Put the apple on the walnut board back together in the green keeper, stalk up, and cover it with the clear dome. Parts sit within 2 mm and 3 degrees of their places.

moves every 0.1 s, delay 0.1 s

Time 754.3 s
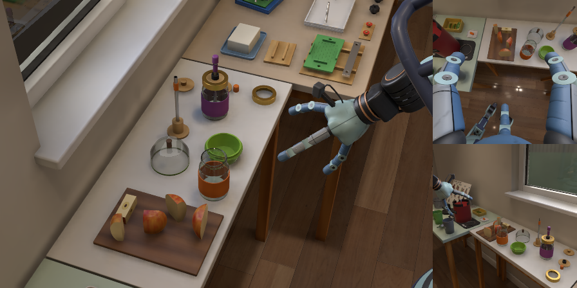C545 R547726478433573513555537575142t500418647i571541647m429541647e632626418

hold
B502499502
B506495506
B512489512
B519484518
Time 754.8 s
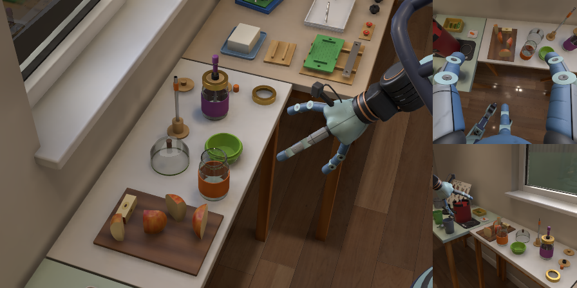C545 R546726479433573512554537576142t500418647i571541647m429541647e632626422

B525480524
B530476530
B535473534
B538470537
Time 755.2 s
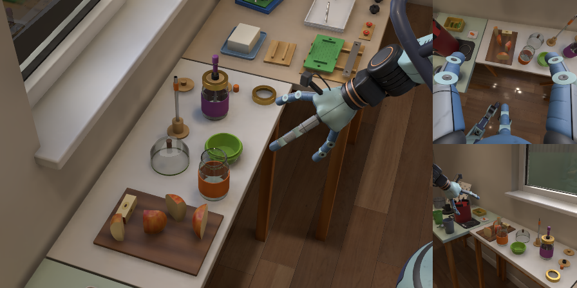C545 R541726489432573506547537580142t500418647i571541647m429541647e631626438

B541468540
B543467541
B544466542
B545466543
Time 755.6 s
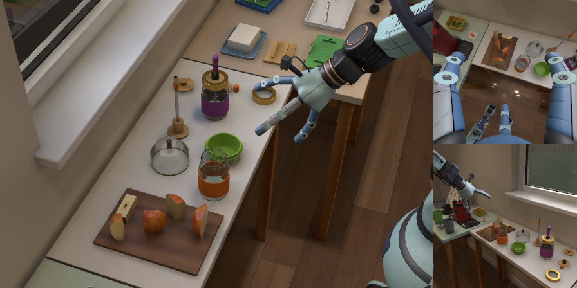C545 R530726503432573497535537586142t500418647i571541647m429541647e628626463

B544466543
B541468540
B538470537
B535473534
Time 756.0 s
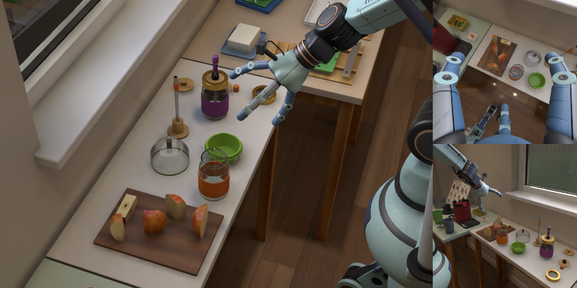C545 R520726513432573489526537589142t500418647i571541647m429541647e621626486

B531476530
B526480525
B520484520
B513489514
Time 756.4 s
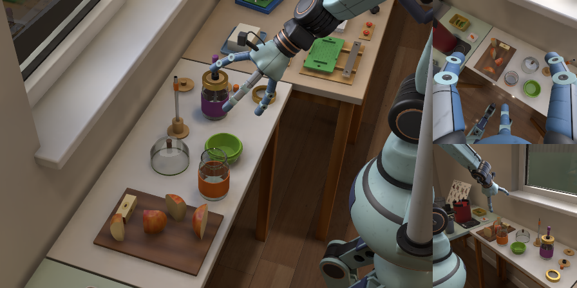C545 R512726519434573484518537591142t500418647i571541647m429541647e615626500

B507494507
hold
hold
hold
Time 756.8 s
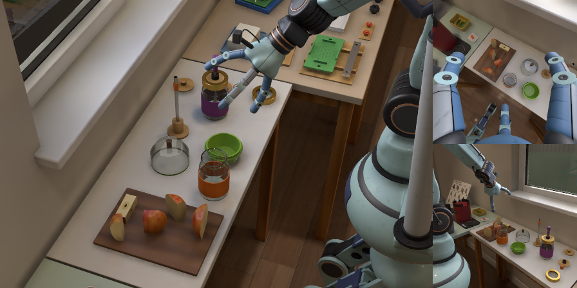C545 R511726520434573483517537591142t500418647i571541647m429541647e614626503

hold
hold
hold
hold
R498503498502498500500t500504500i496498500m504498500
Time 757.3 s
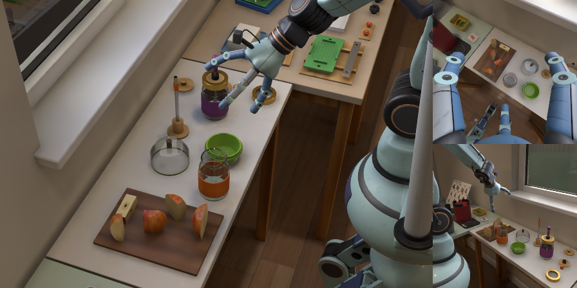C545 R511726520434573483517537591142t500418647i571541647m429541647e614626503

R495506496505495500500t500512500i490494500m510494500
R491510494509491500500i490494500m510494500
R489514492512486499500t500509499i491495499m509495499
R486516490515481499500t500506500i491495500m509495500
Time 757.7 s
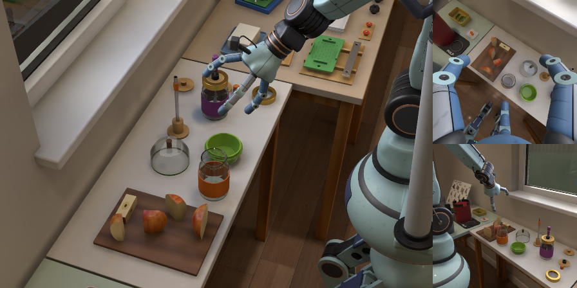C545 R508729518436575484507527596124t500430647i560535647m440535647e608626506

R484519488519477499500t500506500i490495500m510495500
R484519487520475499500t500506500i490494500m510494500
R485518487520474499500t500507500i490494500m510494500
R485517489519474499500t500507500i490494500m510494500
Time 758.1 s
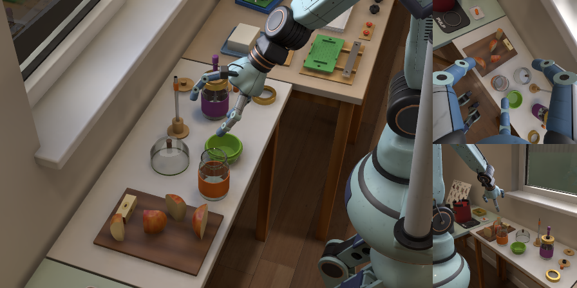C545 R502738513443581484473500596101t500438647i549528647m451528647e596627510

R486517489518473499500t500508500i490494500m510494500
R486516489518472498500t500508500i490494500m510494500
R486515489517472498500t500509500i490494500m510494500
R487515489516472499500t500509500i489494500m511494500
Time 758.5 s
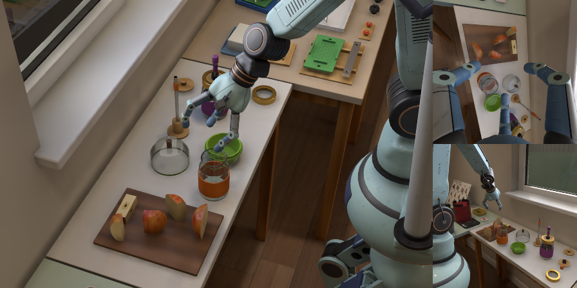C545 R496745508452586486436476573076t500448647i537521647m463521647e584630511

R487515489516471498500t500511500i495497500m505497500
R487514490515471498500t500512500i495497500m505497500
R487514490514470498500t500512500
R488514490513470498500t500502499i494497498m506497498
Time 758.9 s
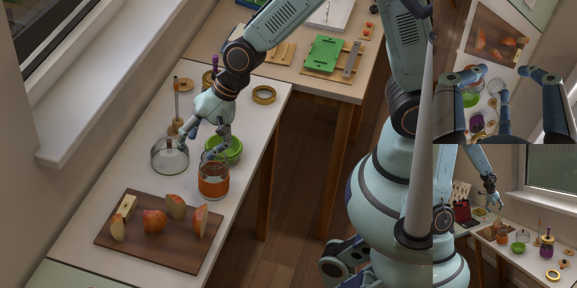C545 R490752504461591487411466531054t500462647i529517647m471517647e573633511

R488515490513470497500t500509497i486492495m514492495
R487515490512470497500t500504499i496498499m504498499
R487515490511469498500t500509499i493496498m506496498
R488515490510469498500t500499502i508504503m492504503
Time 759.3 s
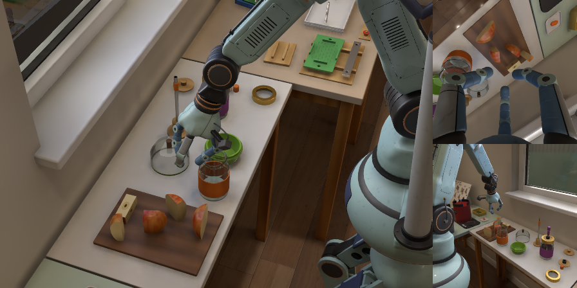C545 R485759500471595489407469480035t500470645i520512644m480512644e562639509

R488515490510469497500
R487515490509468497500m493504502
R486516490508468497500
R486517489508468497500i501501500
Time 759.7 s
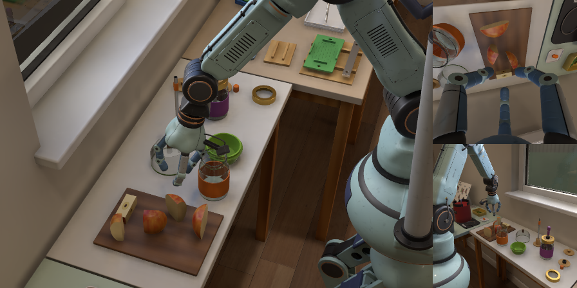C545 R479765495480598490427479435046t500469647i527515647m473515647e552645506

R486517489507468497500
R485518489506468496500
R485518489505468496500
R484519488504468496500
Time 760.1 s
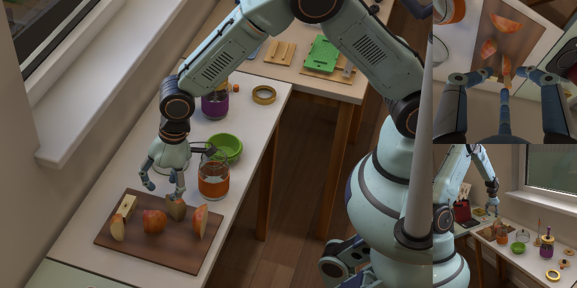C545 R473773491490599493467490406047t500468647i527516647m473515647e541655503

R484520488503469496500
R486520489502473497500
R488518491501478498500
R492515494501485498500
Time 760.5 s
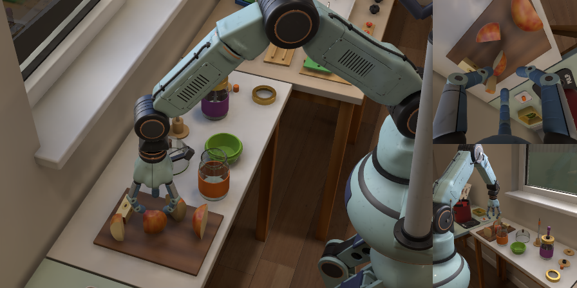C545 R467782486499600494510494401047t500468647i527516647m473515647e532666500

R496512497501491499500
R498508499500496500500
R499504500
R500501501
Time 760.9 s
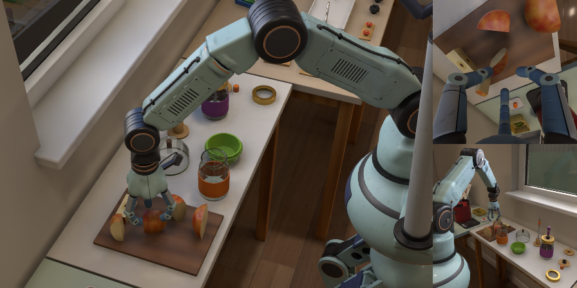C545 R465786485502600495522495403047t500468647i527516647m473515647e530670499

hold
R500500500
hold
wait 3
R502504505500499500500
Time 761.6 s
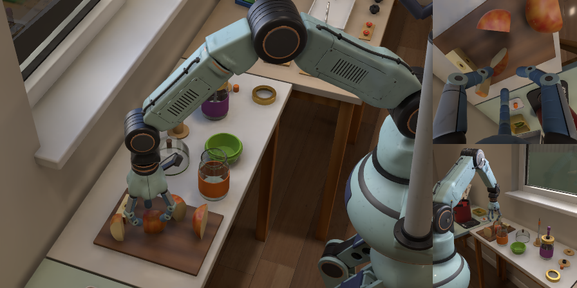C545 R465786485501600495521495402047t500468647i527516647m473515647e530669499

R503510509
R503515507500499500500
R502518502
R500517500
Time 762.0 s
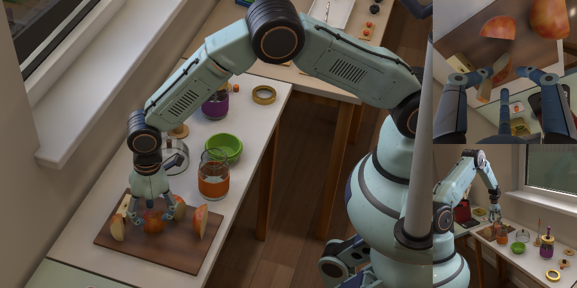C545 R466791487502600495523494403047t500468647i527516647m473515647e528672500

R500513500
R501507500
hold
hold
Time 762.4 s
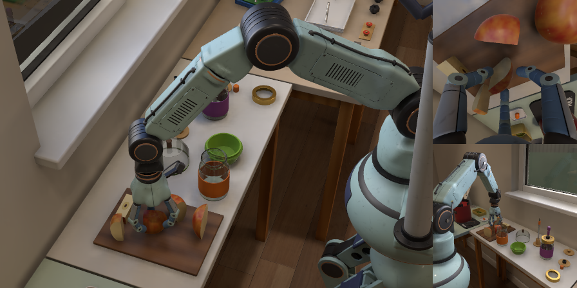C545 R466796487501600495523495403047t500468647i527516647m473515647e527674500

Rt500506500i495497500m504498500
hold
Rt500506500i495497500m504498500
Rt500506500i495497500m504498500
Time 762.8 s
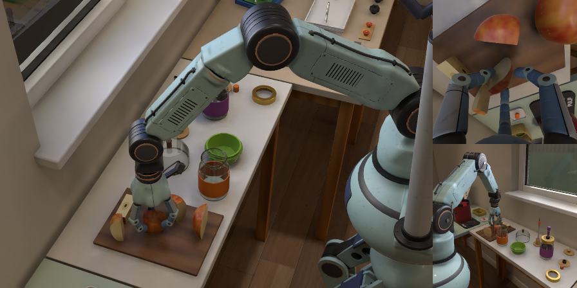C545 R466796487501600495523495403037t500474647i523513647m476514647e527674500

Rt500506500i495497500m504498500
Rt500506500i495497500m504497500
Rt500503498i497498498m503498498
Rt500504497i495497497m505496497
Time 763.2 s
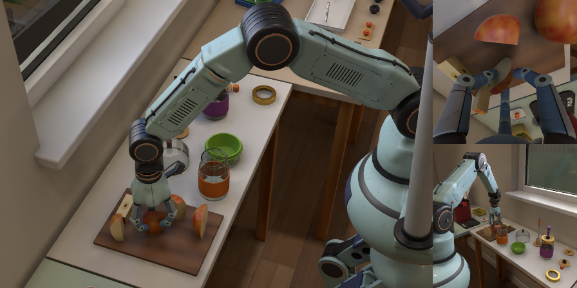C545 R466796487501600495523495403031t500478648i520512647m478513647e527674500

hold
hold
Ri497497499m503497499
hold
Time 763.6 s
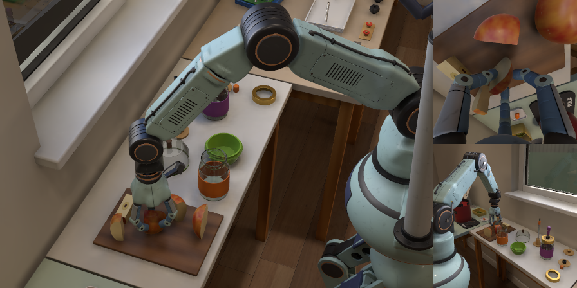C545 R466796487501600495523495403030t500477646i518511646m479513646e527674500

hold
R499490501501502500500
R498479503501505500500
R496473512500515499500
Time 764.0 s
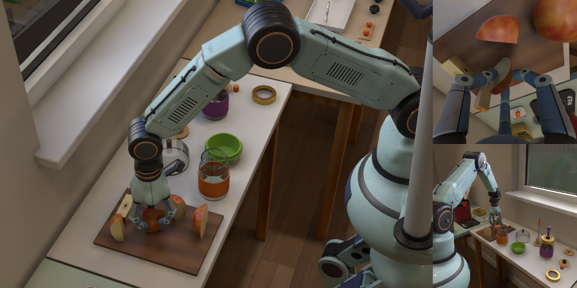C545 R466791488501600496520495402030t500477646i518511646m479513646e529672500

R493471525501526499500
R492472539502537498500
R493474547502545498500
R496480550502548499500t500504499i498497499m503496499
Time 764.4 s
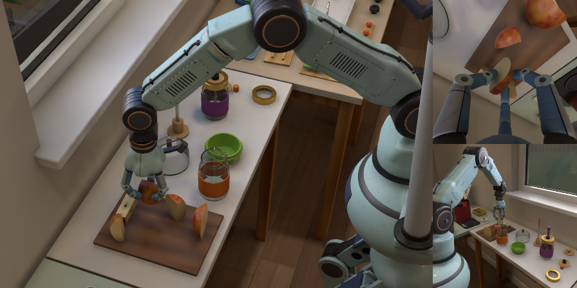C545 R463779503501600497467498406030t500477646i518511646m479513646e532666507

R501485550502550499500
R506490547502550499500
R509492545503550500500
R514495544503550500500
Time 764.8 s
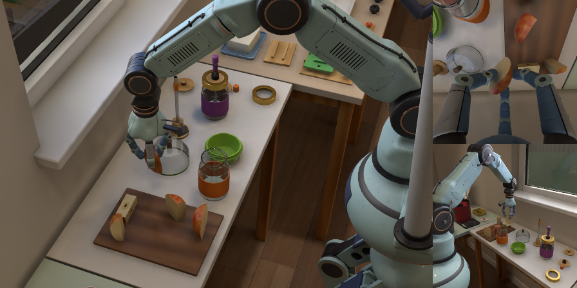C545 R465774524501600500411501455030t500477647i519511646m479512647e535663517

R517497543502550501500
R521499541502550501500
R525501538502550501500
R528503536502550501500t500505498i499497499m503496498
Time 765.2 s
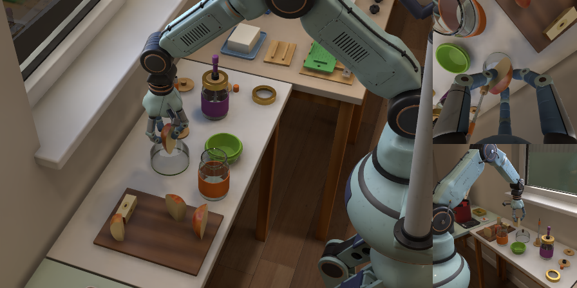C545 R474774543500600502405500530030t500477647i519511646m479512647e540659524

R531505534502550502500
R536506533502550502500
R540507532502550502500
R544509529502548503500
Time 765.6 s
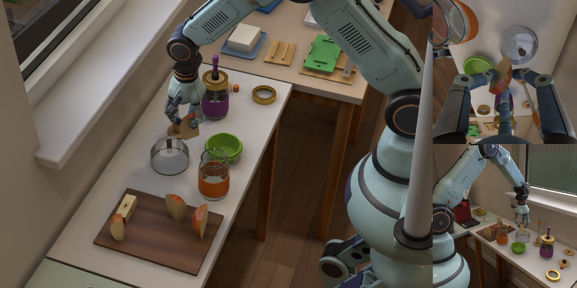C545 R490777557500600505452496588030t500477647i519511646m479512646e547654530

R545511526502544503500
R541513520502536502500
R532513514501526501500
R518511507501515501500
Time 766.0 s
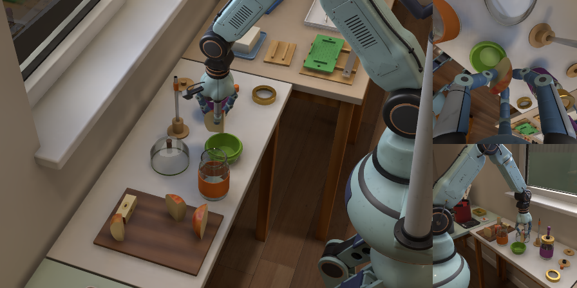C545 R508782566500600507505493600030t500477647i519511646m479512646e552651535

R507508502501506500500
R502504500500502500500
hold
hold
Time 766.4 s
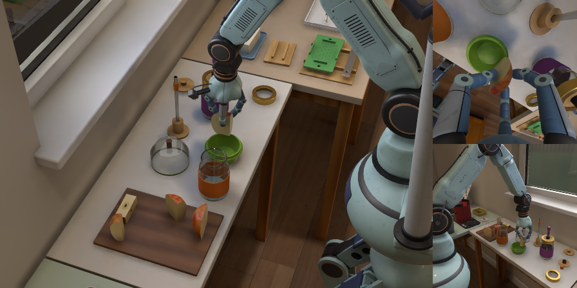C545 R510784567500600508511492599030t500477647i519511646m479512646e552652536

hold
R499500500
hold
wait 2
R500504497500501500500
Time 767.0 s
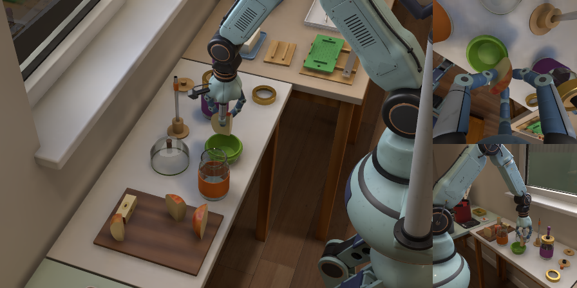C545 R509784567500600508511492599030t500477647i519511646m479512646e552652536

R500510495499501499500
R500515496499501499500
R501518498
R501517499
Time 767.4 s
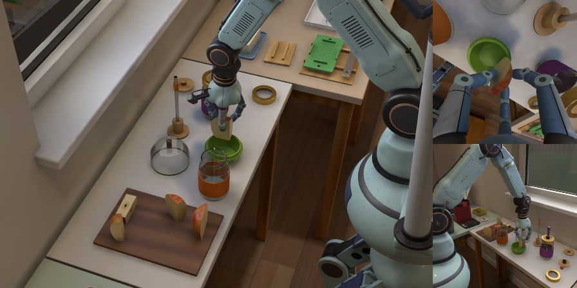C545 R509789565501600507513493599030t500477647i519511646m479512646e549655537

R501515499
R500511499500500501500
R500509499
R500507499
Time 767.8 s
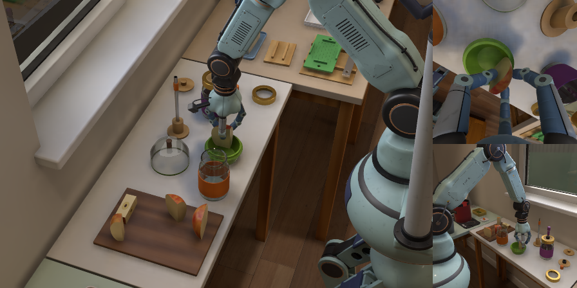C545 R510795565500600507512493599030t500477647i519511646m479512646e546659539

R500505500t500504498i499498499m502497499
Rt500501500i500499500m501499500
R500501500t500499500i501501500m499501500
Rt500497500i502501500m498501500
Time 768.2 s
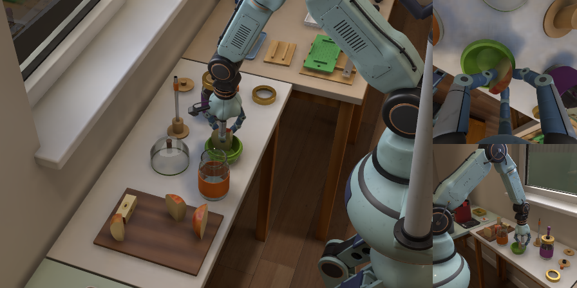C545 R510797565500600507512493599031t500476647i519511646m479512646e545660539

Rt500498500i502501500m498501500
hold
Ri502501500
Rm500499500
Ri501501500
hold
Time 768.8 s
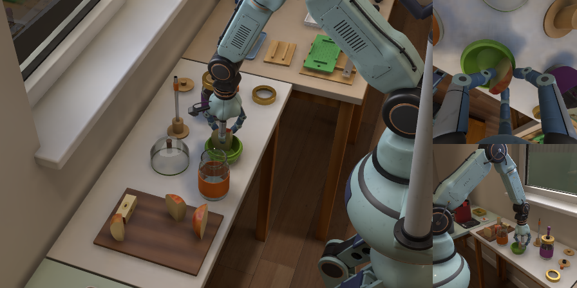C545 R510797565500600507513493599036t500474647i522513646m477513646e545660539

hold
R500490500
R500479500
R498475498500499500500
R494477495500497499500t500496500i503502500m497502500
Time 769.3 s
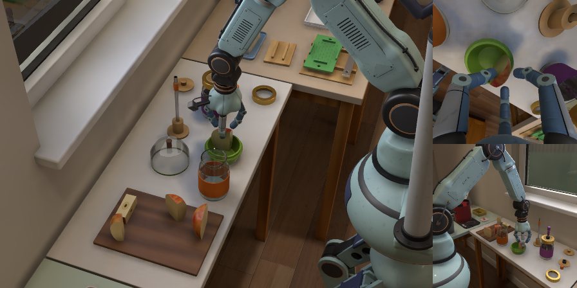C545 R509790564500600507512493599036t500474647i522513646m477513646e549655537

R483482487499492498500
R471487476499486498500
R460490465499479497500
R454492458498474496500
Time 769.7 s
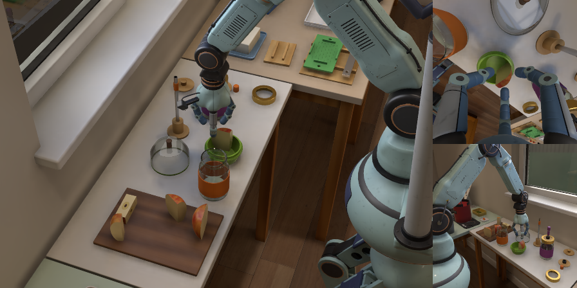C545 R497783555502600506491494599043t500470647i525515646m474515646e546654530

R453495455497470496500
R454497453497467496500
R455497451497466496500
R456498450496466496500
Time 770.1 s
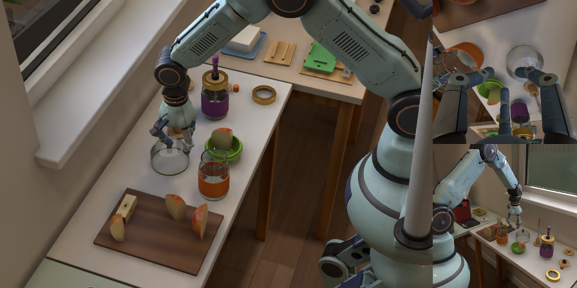C545 R477781534507600504444500583043t500470647i525515646m474515646e536662520

R458499449495465497500
R459499447495465497500
R462500446495467497500
R464501446495469498500
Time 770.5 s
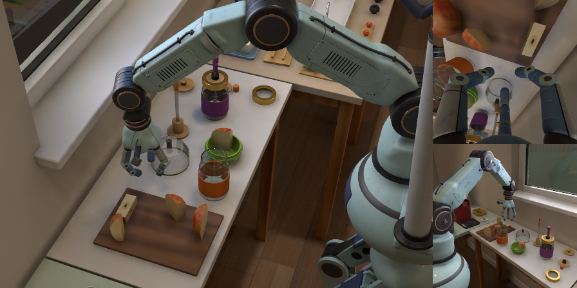C545 R459781511511599501411510544043t500470647i525515646m474515646e526676509

R466502447495472498500
R470504450496477498500
R478507460497483499500
R486509472498489500500
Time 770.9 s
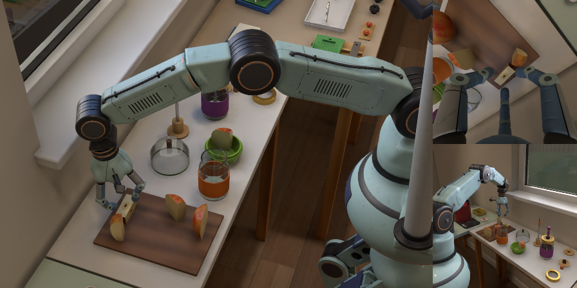C545 R446782490515599500401515509043t500470647i525515646m474515646e519694498

R493508487498495501500
R498508496
hold
R499501500
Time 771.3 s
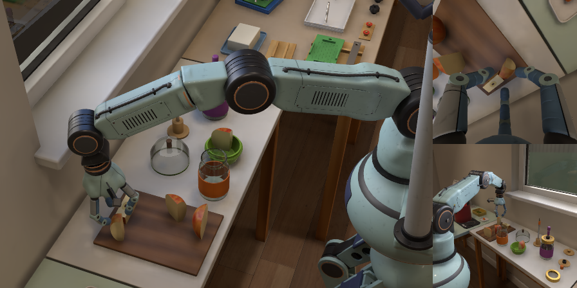C545 R444786486514599499401514504043t500470647i525515646m474515646e518699496

R499500500
hold
hold
hold
hold
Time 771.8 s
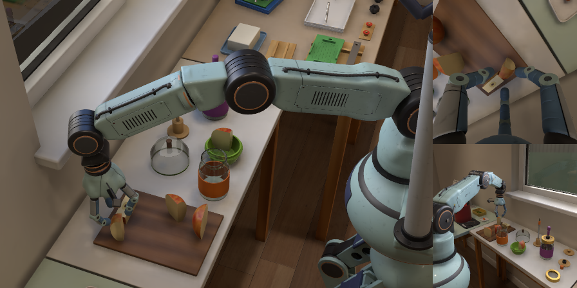C545 R444786486514599499401514504043t500470647i525515646m474515646e518699496

R499509500500499500500
R498519499500497499500
R498523499
R499519500
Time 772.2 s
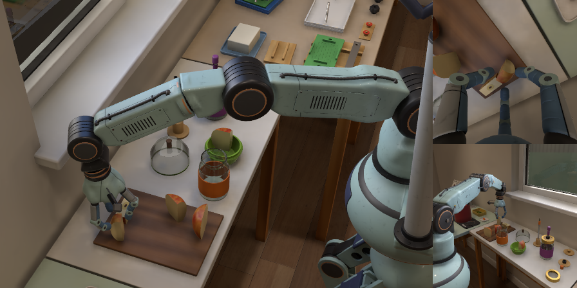C545 R443792486515599499401515501043t500470647i525515646m474515646e516706496

R500511500
hold
R500500500
Rt500506500i496498500m504498500
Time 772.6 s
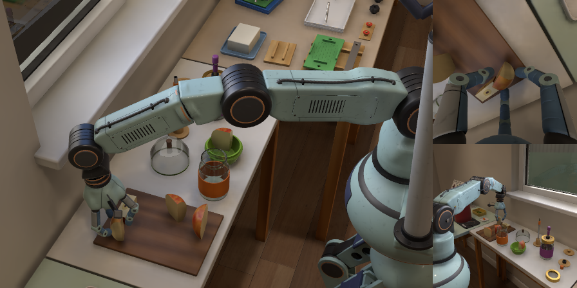C545 R443795486515599499401515501043t500470647i525515646m474515646e516707496

hold
Rt500506499i496498500m504498500
Rt500506500i496497500m504498500
Rt500505500i496497500m504498500
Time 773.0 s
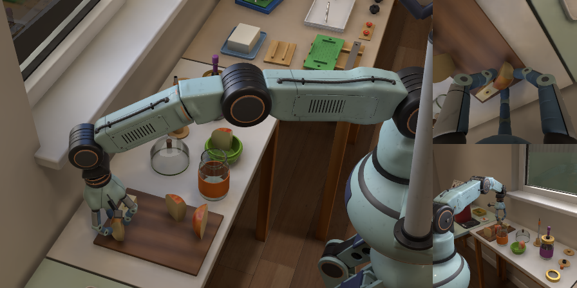C545 R443795486515599499401515501032t500478647i521512647m479512646e516707496

Rt500505500i496497500m504498500
Rt500501499i499499499m501499499
Rt500504498i495497498m505497498
hold
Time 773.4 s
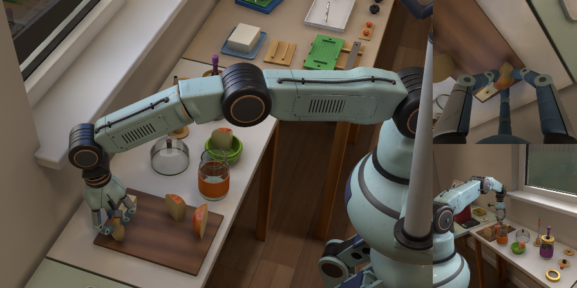C545 R443795486515599499401515501028t500480647i520511647m480512647e516707496

Ri494498498
Ri495498498m505497498
hold
hold
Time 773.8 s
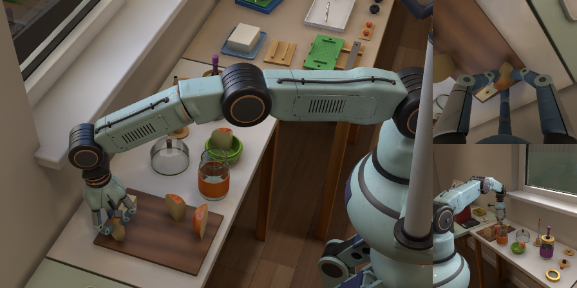C545 R443795486515599499401515501027t500480646i519511646m480511647e516707496

R500490500
R501480502500499500500
R506475509500495501500
R511473519500491501500
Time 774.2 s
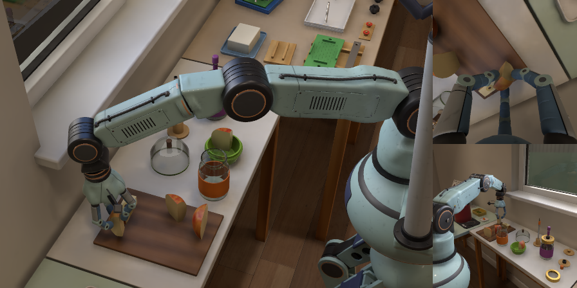C545 R444788488514599500401514498027t500480646i519511646m480511647e518700497

R519473531499486501500
R525475540499482501500
R531476545499478501500
R534479547499475501500
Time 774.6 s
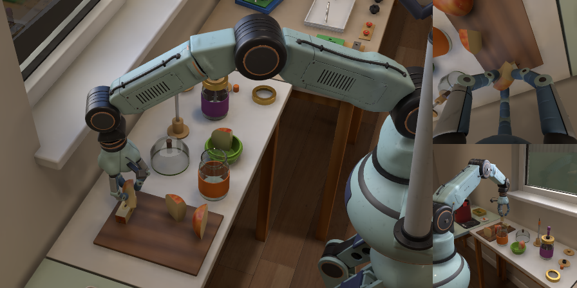C545 R455777504511599502405511472027t500480646i519511646m480511647e525677506

R537483547500473501500
R540486547501472501500
R543489545501472501500
R545491543501471500500
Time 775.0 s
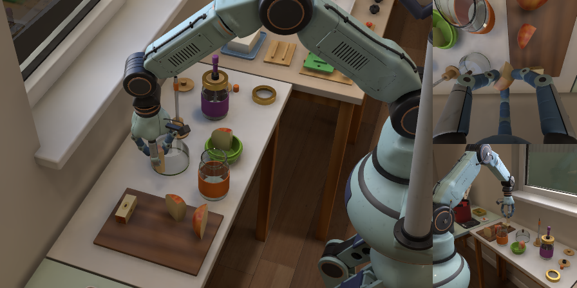C545 R473771524507600505424509436027t500480646i519511646m480511647e538659515

R548494540501472500500
R549497538501474500500
R549501535501476499500
R547506532501479499500
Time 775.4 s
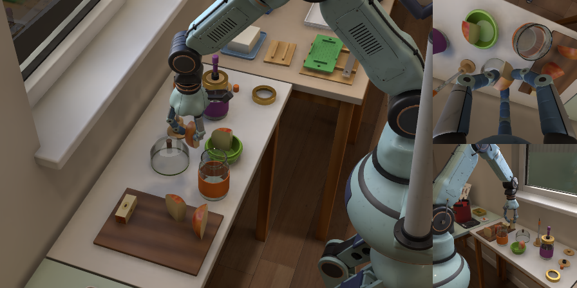C545 R494770541503600508456509411027t500480646i519511646m480511647e552647521

R537511525501485500500
R526513517502490499500
R514512509501494499500
R504509503
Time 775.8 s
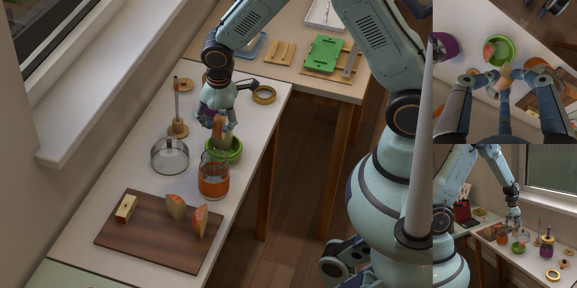C545 R507775549502600509472510405027t500480646i519511646m480511647e556645525

hold
R500501500501500500500
hold
hold
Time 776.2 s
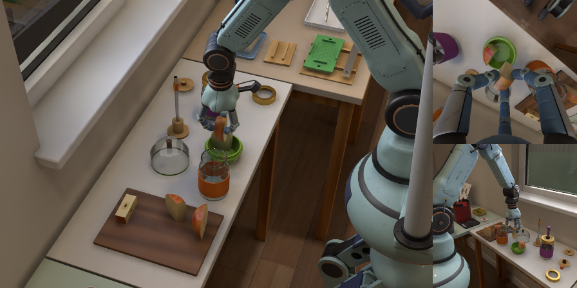C545 R507776549502599510472510404027t500480646i519511646m480511647e555646525

hold
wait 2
R500506500500499499500i495498498m506498497
R499514501
R499521501500499500500
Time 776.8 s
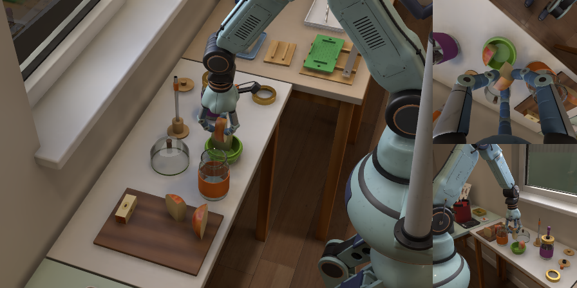C545 R507779549503599510473511404027t500481646i519511646m481511646e553647526

R500526501
R501526501
R500522501
R500518501
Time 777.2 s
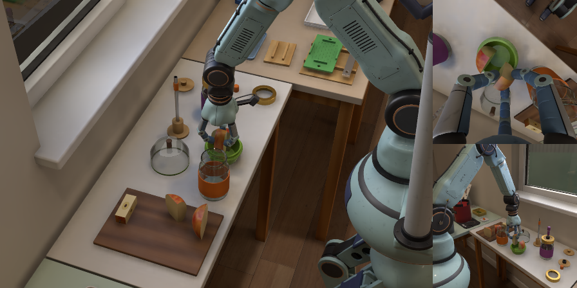C545 R507790550503599510474511404027t500481646i519511646m481512646e547654528

R501515501
R501512501
R501509501
R500506500
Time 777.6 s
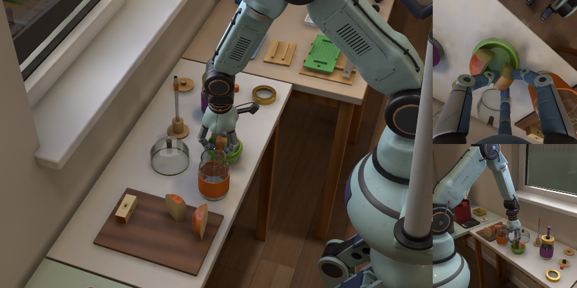C545 R507795550502599510474511404027t500481646i519511646m481512646e544657530

R500505500t500502500i496499499m504498499
R500503500t500501500i499500500m501499500
Rt500499500i501501500m499501500
Rt500497500i503501500m498502500
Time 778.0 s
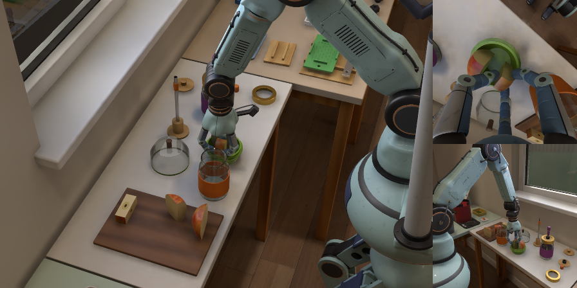C545 R507797550502599510474511404028t500480647i520511647m480512646e543658530

Ri502501500
hold
hold
Rt500498500m501499500
hold
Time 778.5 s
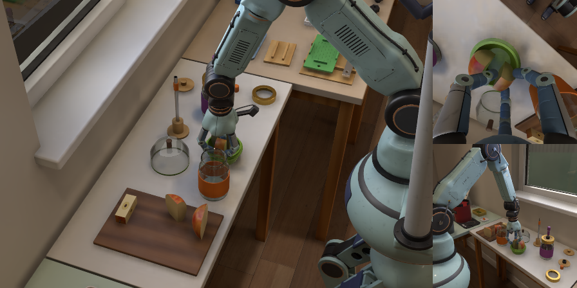C545 R507797550502599510474511404033t500477647i521512647m478513646e543658530

hold
hold
hold
R500491500
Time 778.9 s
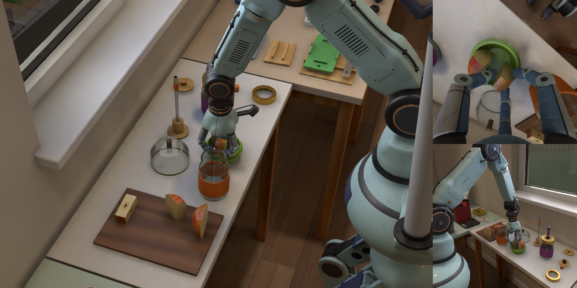C545 R507797550502599510474511404033t500476647i521512647m479513646e543658530

R500481500
R499472499500499500500
R497466496500498500500t500494500i505503500m495502500
R493460487499495500500t500493500i506504500m494503500
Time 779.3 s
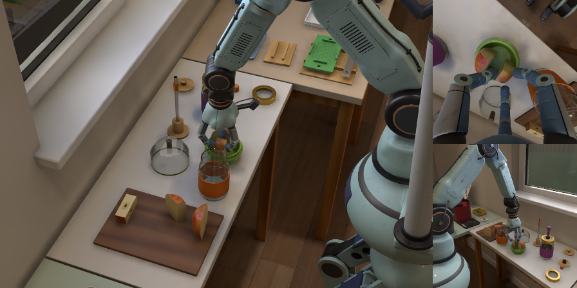C545 R507787550502599510475511404034t500475647i522512647m479513646e549651527

R489458477498492500500
R486464465498489500500m497502500
R485472455498487500500
R485483447497485500500
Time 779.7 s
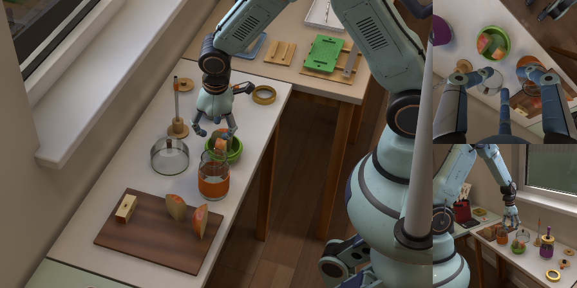C545 R502771538500600508488508401047t500469647i527516647m473516646e557643518

R486495442497484501500
R488506440497484501500
R490515440497485501500
R491523445497486502500
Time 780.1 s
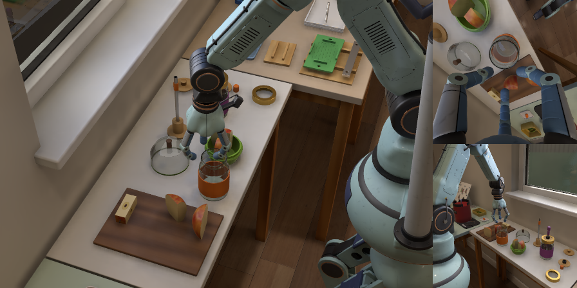C545 R496770512498600505512505401047t500469647i527516647m473516646e554644509

R492528450498487502500
R494531461498490501500
R497530476498494501500
R499521489499497501500
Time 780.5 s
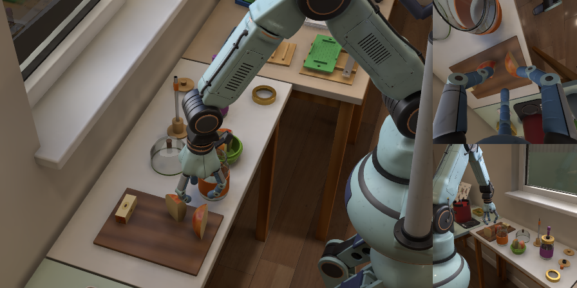C545 R492782493496600502529503404047t500469647i527516647m473516646e545651501

R500512497
R500505500
hold
hold
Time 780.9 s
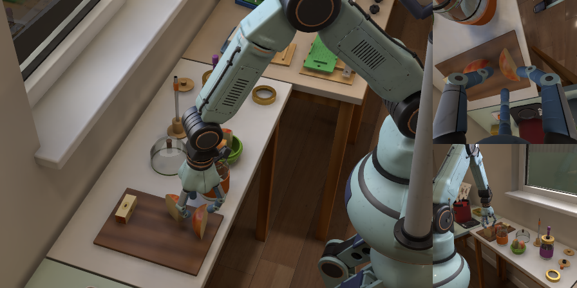C545 R492786491495600502530503405047t500469647i527516647m473516646e543653501

hold
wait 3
R500507500
R500514499500500499500
R500518499
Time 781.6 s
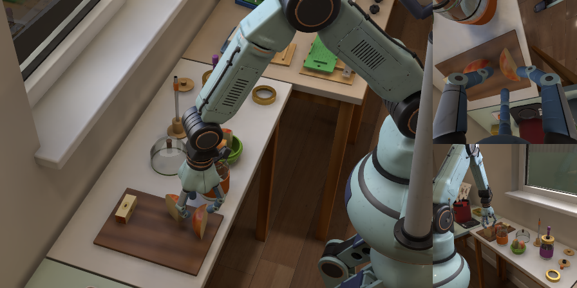C545 R492788491495600501530503405047t500469647i527516647m473516646e541655500

R500518500
R500515500
R500512500
R500507500
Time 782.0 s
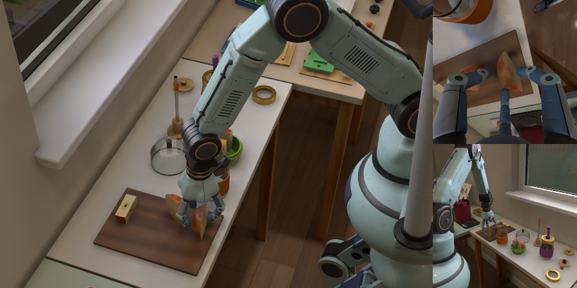C545 R492795491496600501530503405047t500469647i527516647m473516646e537659500

hold
hold
Rt500506500i495497500m504498500
hold
Rt500506500i495497500m504498500
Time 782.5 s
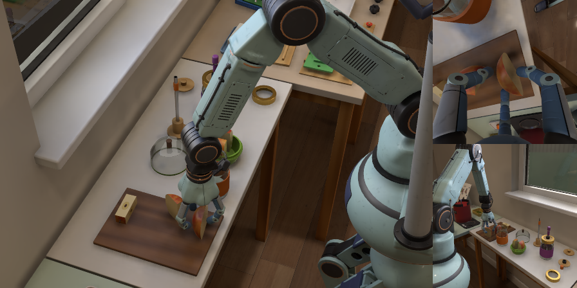C545 R492797491496600501530503405042t500472647i525515647m474515646e537660500

Rt500506500i495497500m504497500
Rt500506500i495497500m504497500
Rt500501499i499499499m504498500
Rm502499500
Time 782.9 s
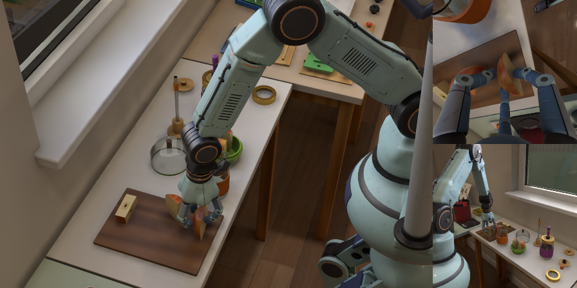C545 R492796491496600501530503405032t500478647i521513648m479512647e537660500

Rt500505498i494496497m504498498
Rt500507498i492495497
Rt500506499
Ri494496498
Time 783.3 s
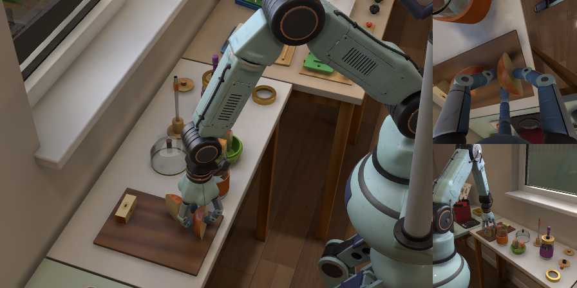C545 R492797491496600501530503405030t500479646i521513647m480511646e537660500

Rt500504499i494495498m504499499
hold
R500498500
R501492500
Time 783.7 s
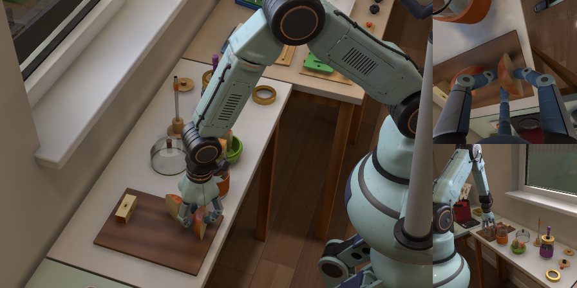C545 R492796491496600501530503405030t500479647i521513647m480511646e537659500

R503485501499503500500
R511482502499511500500
R520483505499520499500m503501499
R531485510498531499500
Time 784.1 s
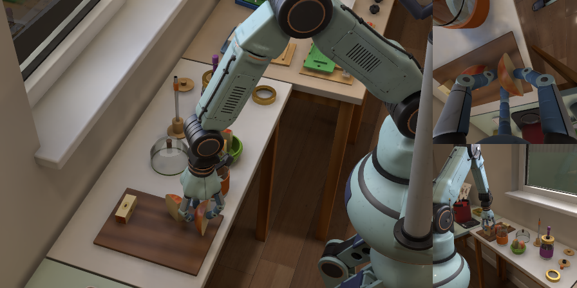C545 R496790492496600501519502402030t500479647i521513647m480511646e543653501

R538486514498540499500
R540487518498545498500
R537489521498547498500
R532490524499548498500
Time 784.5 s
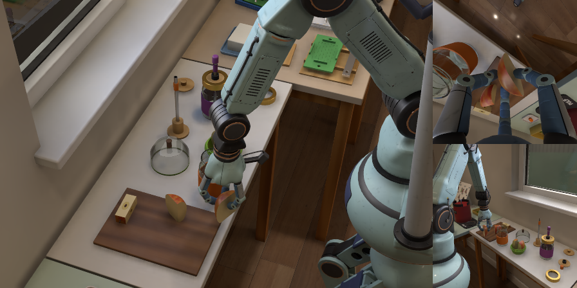C545 R512784498498600500458499409030t500479647i521513647m481511646e553644506

R528491526499548497500
R524491529499548497500
R520491532500548498500
R514492534501547498500
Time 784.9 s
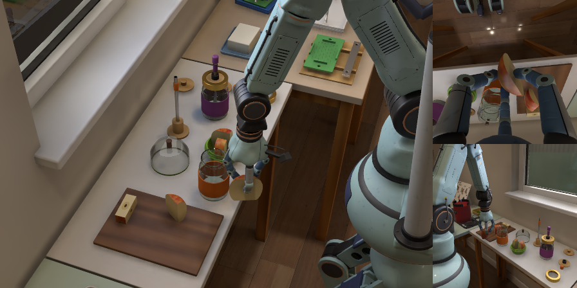C545 R524780510500600499408500461030t500479647i521513647m481511646e562639512

R510492536501547497500
R505493538501548497500
R499493540501548498500
R494493541502548498500
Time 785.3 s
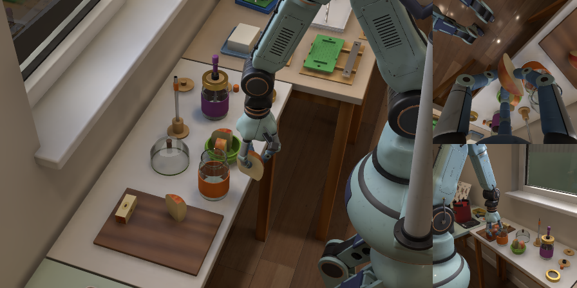C545 R528777526503600499406504533030t500479647i521513647m481511646e565638519

R490494541502547498500
R485496542503546498500
R482498541503543498500
R482501534502533499500
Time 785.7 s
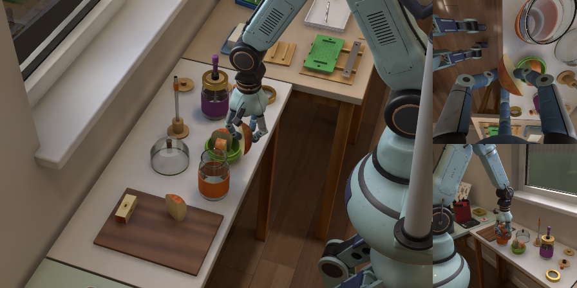C545 R523775544506600499450504586030t500479647i521513647m481511646e562641526

R484504526502524499500i493493497m503501499
R491506513502514499500
R496507504501506500500
R499504501
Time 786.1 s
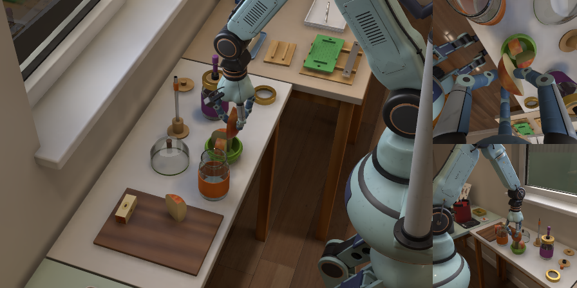C545 R518777553508600498480503598030t500479647i522513647m481512646e558645530

hold
hold
hold
hold
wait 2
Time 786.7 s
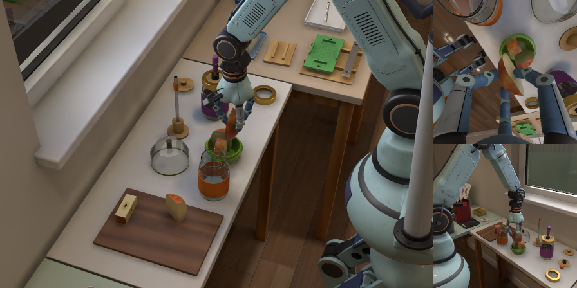C545 R517777554507600499480503598030t500479647i522513647m481512646e558645530

R501504499500503501500
R502510498500504502500
R501518498500503502500
R500525499
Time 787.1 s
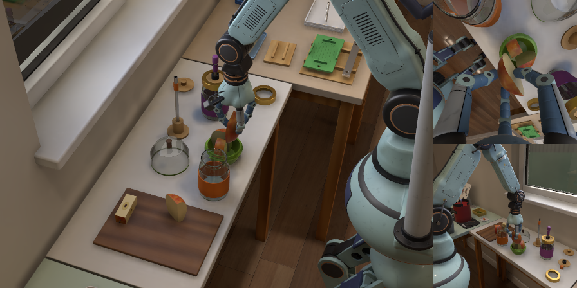C545 R518782553505600498484502599030t500479647i522513647m481512646e556647531

R499527500
R499525501
R499520500
R499516500
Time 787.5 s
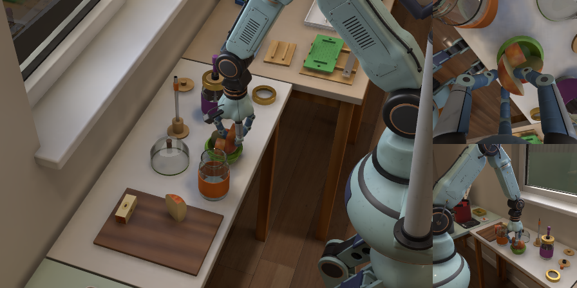C545 R517793553505600498485502599030t500479647i522513647m481512646e549654535

R499512500
R500510500
R500507500
R500505501500500500500t500503499i494496498m501500500
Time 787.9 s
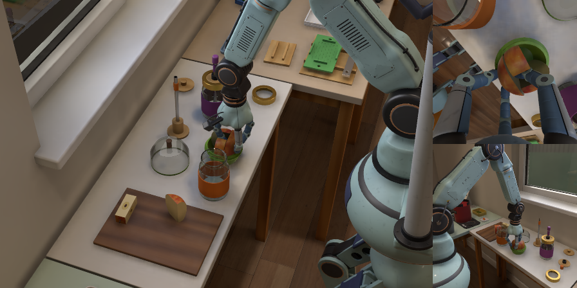C545 R517797553505600498485502599030t500479647i522513647m481512646e547657536

R500503500t500501500i498499499
Rt500499500i501500500m499501500
Rt500497500i503501500m497502500
Rt500496500
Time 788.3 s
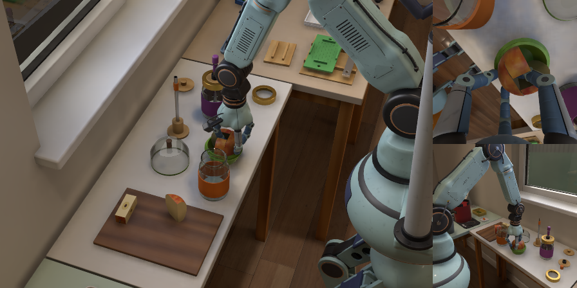C545 R517798553505600498485502599033t500478647i524514647m480512646e546657536

hold
Rt500497500i499500500m501500500
Rm500500501
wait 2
R500490500i499499499m499500500
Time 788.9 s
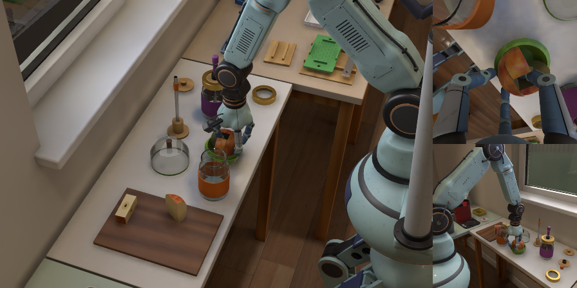C545 R517798553505600498485502599037t500474647i524514647m478514647e546658536

R500479500
R497473501500501500500
R492472500500503500500t500495500i505502500m495502500
R477471497499507500500i505503500
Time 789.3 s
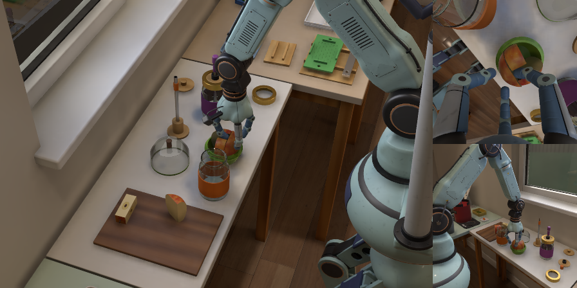C545 R516789553505600498486502599037t500473647i523513646m477514647e552651533

R461471494499512501500
R450474485500516501500
R446479476500519502500
R448485465499521502500
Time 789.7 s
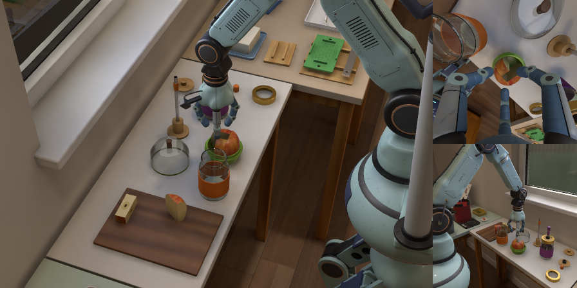C545 R498777549503600497506502600047t500469647i528516646m473515647e549651528

R455492455498521502500
R464498446499522502500
R476504440499521502500
R489511437498520503500
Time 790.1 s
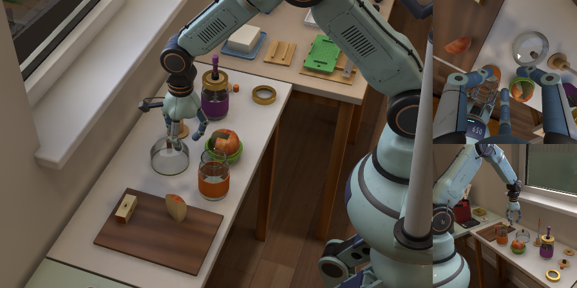C545 R480774528500600496538504593047t500469647i528516646m473515647e543654518

R500517441498518502500
R506522455498513501500
R507524471498508501500
R505519487499505501500
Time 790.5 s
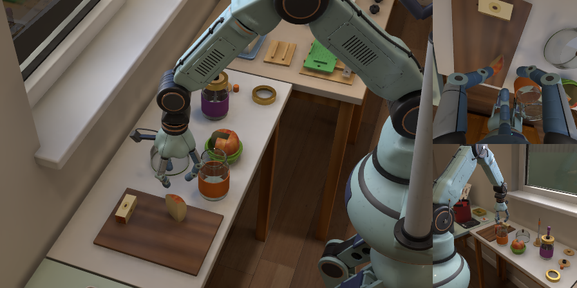C545 R480782505497600495558506581047t500469647i528516646m473515647e540657509

R502513496
R501505500
R500501500
hold
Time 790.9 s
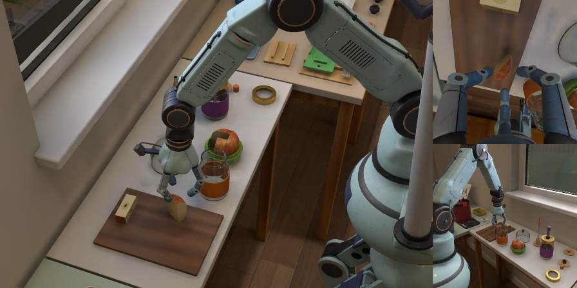C545 R480787503496600494560507580047t500469647i528516646m473515647e538658509

hold
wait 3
R501506499
R502513499
R501517499
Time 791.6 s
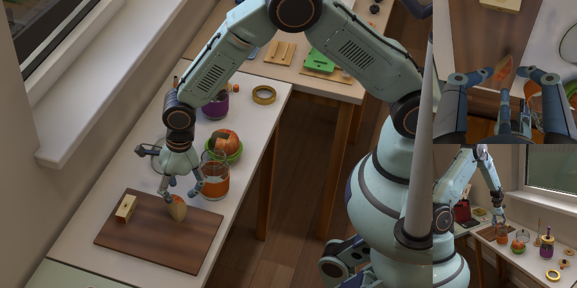C545 R481789503496600494560507580047t500469647i528516646m473515647e537660509

R500518499
R500515500
R501511500
R500506500
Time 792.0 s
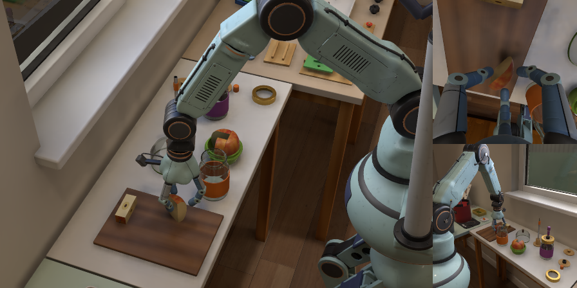C545 R481796503496600494560507580047t500469647i528516646m473515647e534664509

hold
hold
Rt500506500i496498500m505498500
hold
Rt500506500i496498500m505498500
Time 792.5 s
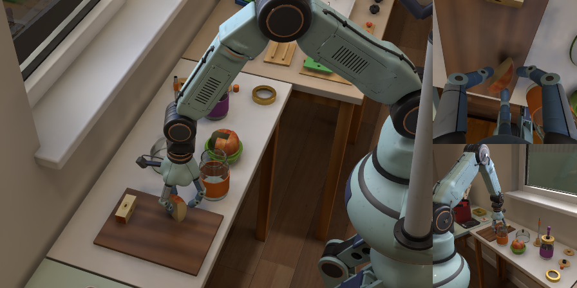C545 R481796503496600494560507580043t500472647i526515646m475515647e534664508

Rt500506500i496498500m504497500
Rt500506500i496498500m504497500
Rt500501500i496497500m504497500
Rt500503498i497498498m504497498
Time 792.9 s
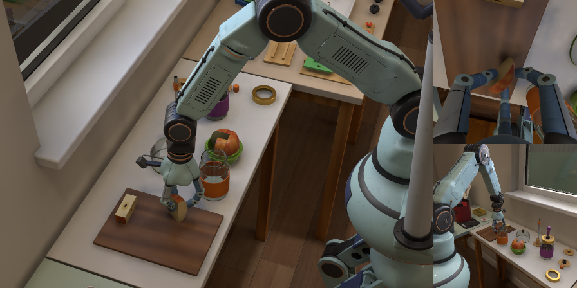C545 R481796503496600494560507580034t500477647i522514647m479513647e534664508

Rt500505498i496497498m505497497
hold
Rt500505498i498498499m503497498
hold
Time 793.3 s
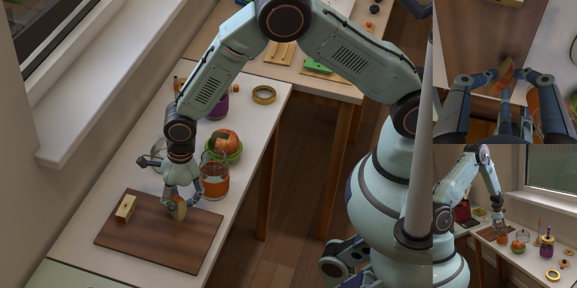C545 R481796503496600494560507580031t500477647i521513646m480513646e534664508

hold
R500490500
R499478503501498500500m503495499
R496471512501487500500
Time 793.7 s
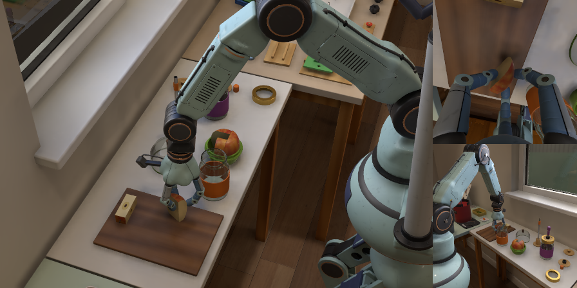C545 R481792503496600495559507580032t500477647i521513646m480513646e536661509

R493468522501476500500
R492470533502466500500
R492475542503459500500
R496483545503457500500
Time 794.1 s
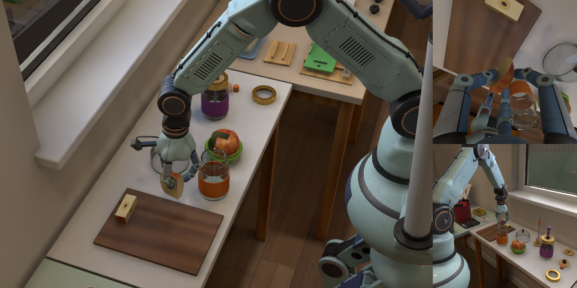C545 R478780514497600495523505597032t500477647i521513646m480512647e540656515

R501486545502455500500
R507490543502456499500
R512493542502456499500
R517495540501455499500
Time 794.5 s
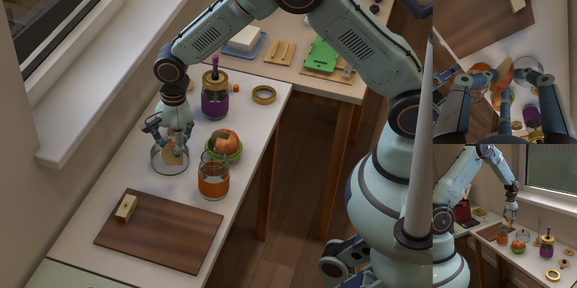C545 R480775534500600497457503590032t500477647i521513646m480512647e543655523

R524496539501455499500
R531498538501456499500
R534500534501458499500
R533503526500466499500
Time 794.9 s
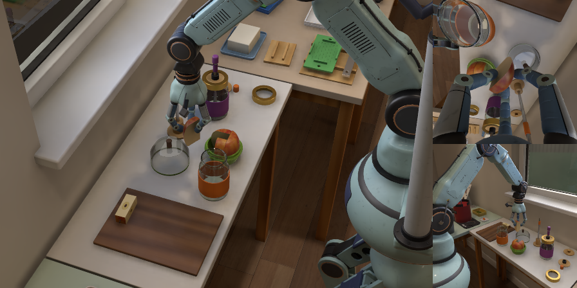C545 R491774551502600498410503545032t500477647i521513646m480512647e549652529

R528506518500476499500
R517508510501486499500
R506507504501493499500i499497499m502495498
R501504500
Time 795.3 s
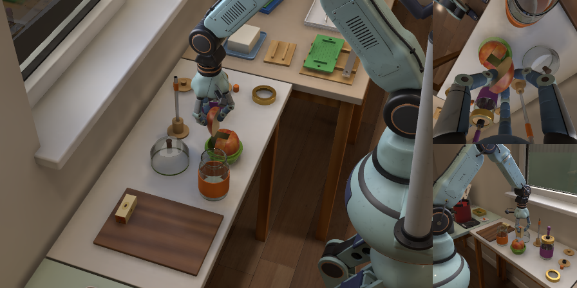C545 R501776557504600499401504514032t500477647i521513646m480512647e551651532

hold
R500500500
hold
hold
hold
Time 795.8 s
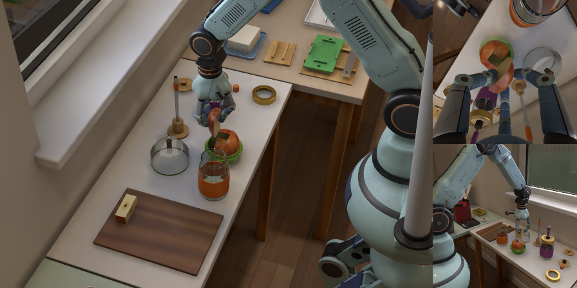C545 R501777557504600500401504513032t500477647i521512646m480512646e551651532

hold
R499507499499500500500
R498514498498500500500
R499522499
R500526500
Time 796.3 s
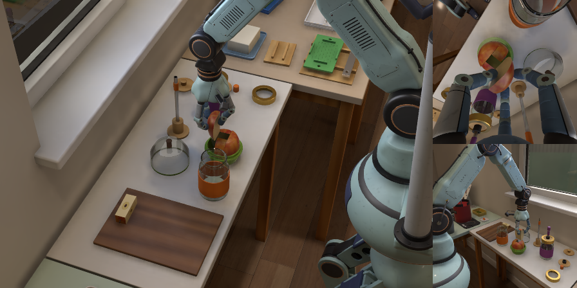C545 R501781557504600498401504513032t500477647i521512646m480512646e548654534

R501524501
R502520502500500501500
R502518502
R502515501
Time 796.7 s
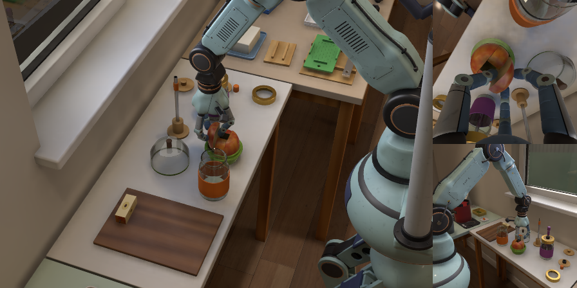C545 R501791557504600498401504513032t500477647i521512646m480512646e544660536

R501512501
R501509500
R501507500
R500506500t500504499i500498500m502497499
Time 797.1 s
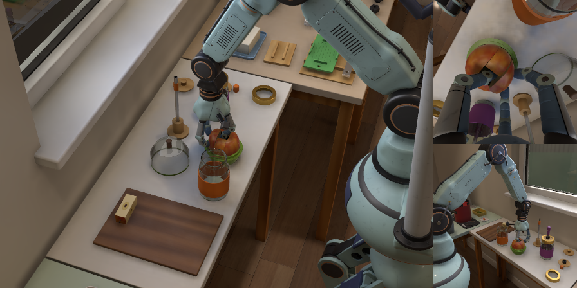C545 R502797558503600498401504513032t500477647i521512646m480512646e542663537

Rt500501500i500499500m501499500
Rt500499500i501501500m499501500
Rt500497500i502501500m498501500
Ri502501500
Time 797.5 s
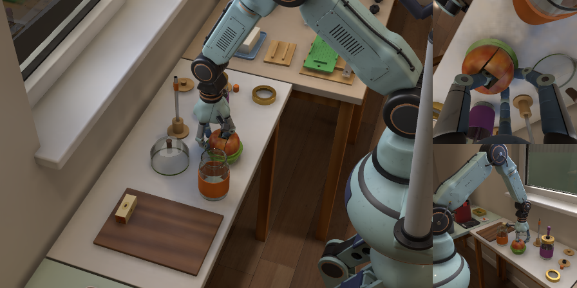C545 R502798558503600498401504513034t500476647i522513646m479513647e542663538

Rt500499500
Rt500499500i499499500
hold
hold
R501491500
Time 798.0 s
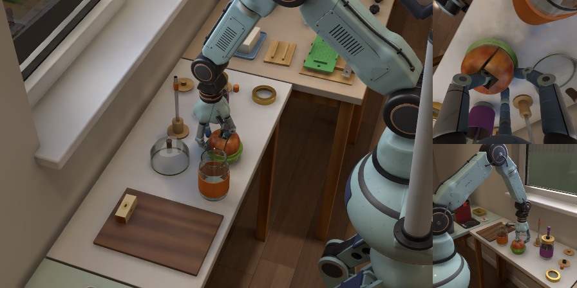C545 R502798558503600498401504513036t500475647i522513646m478513646e541663537

R500481500
R499476499500498500500t500499500
R496477496500495500500t500497500i503502500m497501500
R487482487499488500500t500497500
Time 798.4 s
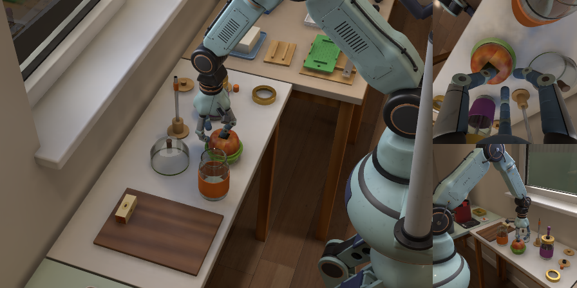C545 R501788557503600498401503510037t500473647i522513646m477513646e546657535

R478486478499480500500
R467490468500469501500
R460493462499460501500
R458495460499454501500
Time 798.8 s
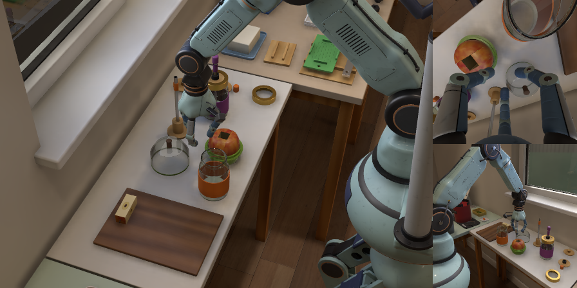C545 R488783544503600498406503465042t500471647i525514646m475514646e542658527

R460498462499453502500
R461500462499452502500
R462501462499452502500
R464502462499452502500
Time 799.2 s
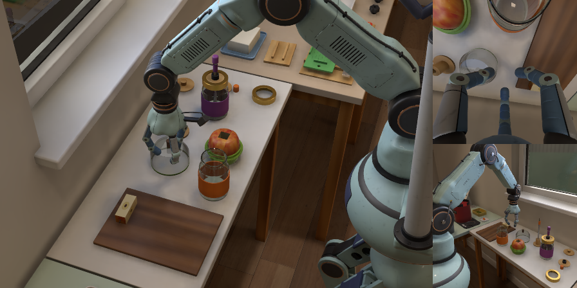C545 R470783528502600499453500412042t500471647i525515646m475514646e534665519

R465503462500452502500
R465505460500452502500
R465508457500453501500
R467511455500456501500
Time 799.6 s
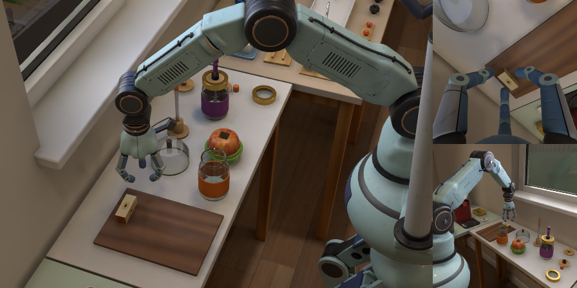C545 R454785510502600500525499403042t500471647i525515646m475514646e526676510

R471514457500461502500
R480517466500471502500
R488518477500480501500
R494514489500490501500
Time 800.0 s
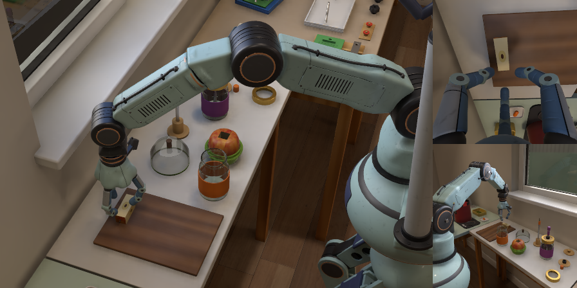C545 R445792495501600500566500425042t500471647i525515646m475514646e520689501

R498509497500497501500
R500505500
hold
hold
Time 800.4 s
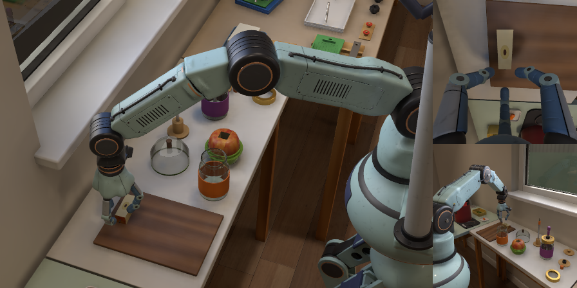C545 R444795494500600500568500426042t500471647i525515646m475514646e520691501

hold
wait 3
R500509500
R500519500
R500521501
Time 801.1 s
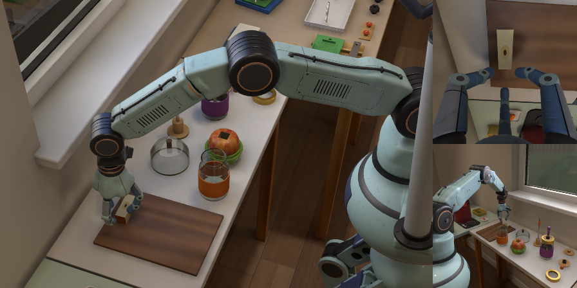C545 R444797494500600500568500426042t500471647i525515646m475514646e519693501

R500518501
R500510500500500500500
hold
hold
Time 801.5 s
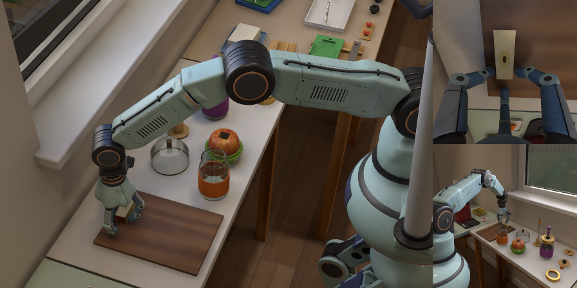C545 R444803494500600500568500426042t500471647i525515646m475514646e518697501

R501500500t500507500i496497501m505497500
Rt500502499i499499500m502499499
R500500500t500502499i498499499m502499499
Rt500505500i496498500m504498500
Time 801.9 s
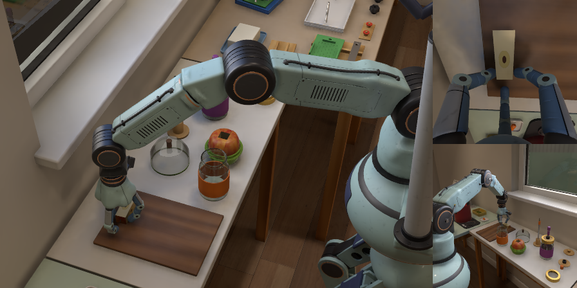C545 R444803494500600500568500426036t500474646i523513646m478513646e518696501

Rt500504501m503499501
Rt500504501m503498501
Rt500499500i501500500m504498500
Rt500503499i498498499m502499499
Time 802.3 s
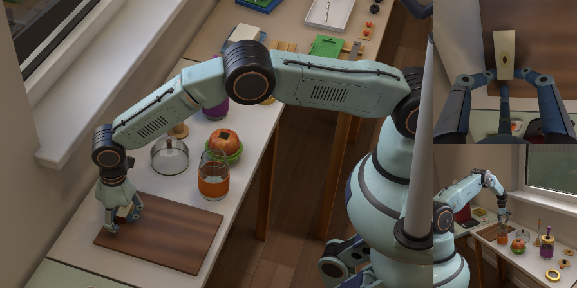C545 R444803494500600500568500426030t500477647i521512647m481511647e518696501

hold
Ri497498499
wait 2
R500497501
R500494502
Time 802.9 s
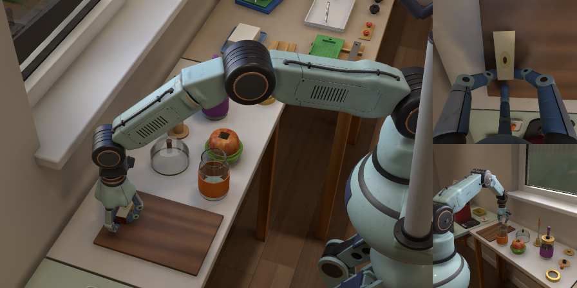C545 R444803494500600500568500426028t500478647i520513647m482510646e518696501

R501490503
R501487505
R502486507
R502487508
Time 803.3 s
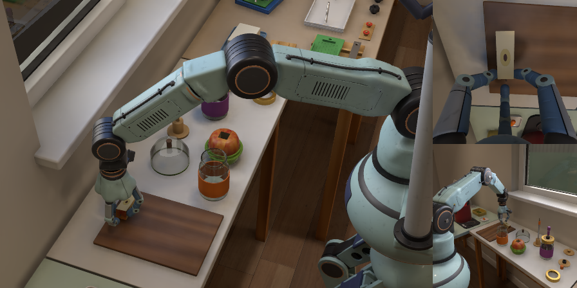C545 R445798496500600500568500426028t500478647i520513647m482510646e519692502

R502489508
R502492507
hold
R500499501
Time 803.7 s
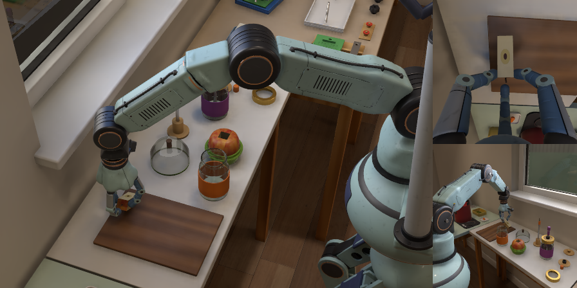C545 R446795499500600500568500426028t500478647i520513647m482510646e520689504

hold
hold
hold
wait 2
R501491500500503500500t500505498i494495498m503498499
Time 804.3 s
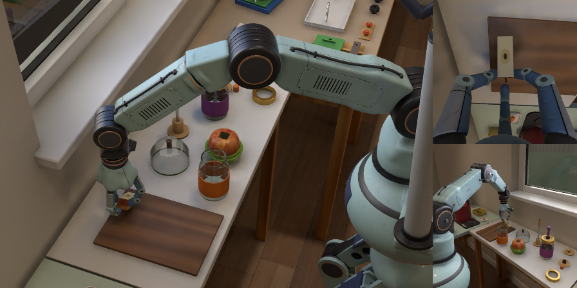C545 R446794499500600500568500426028t500478647i520513647m482510646e520689504

R502481500499508500500i493494497m504497498
R508473501497522501500t500505498
R516470504495536501500t500505498m503499499
R521469506494544501500
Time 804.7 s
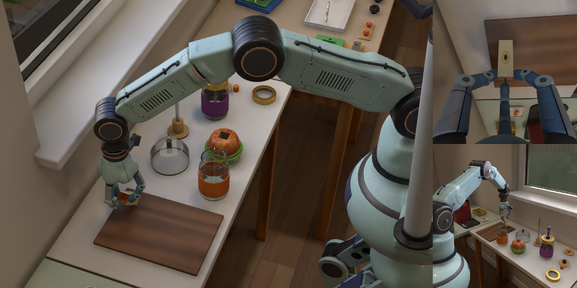C545 R448786499498600497548498412024t500479647i518512646m486508644e525678505

R524472506493546499500m501500500
R524476506492547498500
R523479507492547498500
R523481508492547497500
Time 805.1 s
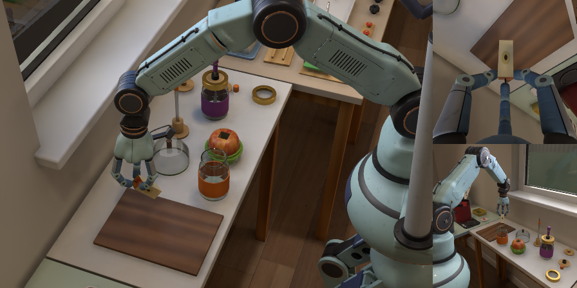C545 R460773502493599489470487405023t500479646i518513646m487508644e535662510

R523483508491547495500
R523484509490546494500i496493498
R523485509490546494500
R522485510490547493500
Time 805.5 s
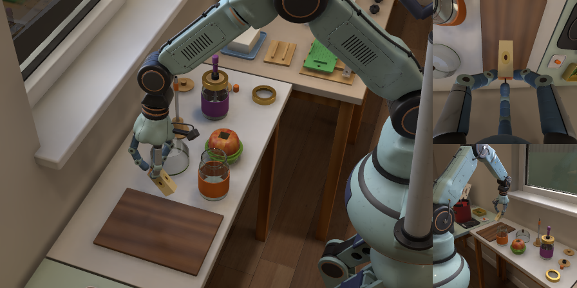C545 R469767505490598482420481443023t500479646i519512646m487508644e545652513

R522486510489546492500
R521488511488545491500
R521489511488545491500
R521489512488545489500
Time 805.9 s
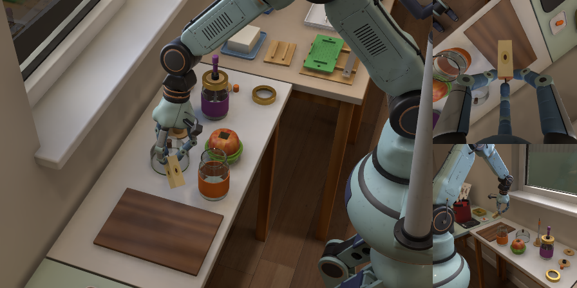C545 R478761509486595474401489512023t500479646i519512647m487508644e554645517

R520490513487544488500
R520491515487545488500
R520492516487544487500
R519493517486543486500
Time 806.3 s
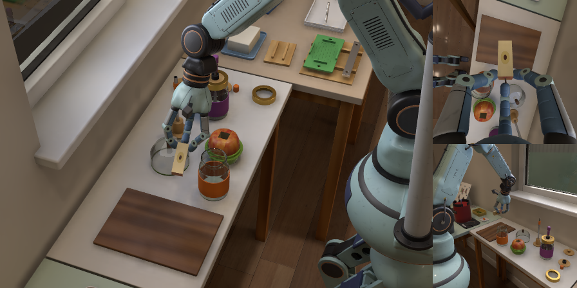C545 R487756515481592467432512572023t500479646i519512647m487508644e562640520

R518495518485542485500
R517496519485542485500
R516497521485543484500
R515499522484541483500
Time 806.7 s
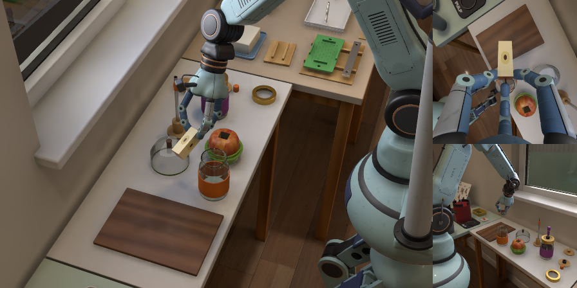C545 R495754523477589459495541591023t500479646i519512647m487508644e566638524

R514501524483541482500
R512503525483541481500
R510505526483540480500
R507507527483539479500
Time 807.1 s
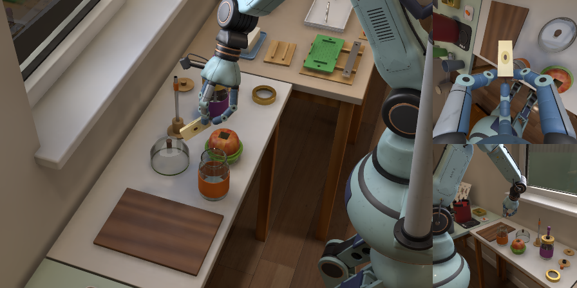C545 R501754533474584452559553561023t500479646i519512647m487508644e566640531

R506508529482539479500
R505509530482538478500
R503511530482538477500
R501513530481537477500
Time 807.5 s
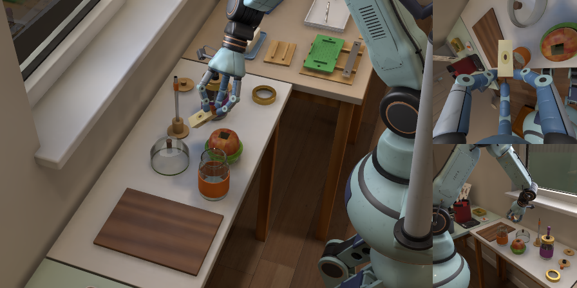C545 R503758546471579446593535501023t500479646i519512647m487508644e563646541

R501514532481536477500
R501515534481534476500
R500515534482531477500
R501512531487522484500
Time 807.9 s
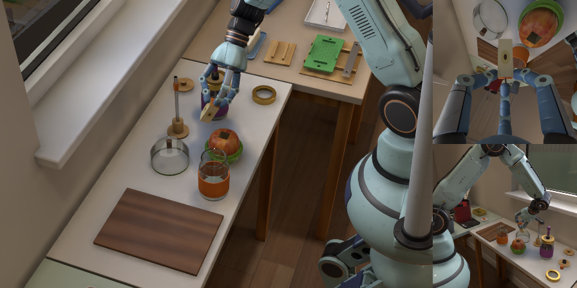C545 R503764560467573440584494447023t500479647i519512647m487508644e560656554

R503508526493513491500
R504504517498505496500
R503501508500501499500
hold
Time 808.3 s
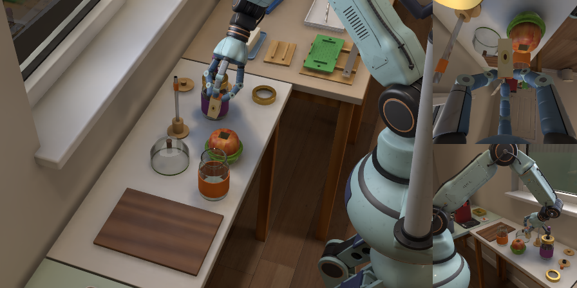C545 R505767570466571438573478435023t500479647i519512647m487508644e560661560

hold
R500500500
Ri495493497
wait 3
R503500491503501500500
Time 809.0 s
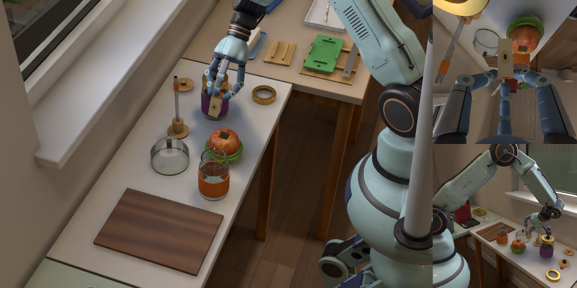C545 R505767570466571438573478435023t500479647i519512647m487508644e560661560

R506500481506501499500
R508500473510501499500
R509501469513501498500
R510502471512501498500
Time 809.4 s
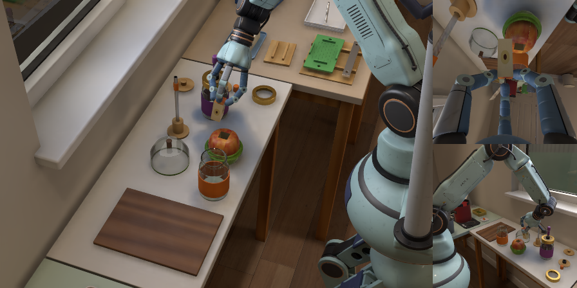C545 R507767561466578447571485432023t500479647i519512647m487508644e563651549

R508504476509501499500
R505506486505500499500
R502508494
R500508498
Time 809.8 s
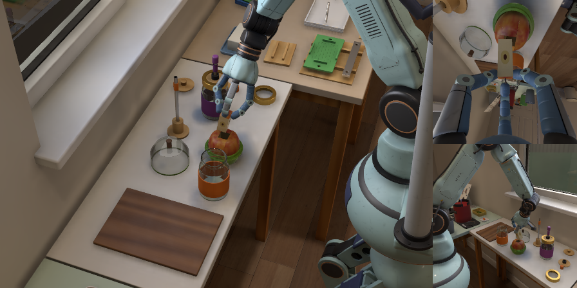C545 R510770553467584457570492430023t500479647i519512647m487508644e564647543

R500507500
R500505501
R500504500
R501503499
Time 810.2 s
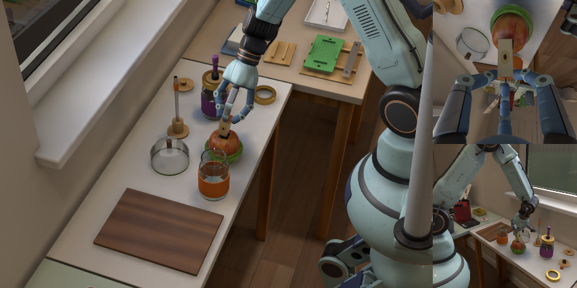C545 R510773553467584457571491430023t500479647i519512647m487508644e563648545

R501501497
R501500495
R501500494498500500500
R500500497496500499500
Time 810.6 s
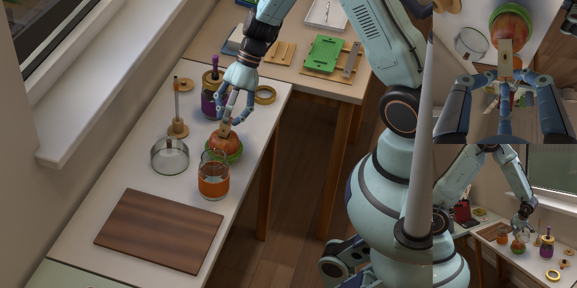C545 R511773551467584456571491430023t500479647i519512647m487508644e562648544

R499500501494500498500
R499501504491500497500
R498501507489500497500
R498502508488500497500
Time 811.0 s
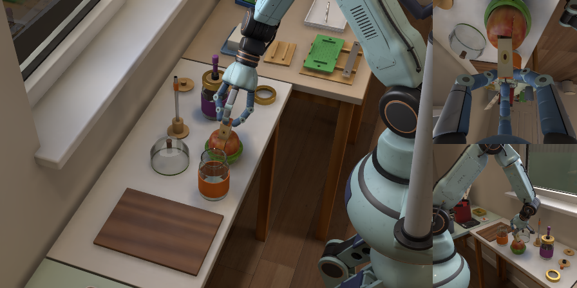C545 R510773552470580447570481431023t500479647i519512647m487508644e560653549

R498504509488500496500
R497505510488500496500
R497505510489500497500
R498503506493501498500
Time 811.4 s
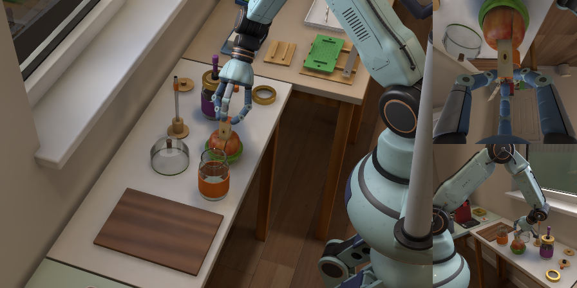C545 R509774555474570434569465436023t500479647i519512647m487508644e557662558

hold
hold
hold
hold
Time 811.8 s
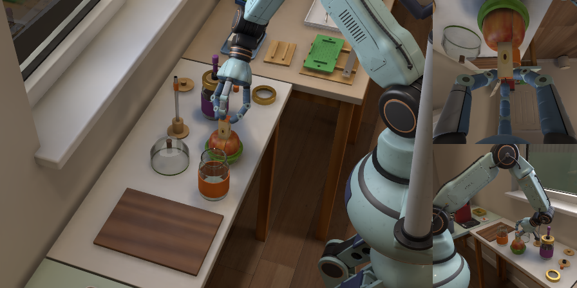C545 R509775556475568431568462437023t500479647i519512647m487508644e556664559

R500505501
R500510502499500500500
R499513502
R499515501500501500500
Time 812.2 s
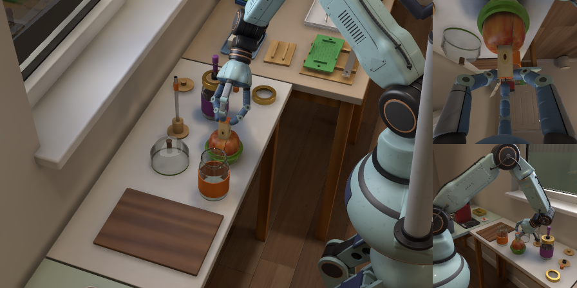C545 R509778557475567430568461438023t500479647i519512647m487508644e555667561

R500517500
R500517500
R500514500
R500510500
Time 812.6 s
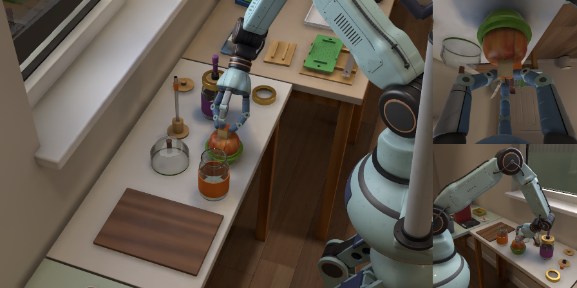C545 R509785557474567431567461437023t500479647i519512647m487508644e553671563

R500505500
R500501500t500503499i496495498
R500499500t500501500i499498499
R500498500t500499500i501501500m499501500
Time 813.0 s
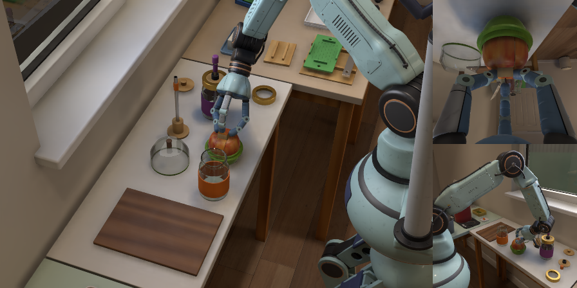C545 R509787557474567431567461437023t500479647i519512647m487508644e553672563

R500498500t500497500i503502500m497502500
Rt500495500i504502500m495503501
Rt500495500i505502500m493504502
Ri502501500m493504502
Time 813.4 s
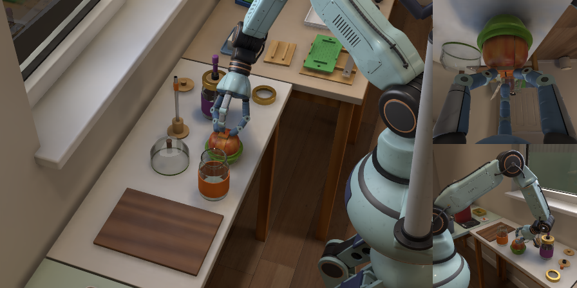C545 R509786557474567431567461437032t500474647i523514647m484510644e553672563

Rm494503502
hold
Ri500499500
hold
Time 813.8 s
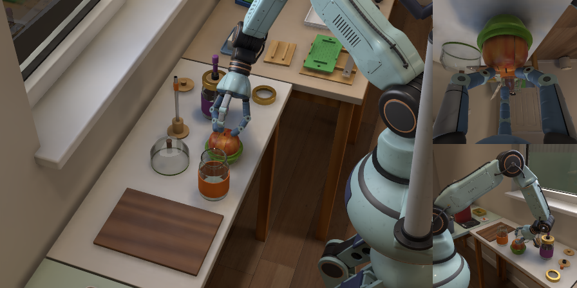C545 R509786557474567431567461437039t500472647i524514647m477514647e553672563

R501499501
R502493505m499500500
R503486509
R504482510501499502500
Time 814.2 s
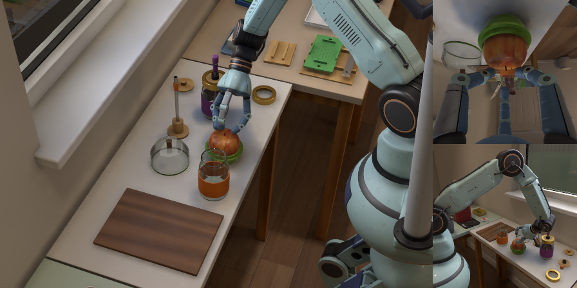C545 R509783559474567431567461437040t500472647i525514647m476514647e554670563

R503481509502499505500t500502500i499500500m501499500
R498482500507497512500t500505498i494497498m506497498
R493483492513495520500t500501500i499500500m501500500
R486487489518493526500t500504499i495497499m504498499
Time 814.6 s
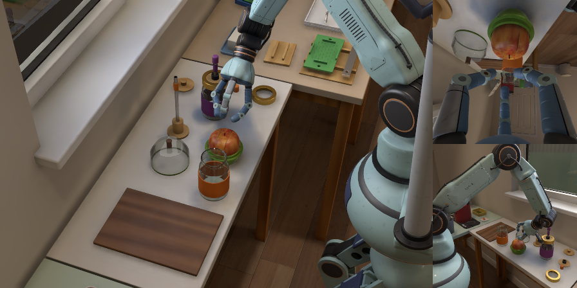C545 R508775560464569437575482437033t500475646i521512646m479512646e559661559

R482492490521492528500t500499501i501500501m499501501
R481498492522492526500
R482501495522492523500
R483503496523493521500
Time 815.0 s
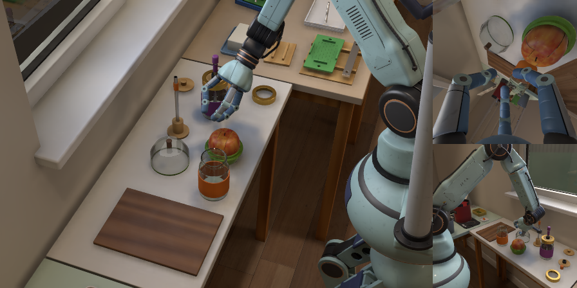C545 R499774557443569455580532449034t500475647i522512647m479513647e560655552

R485505496523494519500
R486506496523494517500
R486507496523494515500
R485509494522495514500
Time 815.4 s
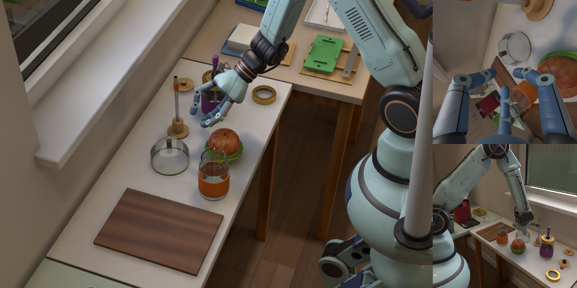C545 R492776555429565473570566474035t500474647i522512647m479513647e557655549

R485511494522496513500
R486512493523496512500
R487513493521497510500
R490510495513498506500
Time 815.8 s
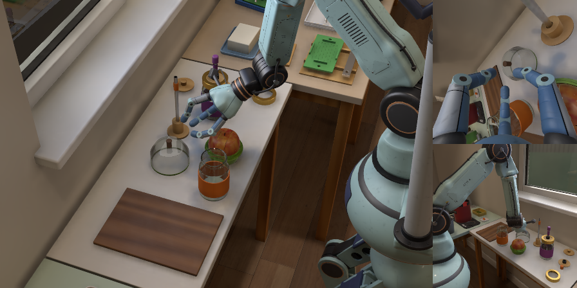C545 R486781553419558489558581502035t500474647i522512647m479513647e549661547

R493506498505499502500
R496502500
hold
R500500500
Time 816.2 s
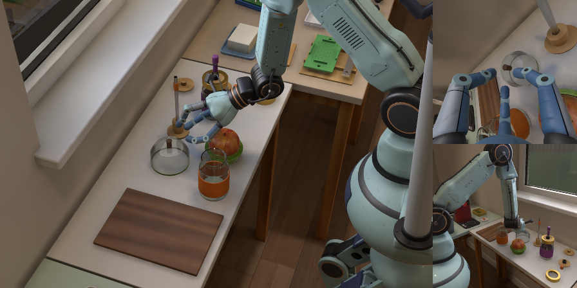C545 R484783553418557491557582506035t500474647i522512647m478513647e547662546

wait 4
R492505498t500502500i499500500m501499500
R483510496
R479513496
R479513496
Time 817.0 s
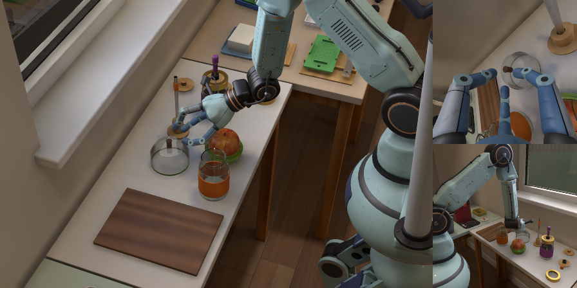C545 R479785552418557491557582506033t500476647i521512647m479512647e543666546

R483511497i499500500
R487509498t500507500i494497500m505497500
R493506499t500513500i489494500m511494500
R498503500i489494500m511494500
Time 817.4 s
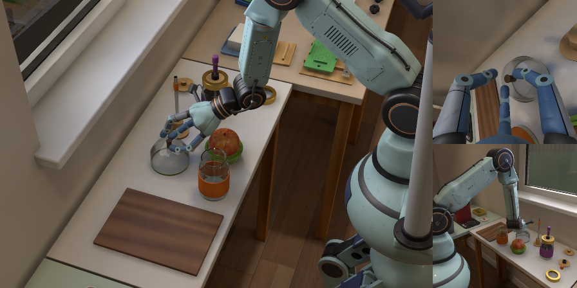C545 R472790551418557491557582506026t500480647i518511647m482511647e539671545

Rt500504498i495497498m505497498
Rt500503498i494497497m505497497
hold
Ri495498497
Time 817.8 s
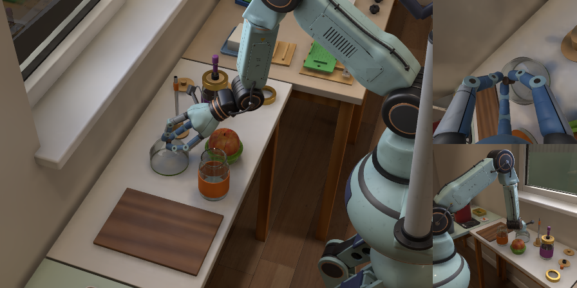C545 R472791551418557491557582506011t500489645i513507647m487506647e539671545

hold
hold
R500490500
R502479501m506499497
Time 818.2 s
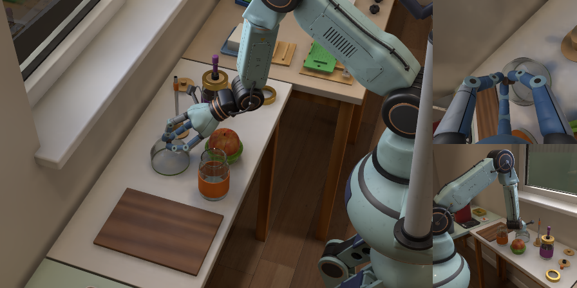C545 R472790551418557491557582506011t500489645i513507646m487506647e540670544

R511467505500499500500
R521460508500497500500
R533458507500496500500i495498498m505499498
R544462504500495499500
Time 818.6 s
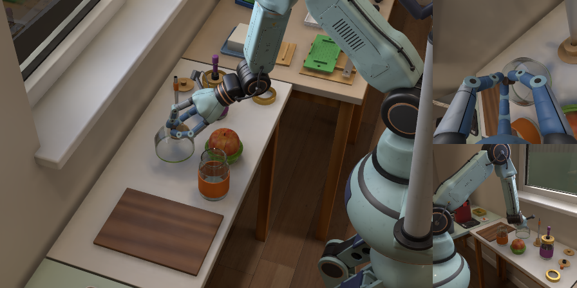C545 R479775553419557489557582508011t500489645i513507646m487506646e552655543

R553471503500494499500
R556482505500495500500
R548493508500496500500
R535501509499497500500
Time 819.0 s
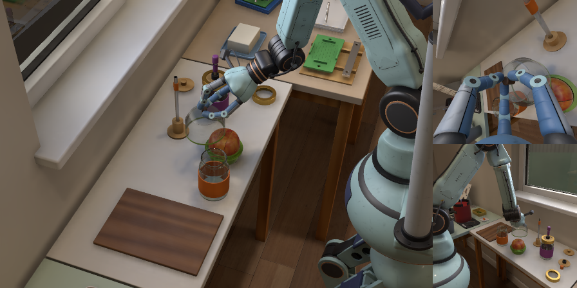C545 R501764554420557484556582512011t500489645i513507646m487506646e567646544

R520505506499498500500
R507507502
R501505500
Ri495499498
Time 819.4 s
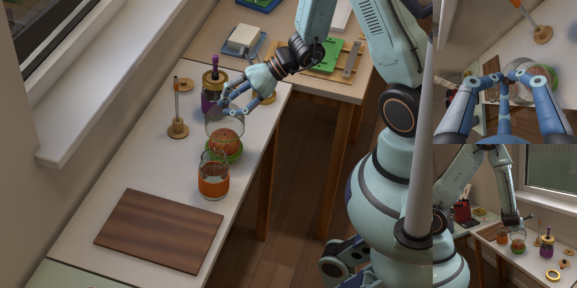C545 R509766556420557481556582513011t500489645i513507646m487506646e568647548

hold
hold
hold
hold
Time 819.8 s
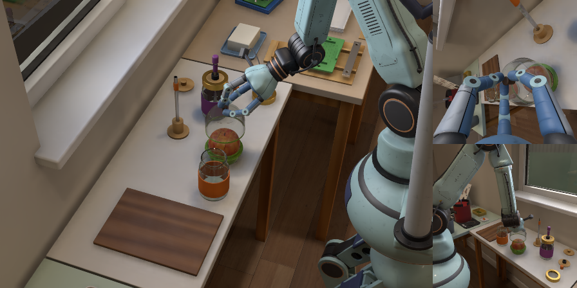C545 R509766556420557481556582513011t500490645i513507646m487506646e568647548

Rt500501499
hold
hold
R499506501
R499513501501500501500
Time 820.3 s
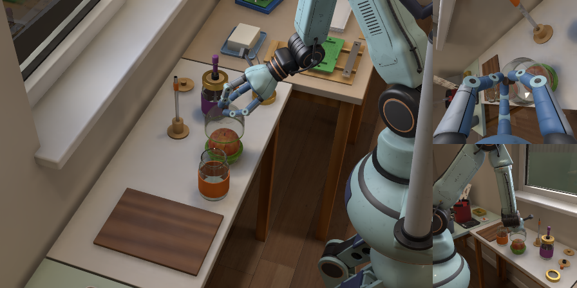C545 R509767556420557481556582513011t500490645i513507646m487506646e567648549

R499518501
R499521501
R499522500
R500520500
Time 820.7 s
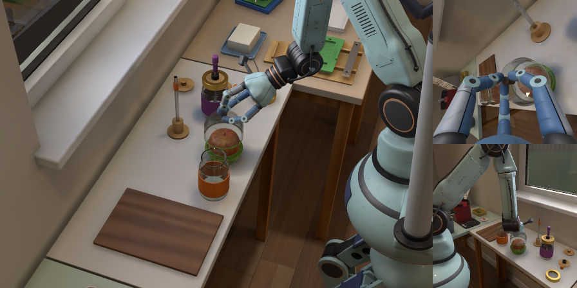C545 R508776557420557482555582514011t500490645i513507646m487506646e562655555

R501516499
R501512500
R500509500
R500508500
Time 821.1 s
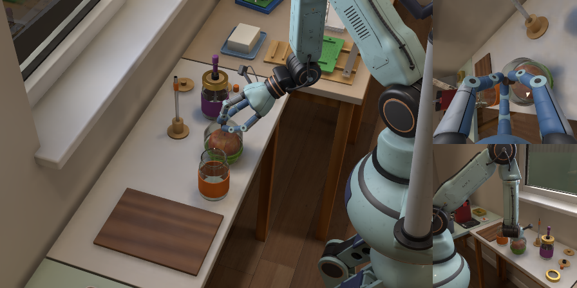C545 R508781557420557482555582514011t500490645i513507646m487506646e559661559

R500508500
R500507500
R500506500m505501499
R499506500i496500499
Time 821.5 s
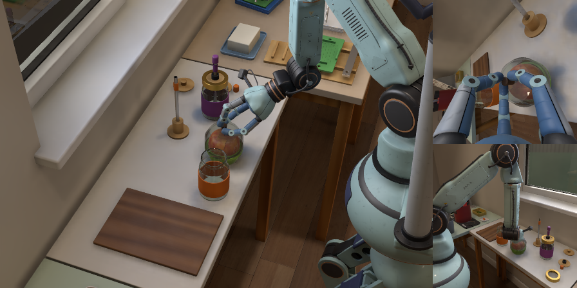C545 R508784557420557482555582514011t500488646i513506646m487505646e558663560

R499506500
hold
R500504500
hold
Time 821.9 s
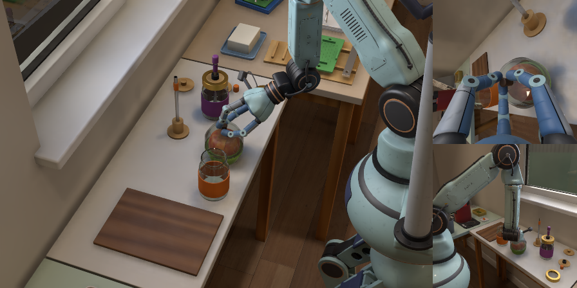C545 R508785557420557482555582514011t500486646i513503645m487503645e558664561

Ri497504500m504503499
hold
R500502499t500504499i498503501m502502500
R500501499t500501499i499501500m501501500
R500499500t500499500i501500500m499500500
Rt500497500i503502500m497502500
R500499500t500495500i504503500m496503500
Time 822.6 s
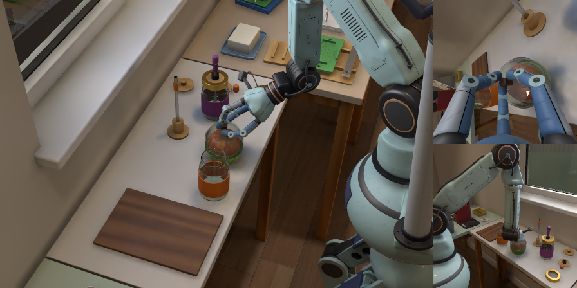C545 R508785557420557482555582514013t500485646i514503645m486503646e558663560

R500498500t500489500i509508501m491508501
R501497500i509508501m492508501
R505494501i507508501m494508501
R510490502i505507501m496507501
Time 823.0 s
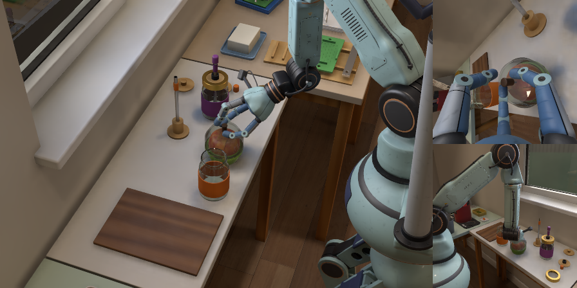C545 R509783557420557482555582514034t500474646i522511646m478510646e559662560

R516482504i502504501
R521475505i500501500m500501500
R523467506i499499500
R522464506
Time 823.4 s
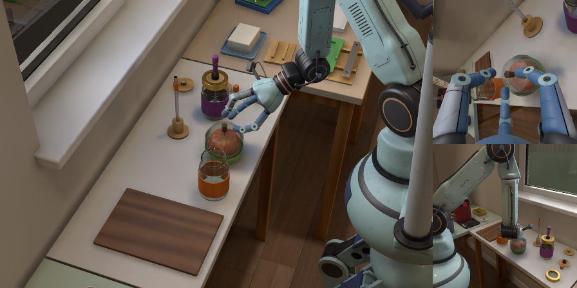C545 R516775559420557482555582513039t500474646i524514647m477514646e569652556

R517471504
R511480503m500499500
R505490502
hold
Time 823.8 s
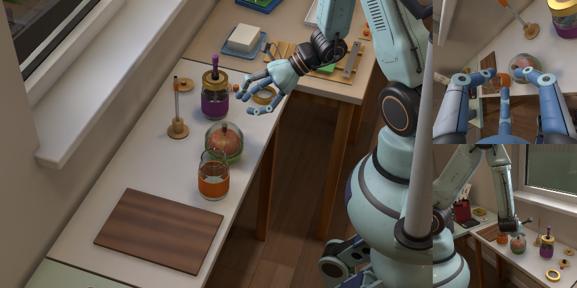C545 R523763560420557482555582514037t500474646i523513646m477513646e577644550

hold
R500500500
hold
hold
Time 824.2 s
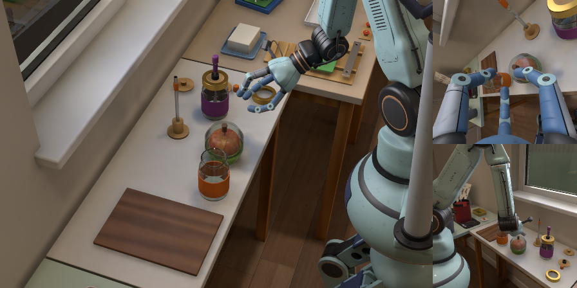C545 R523763560420557482555582514037t500474646i523513646m477513646e577644550

hold
hold
hold
hold
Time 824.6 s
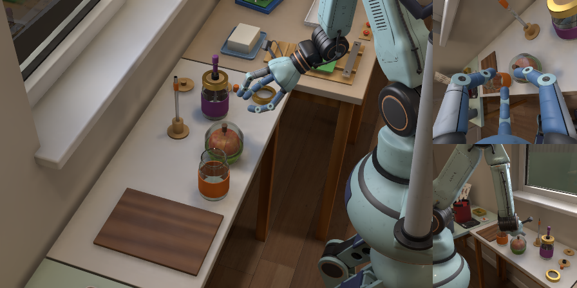C545 R523763560420557482555582514037t500474646i523513646m477513646e577644550

done
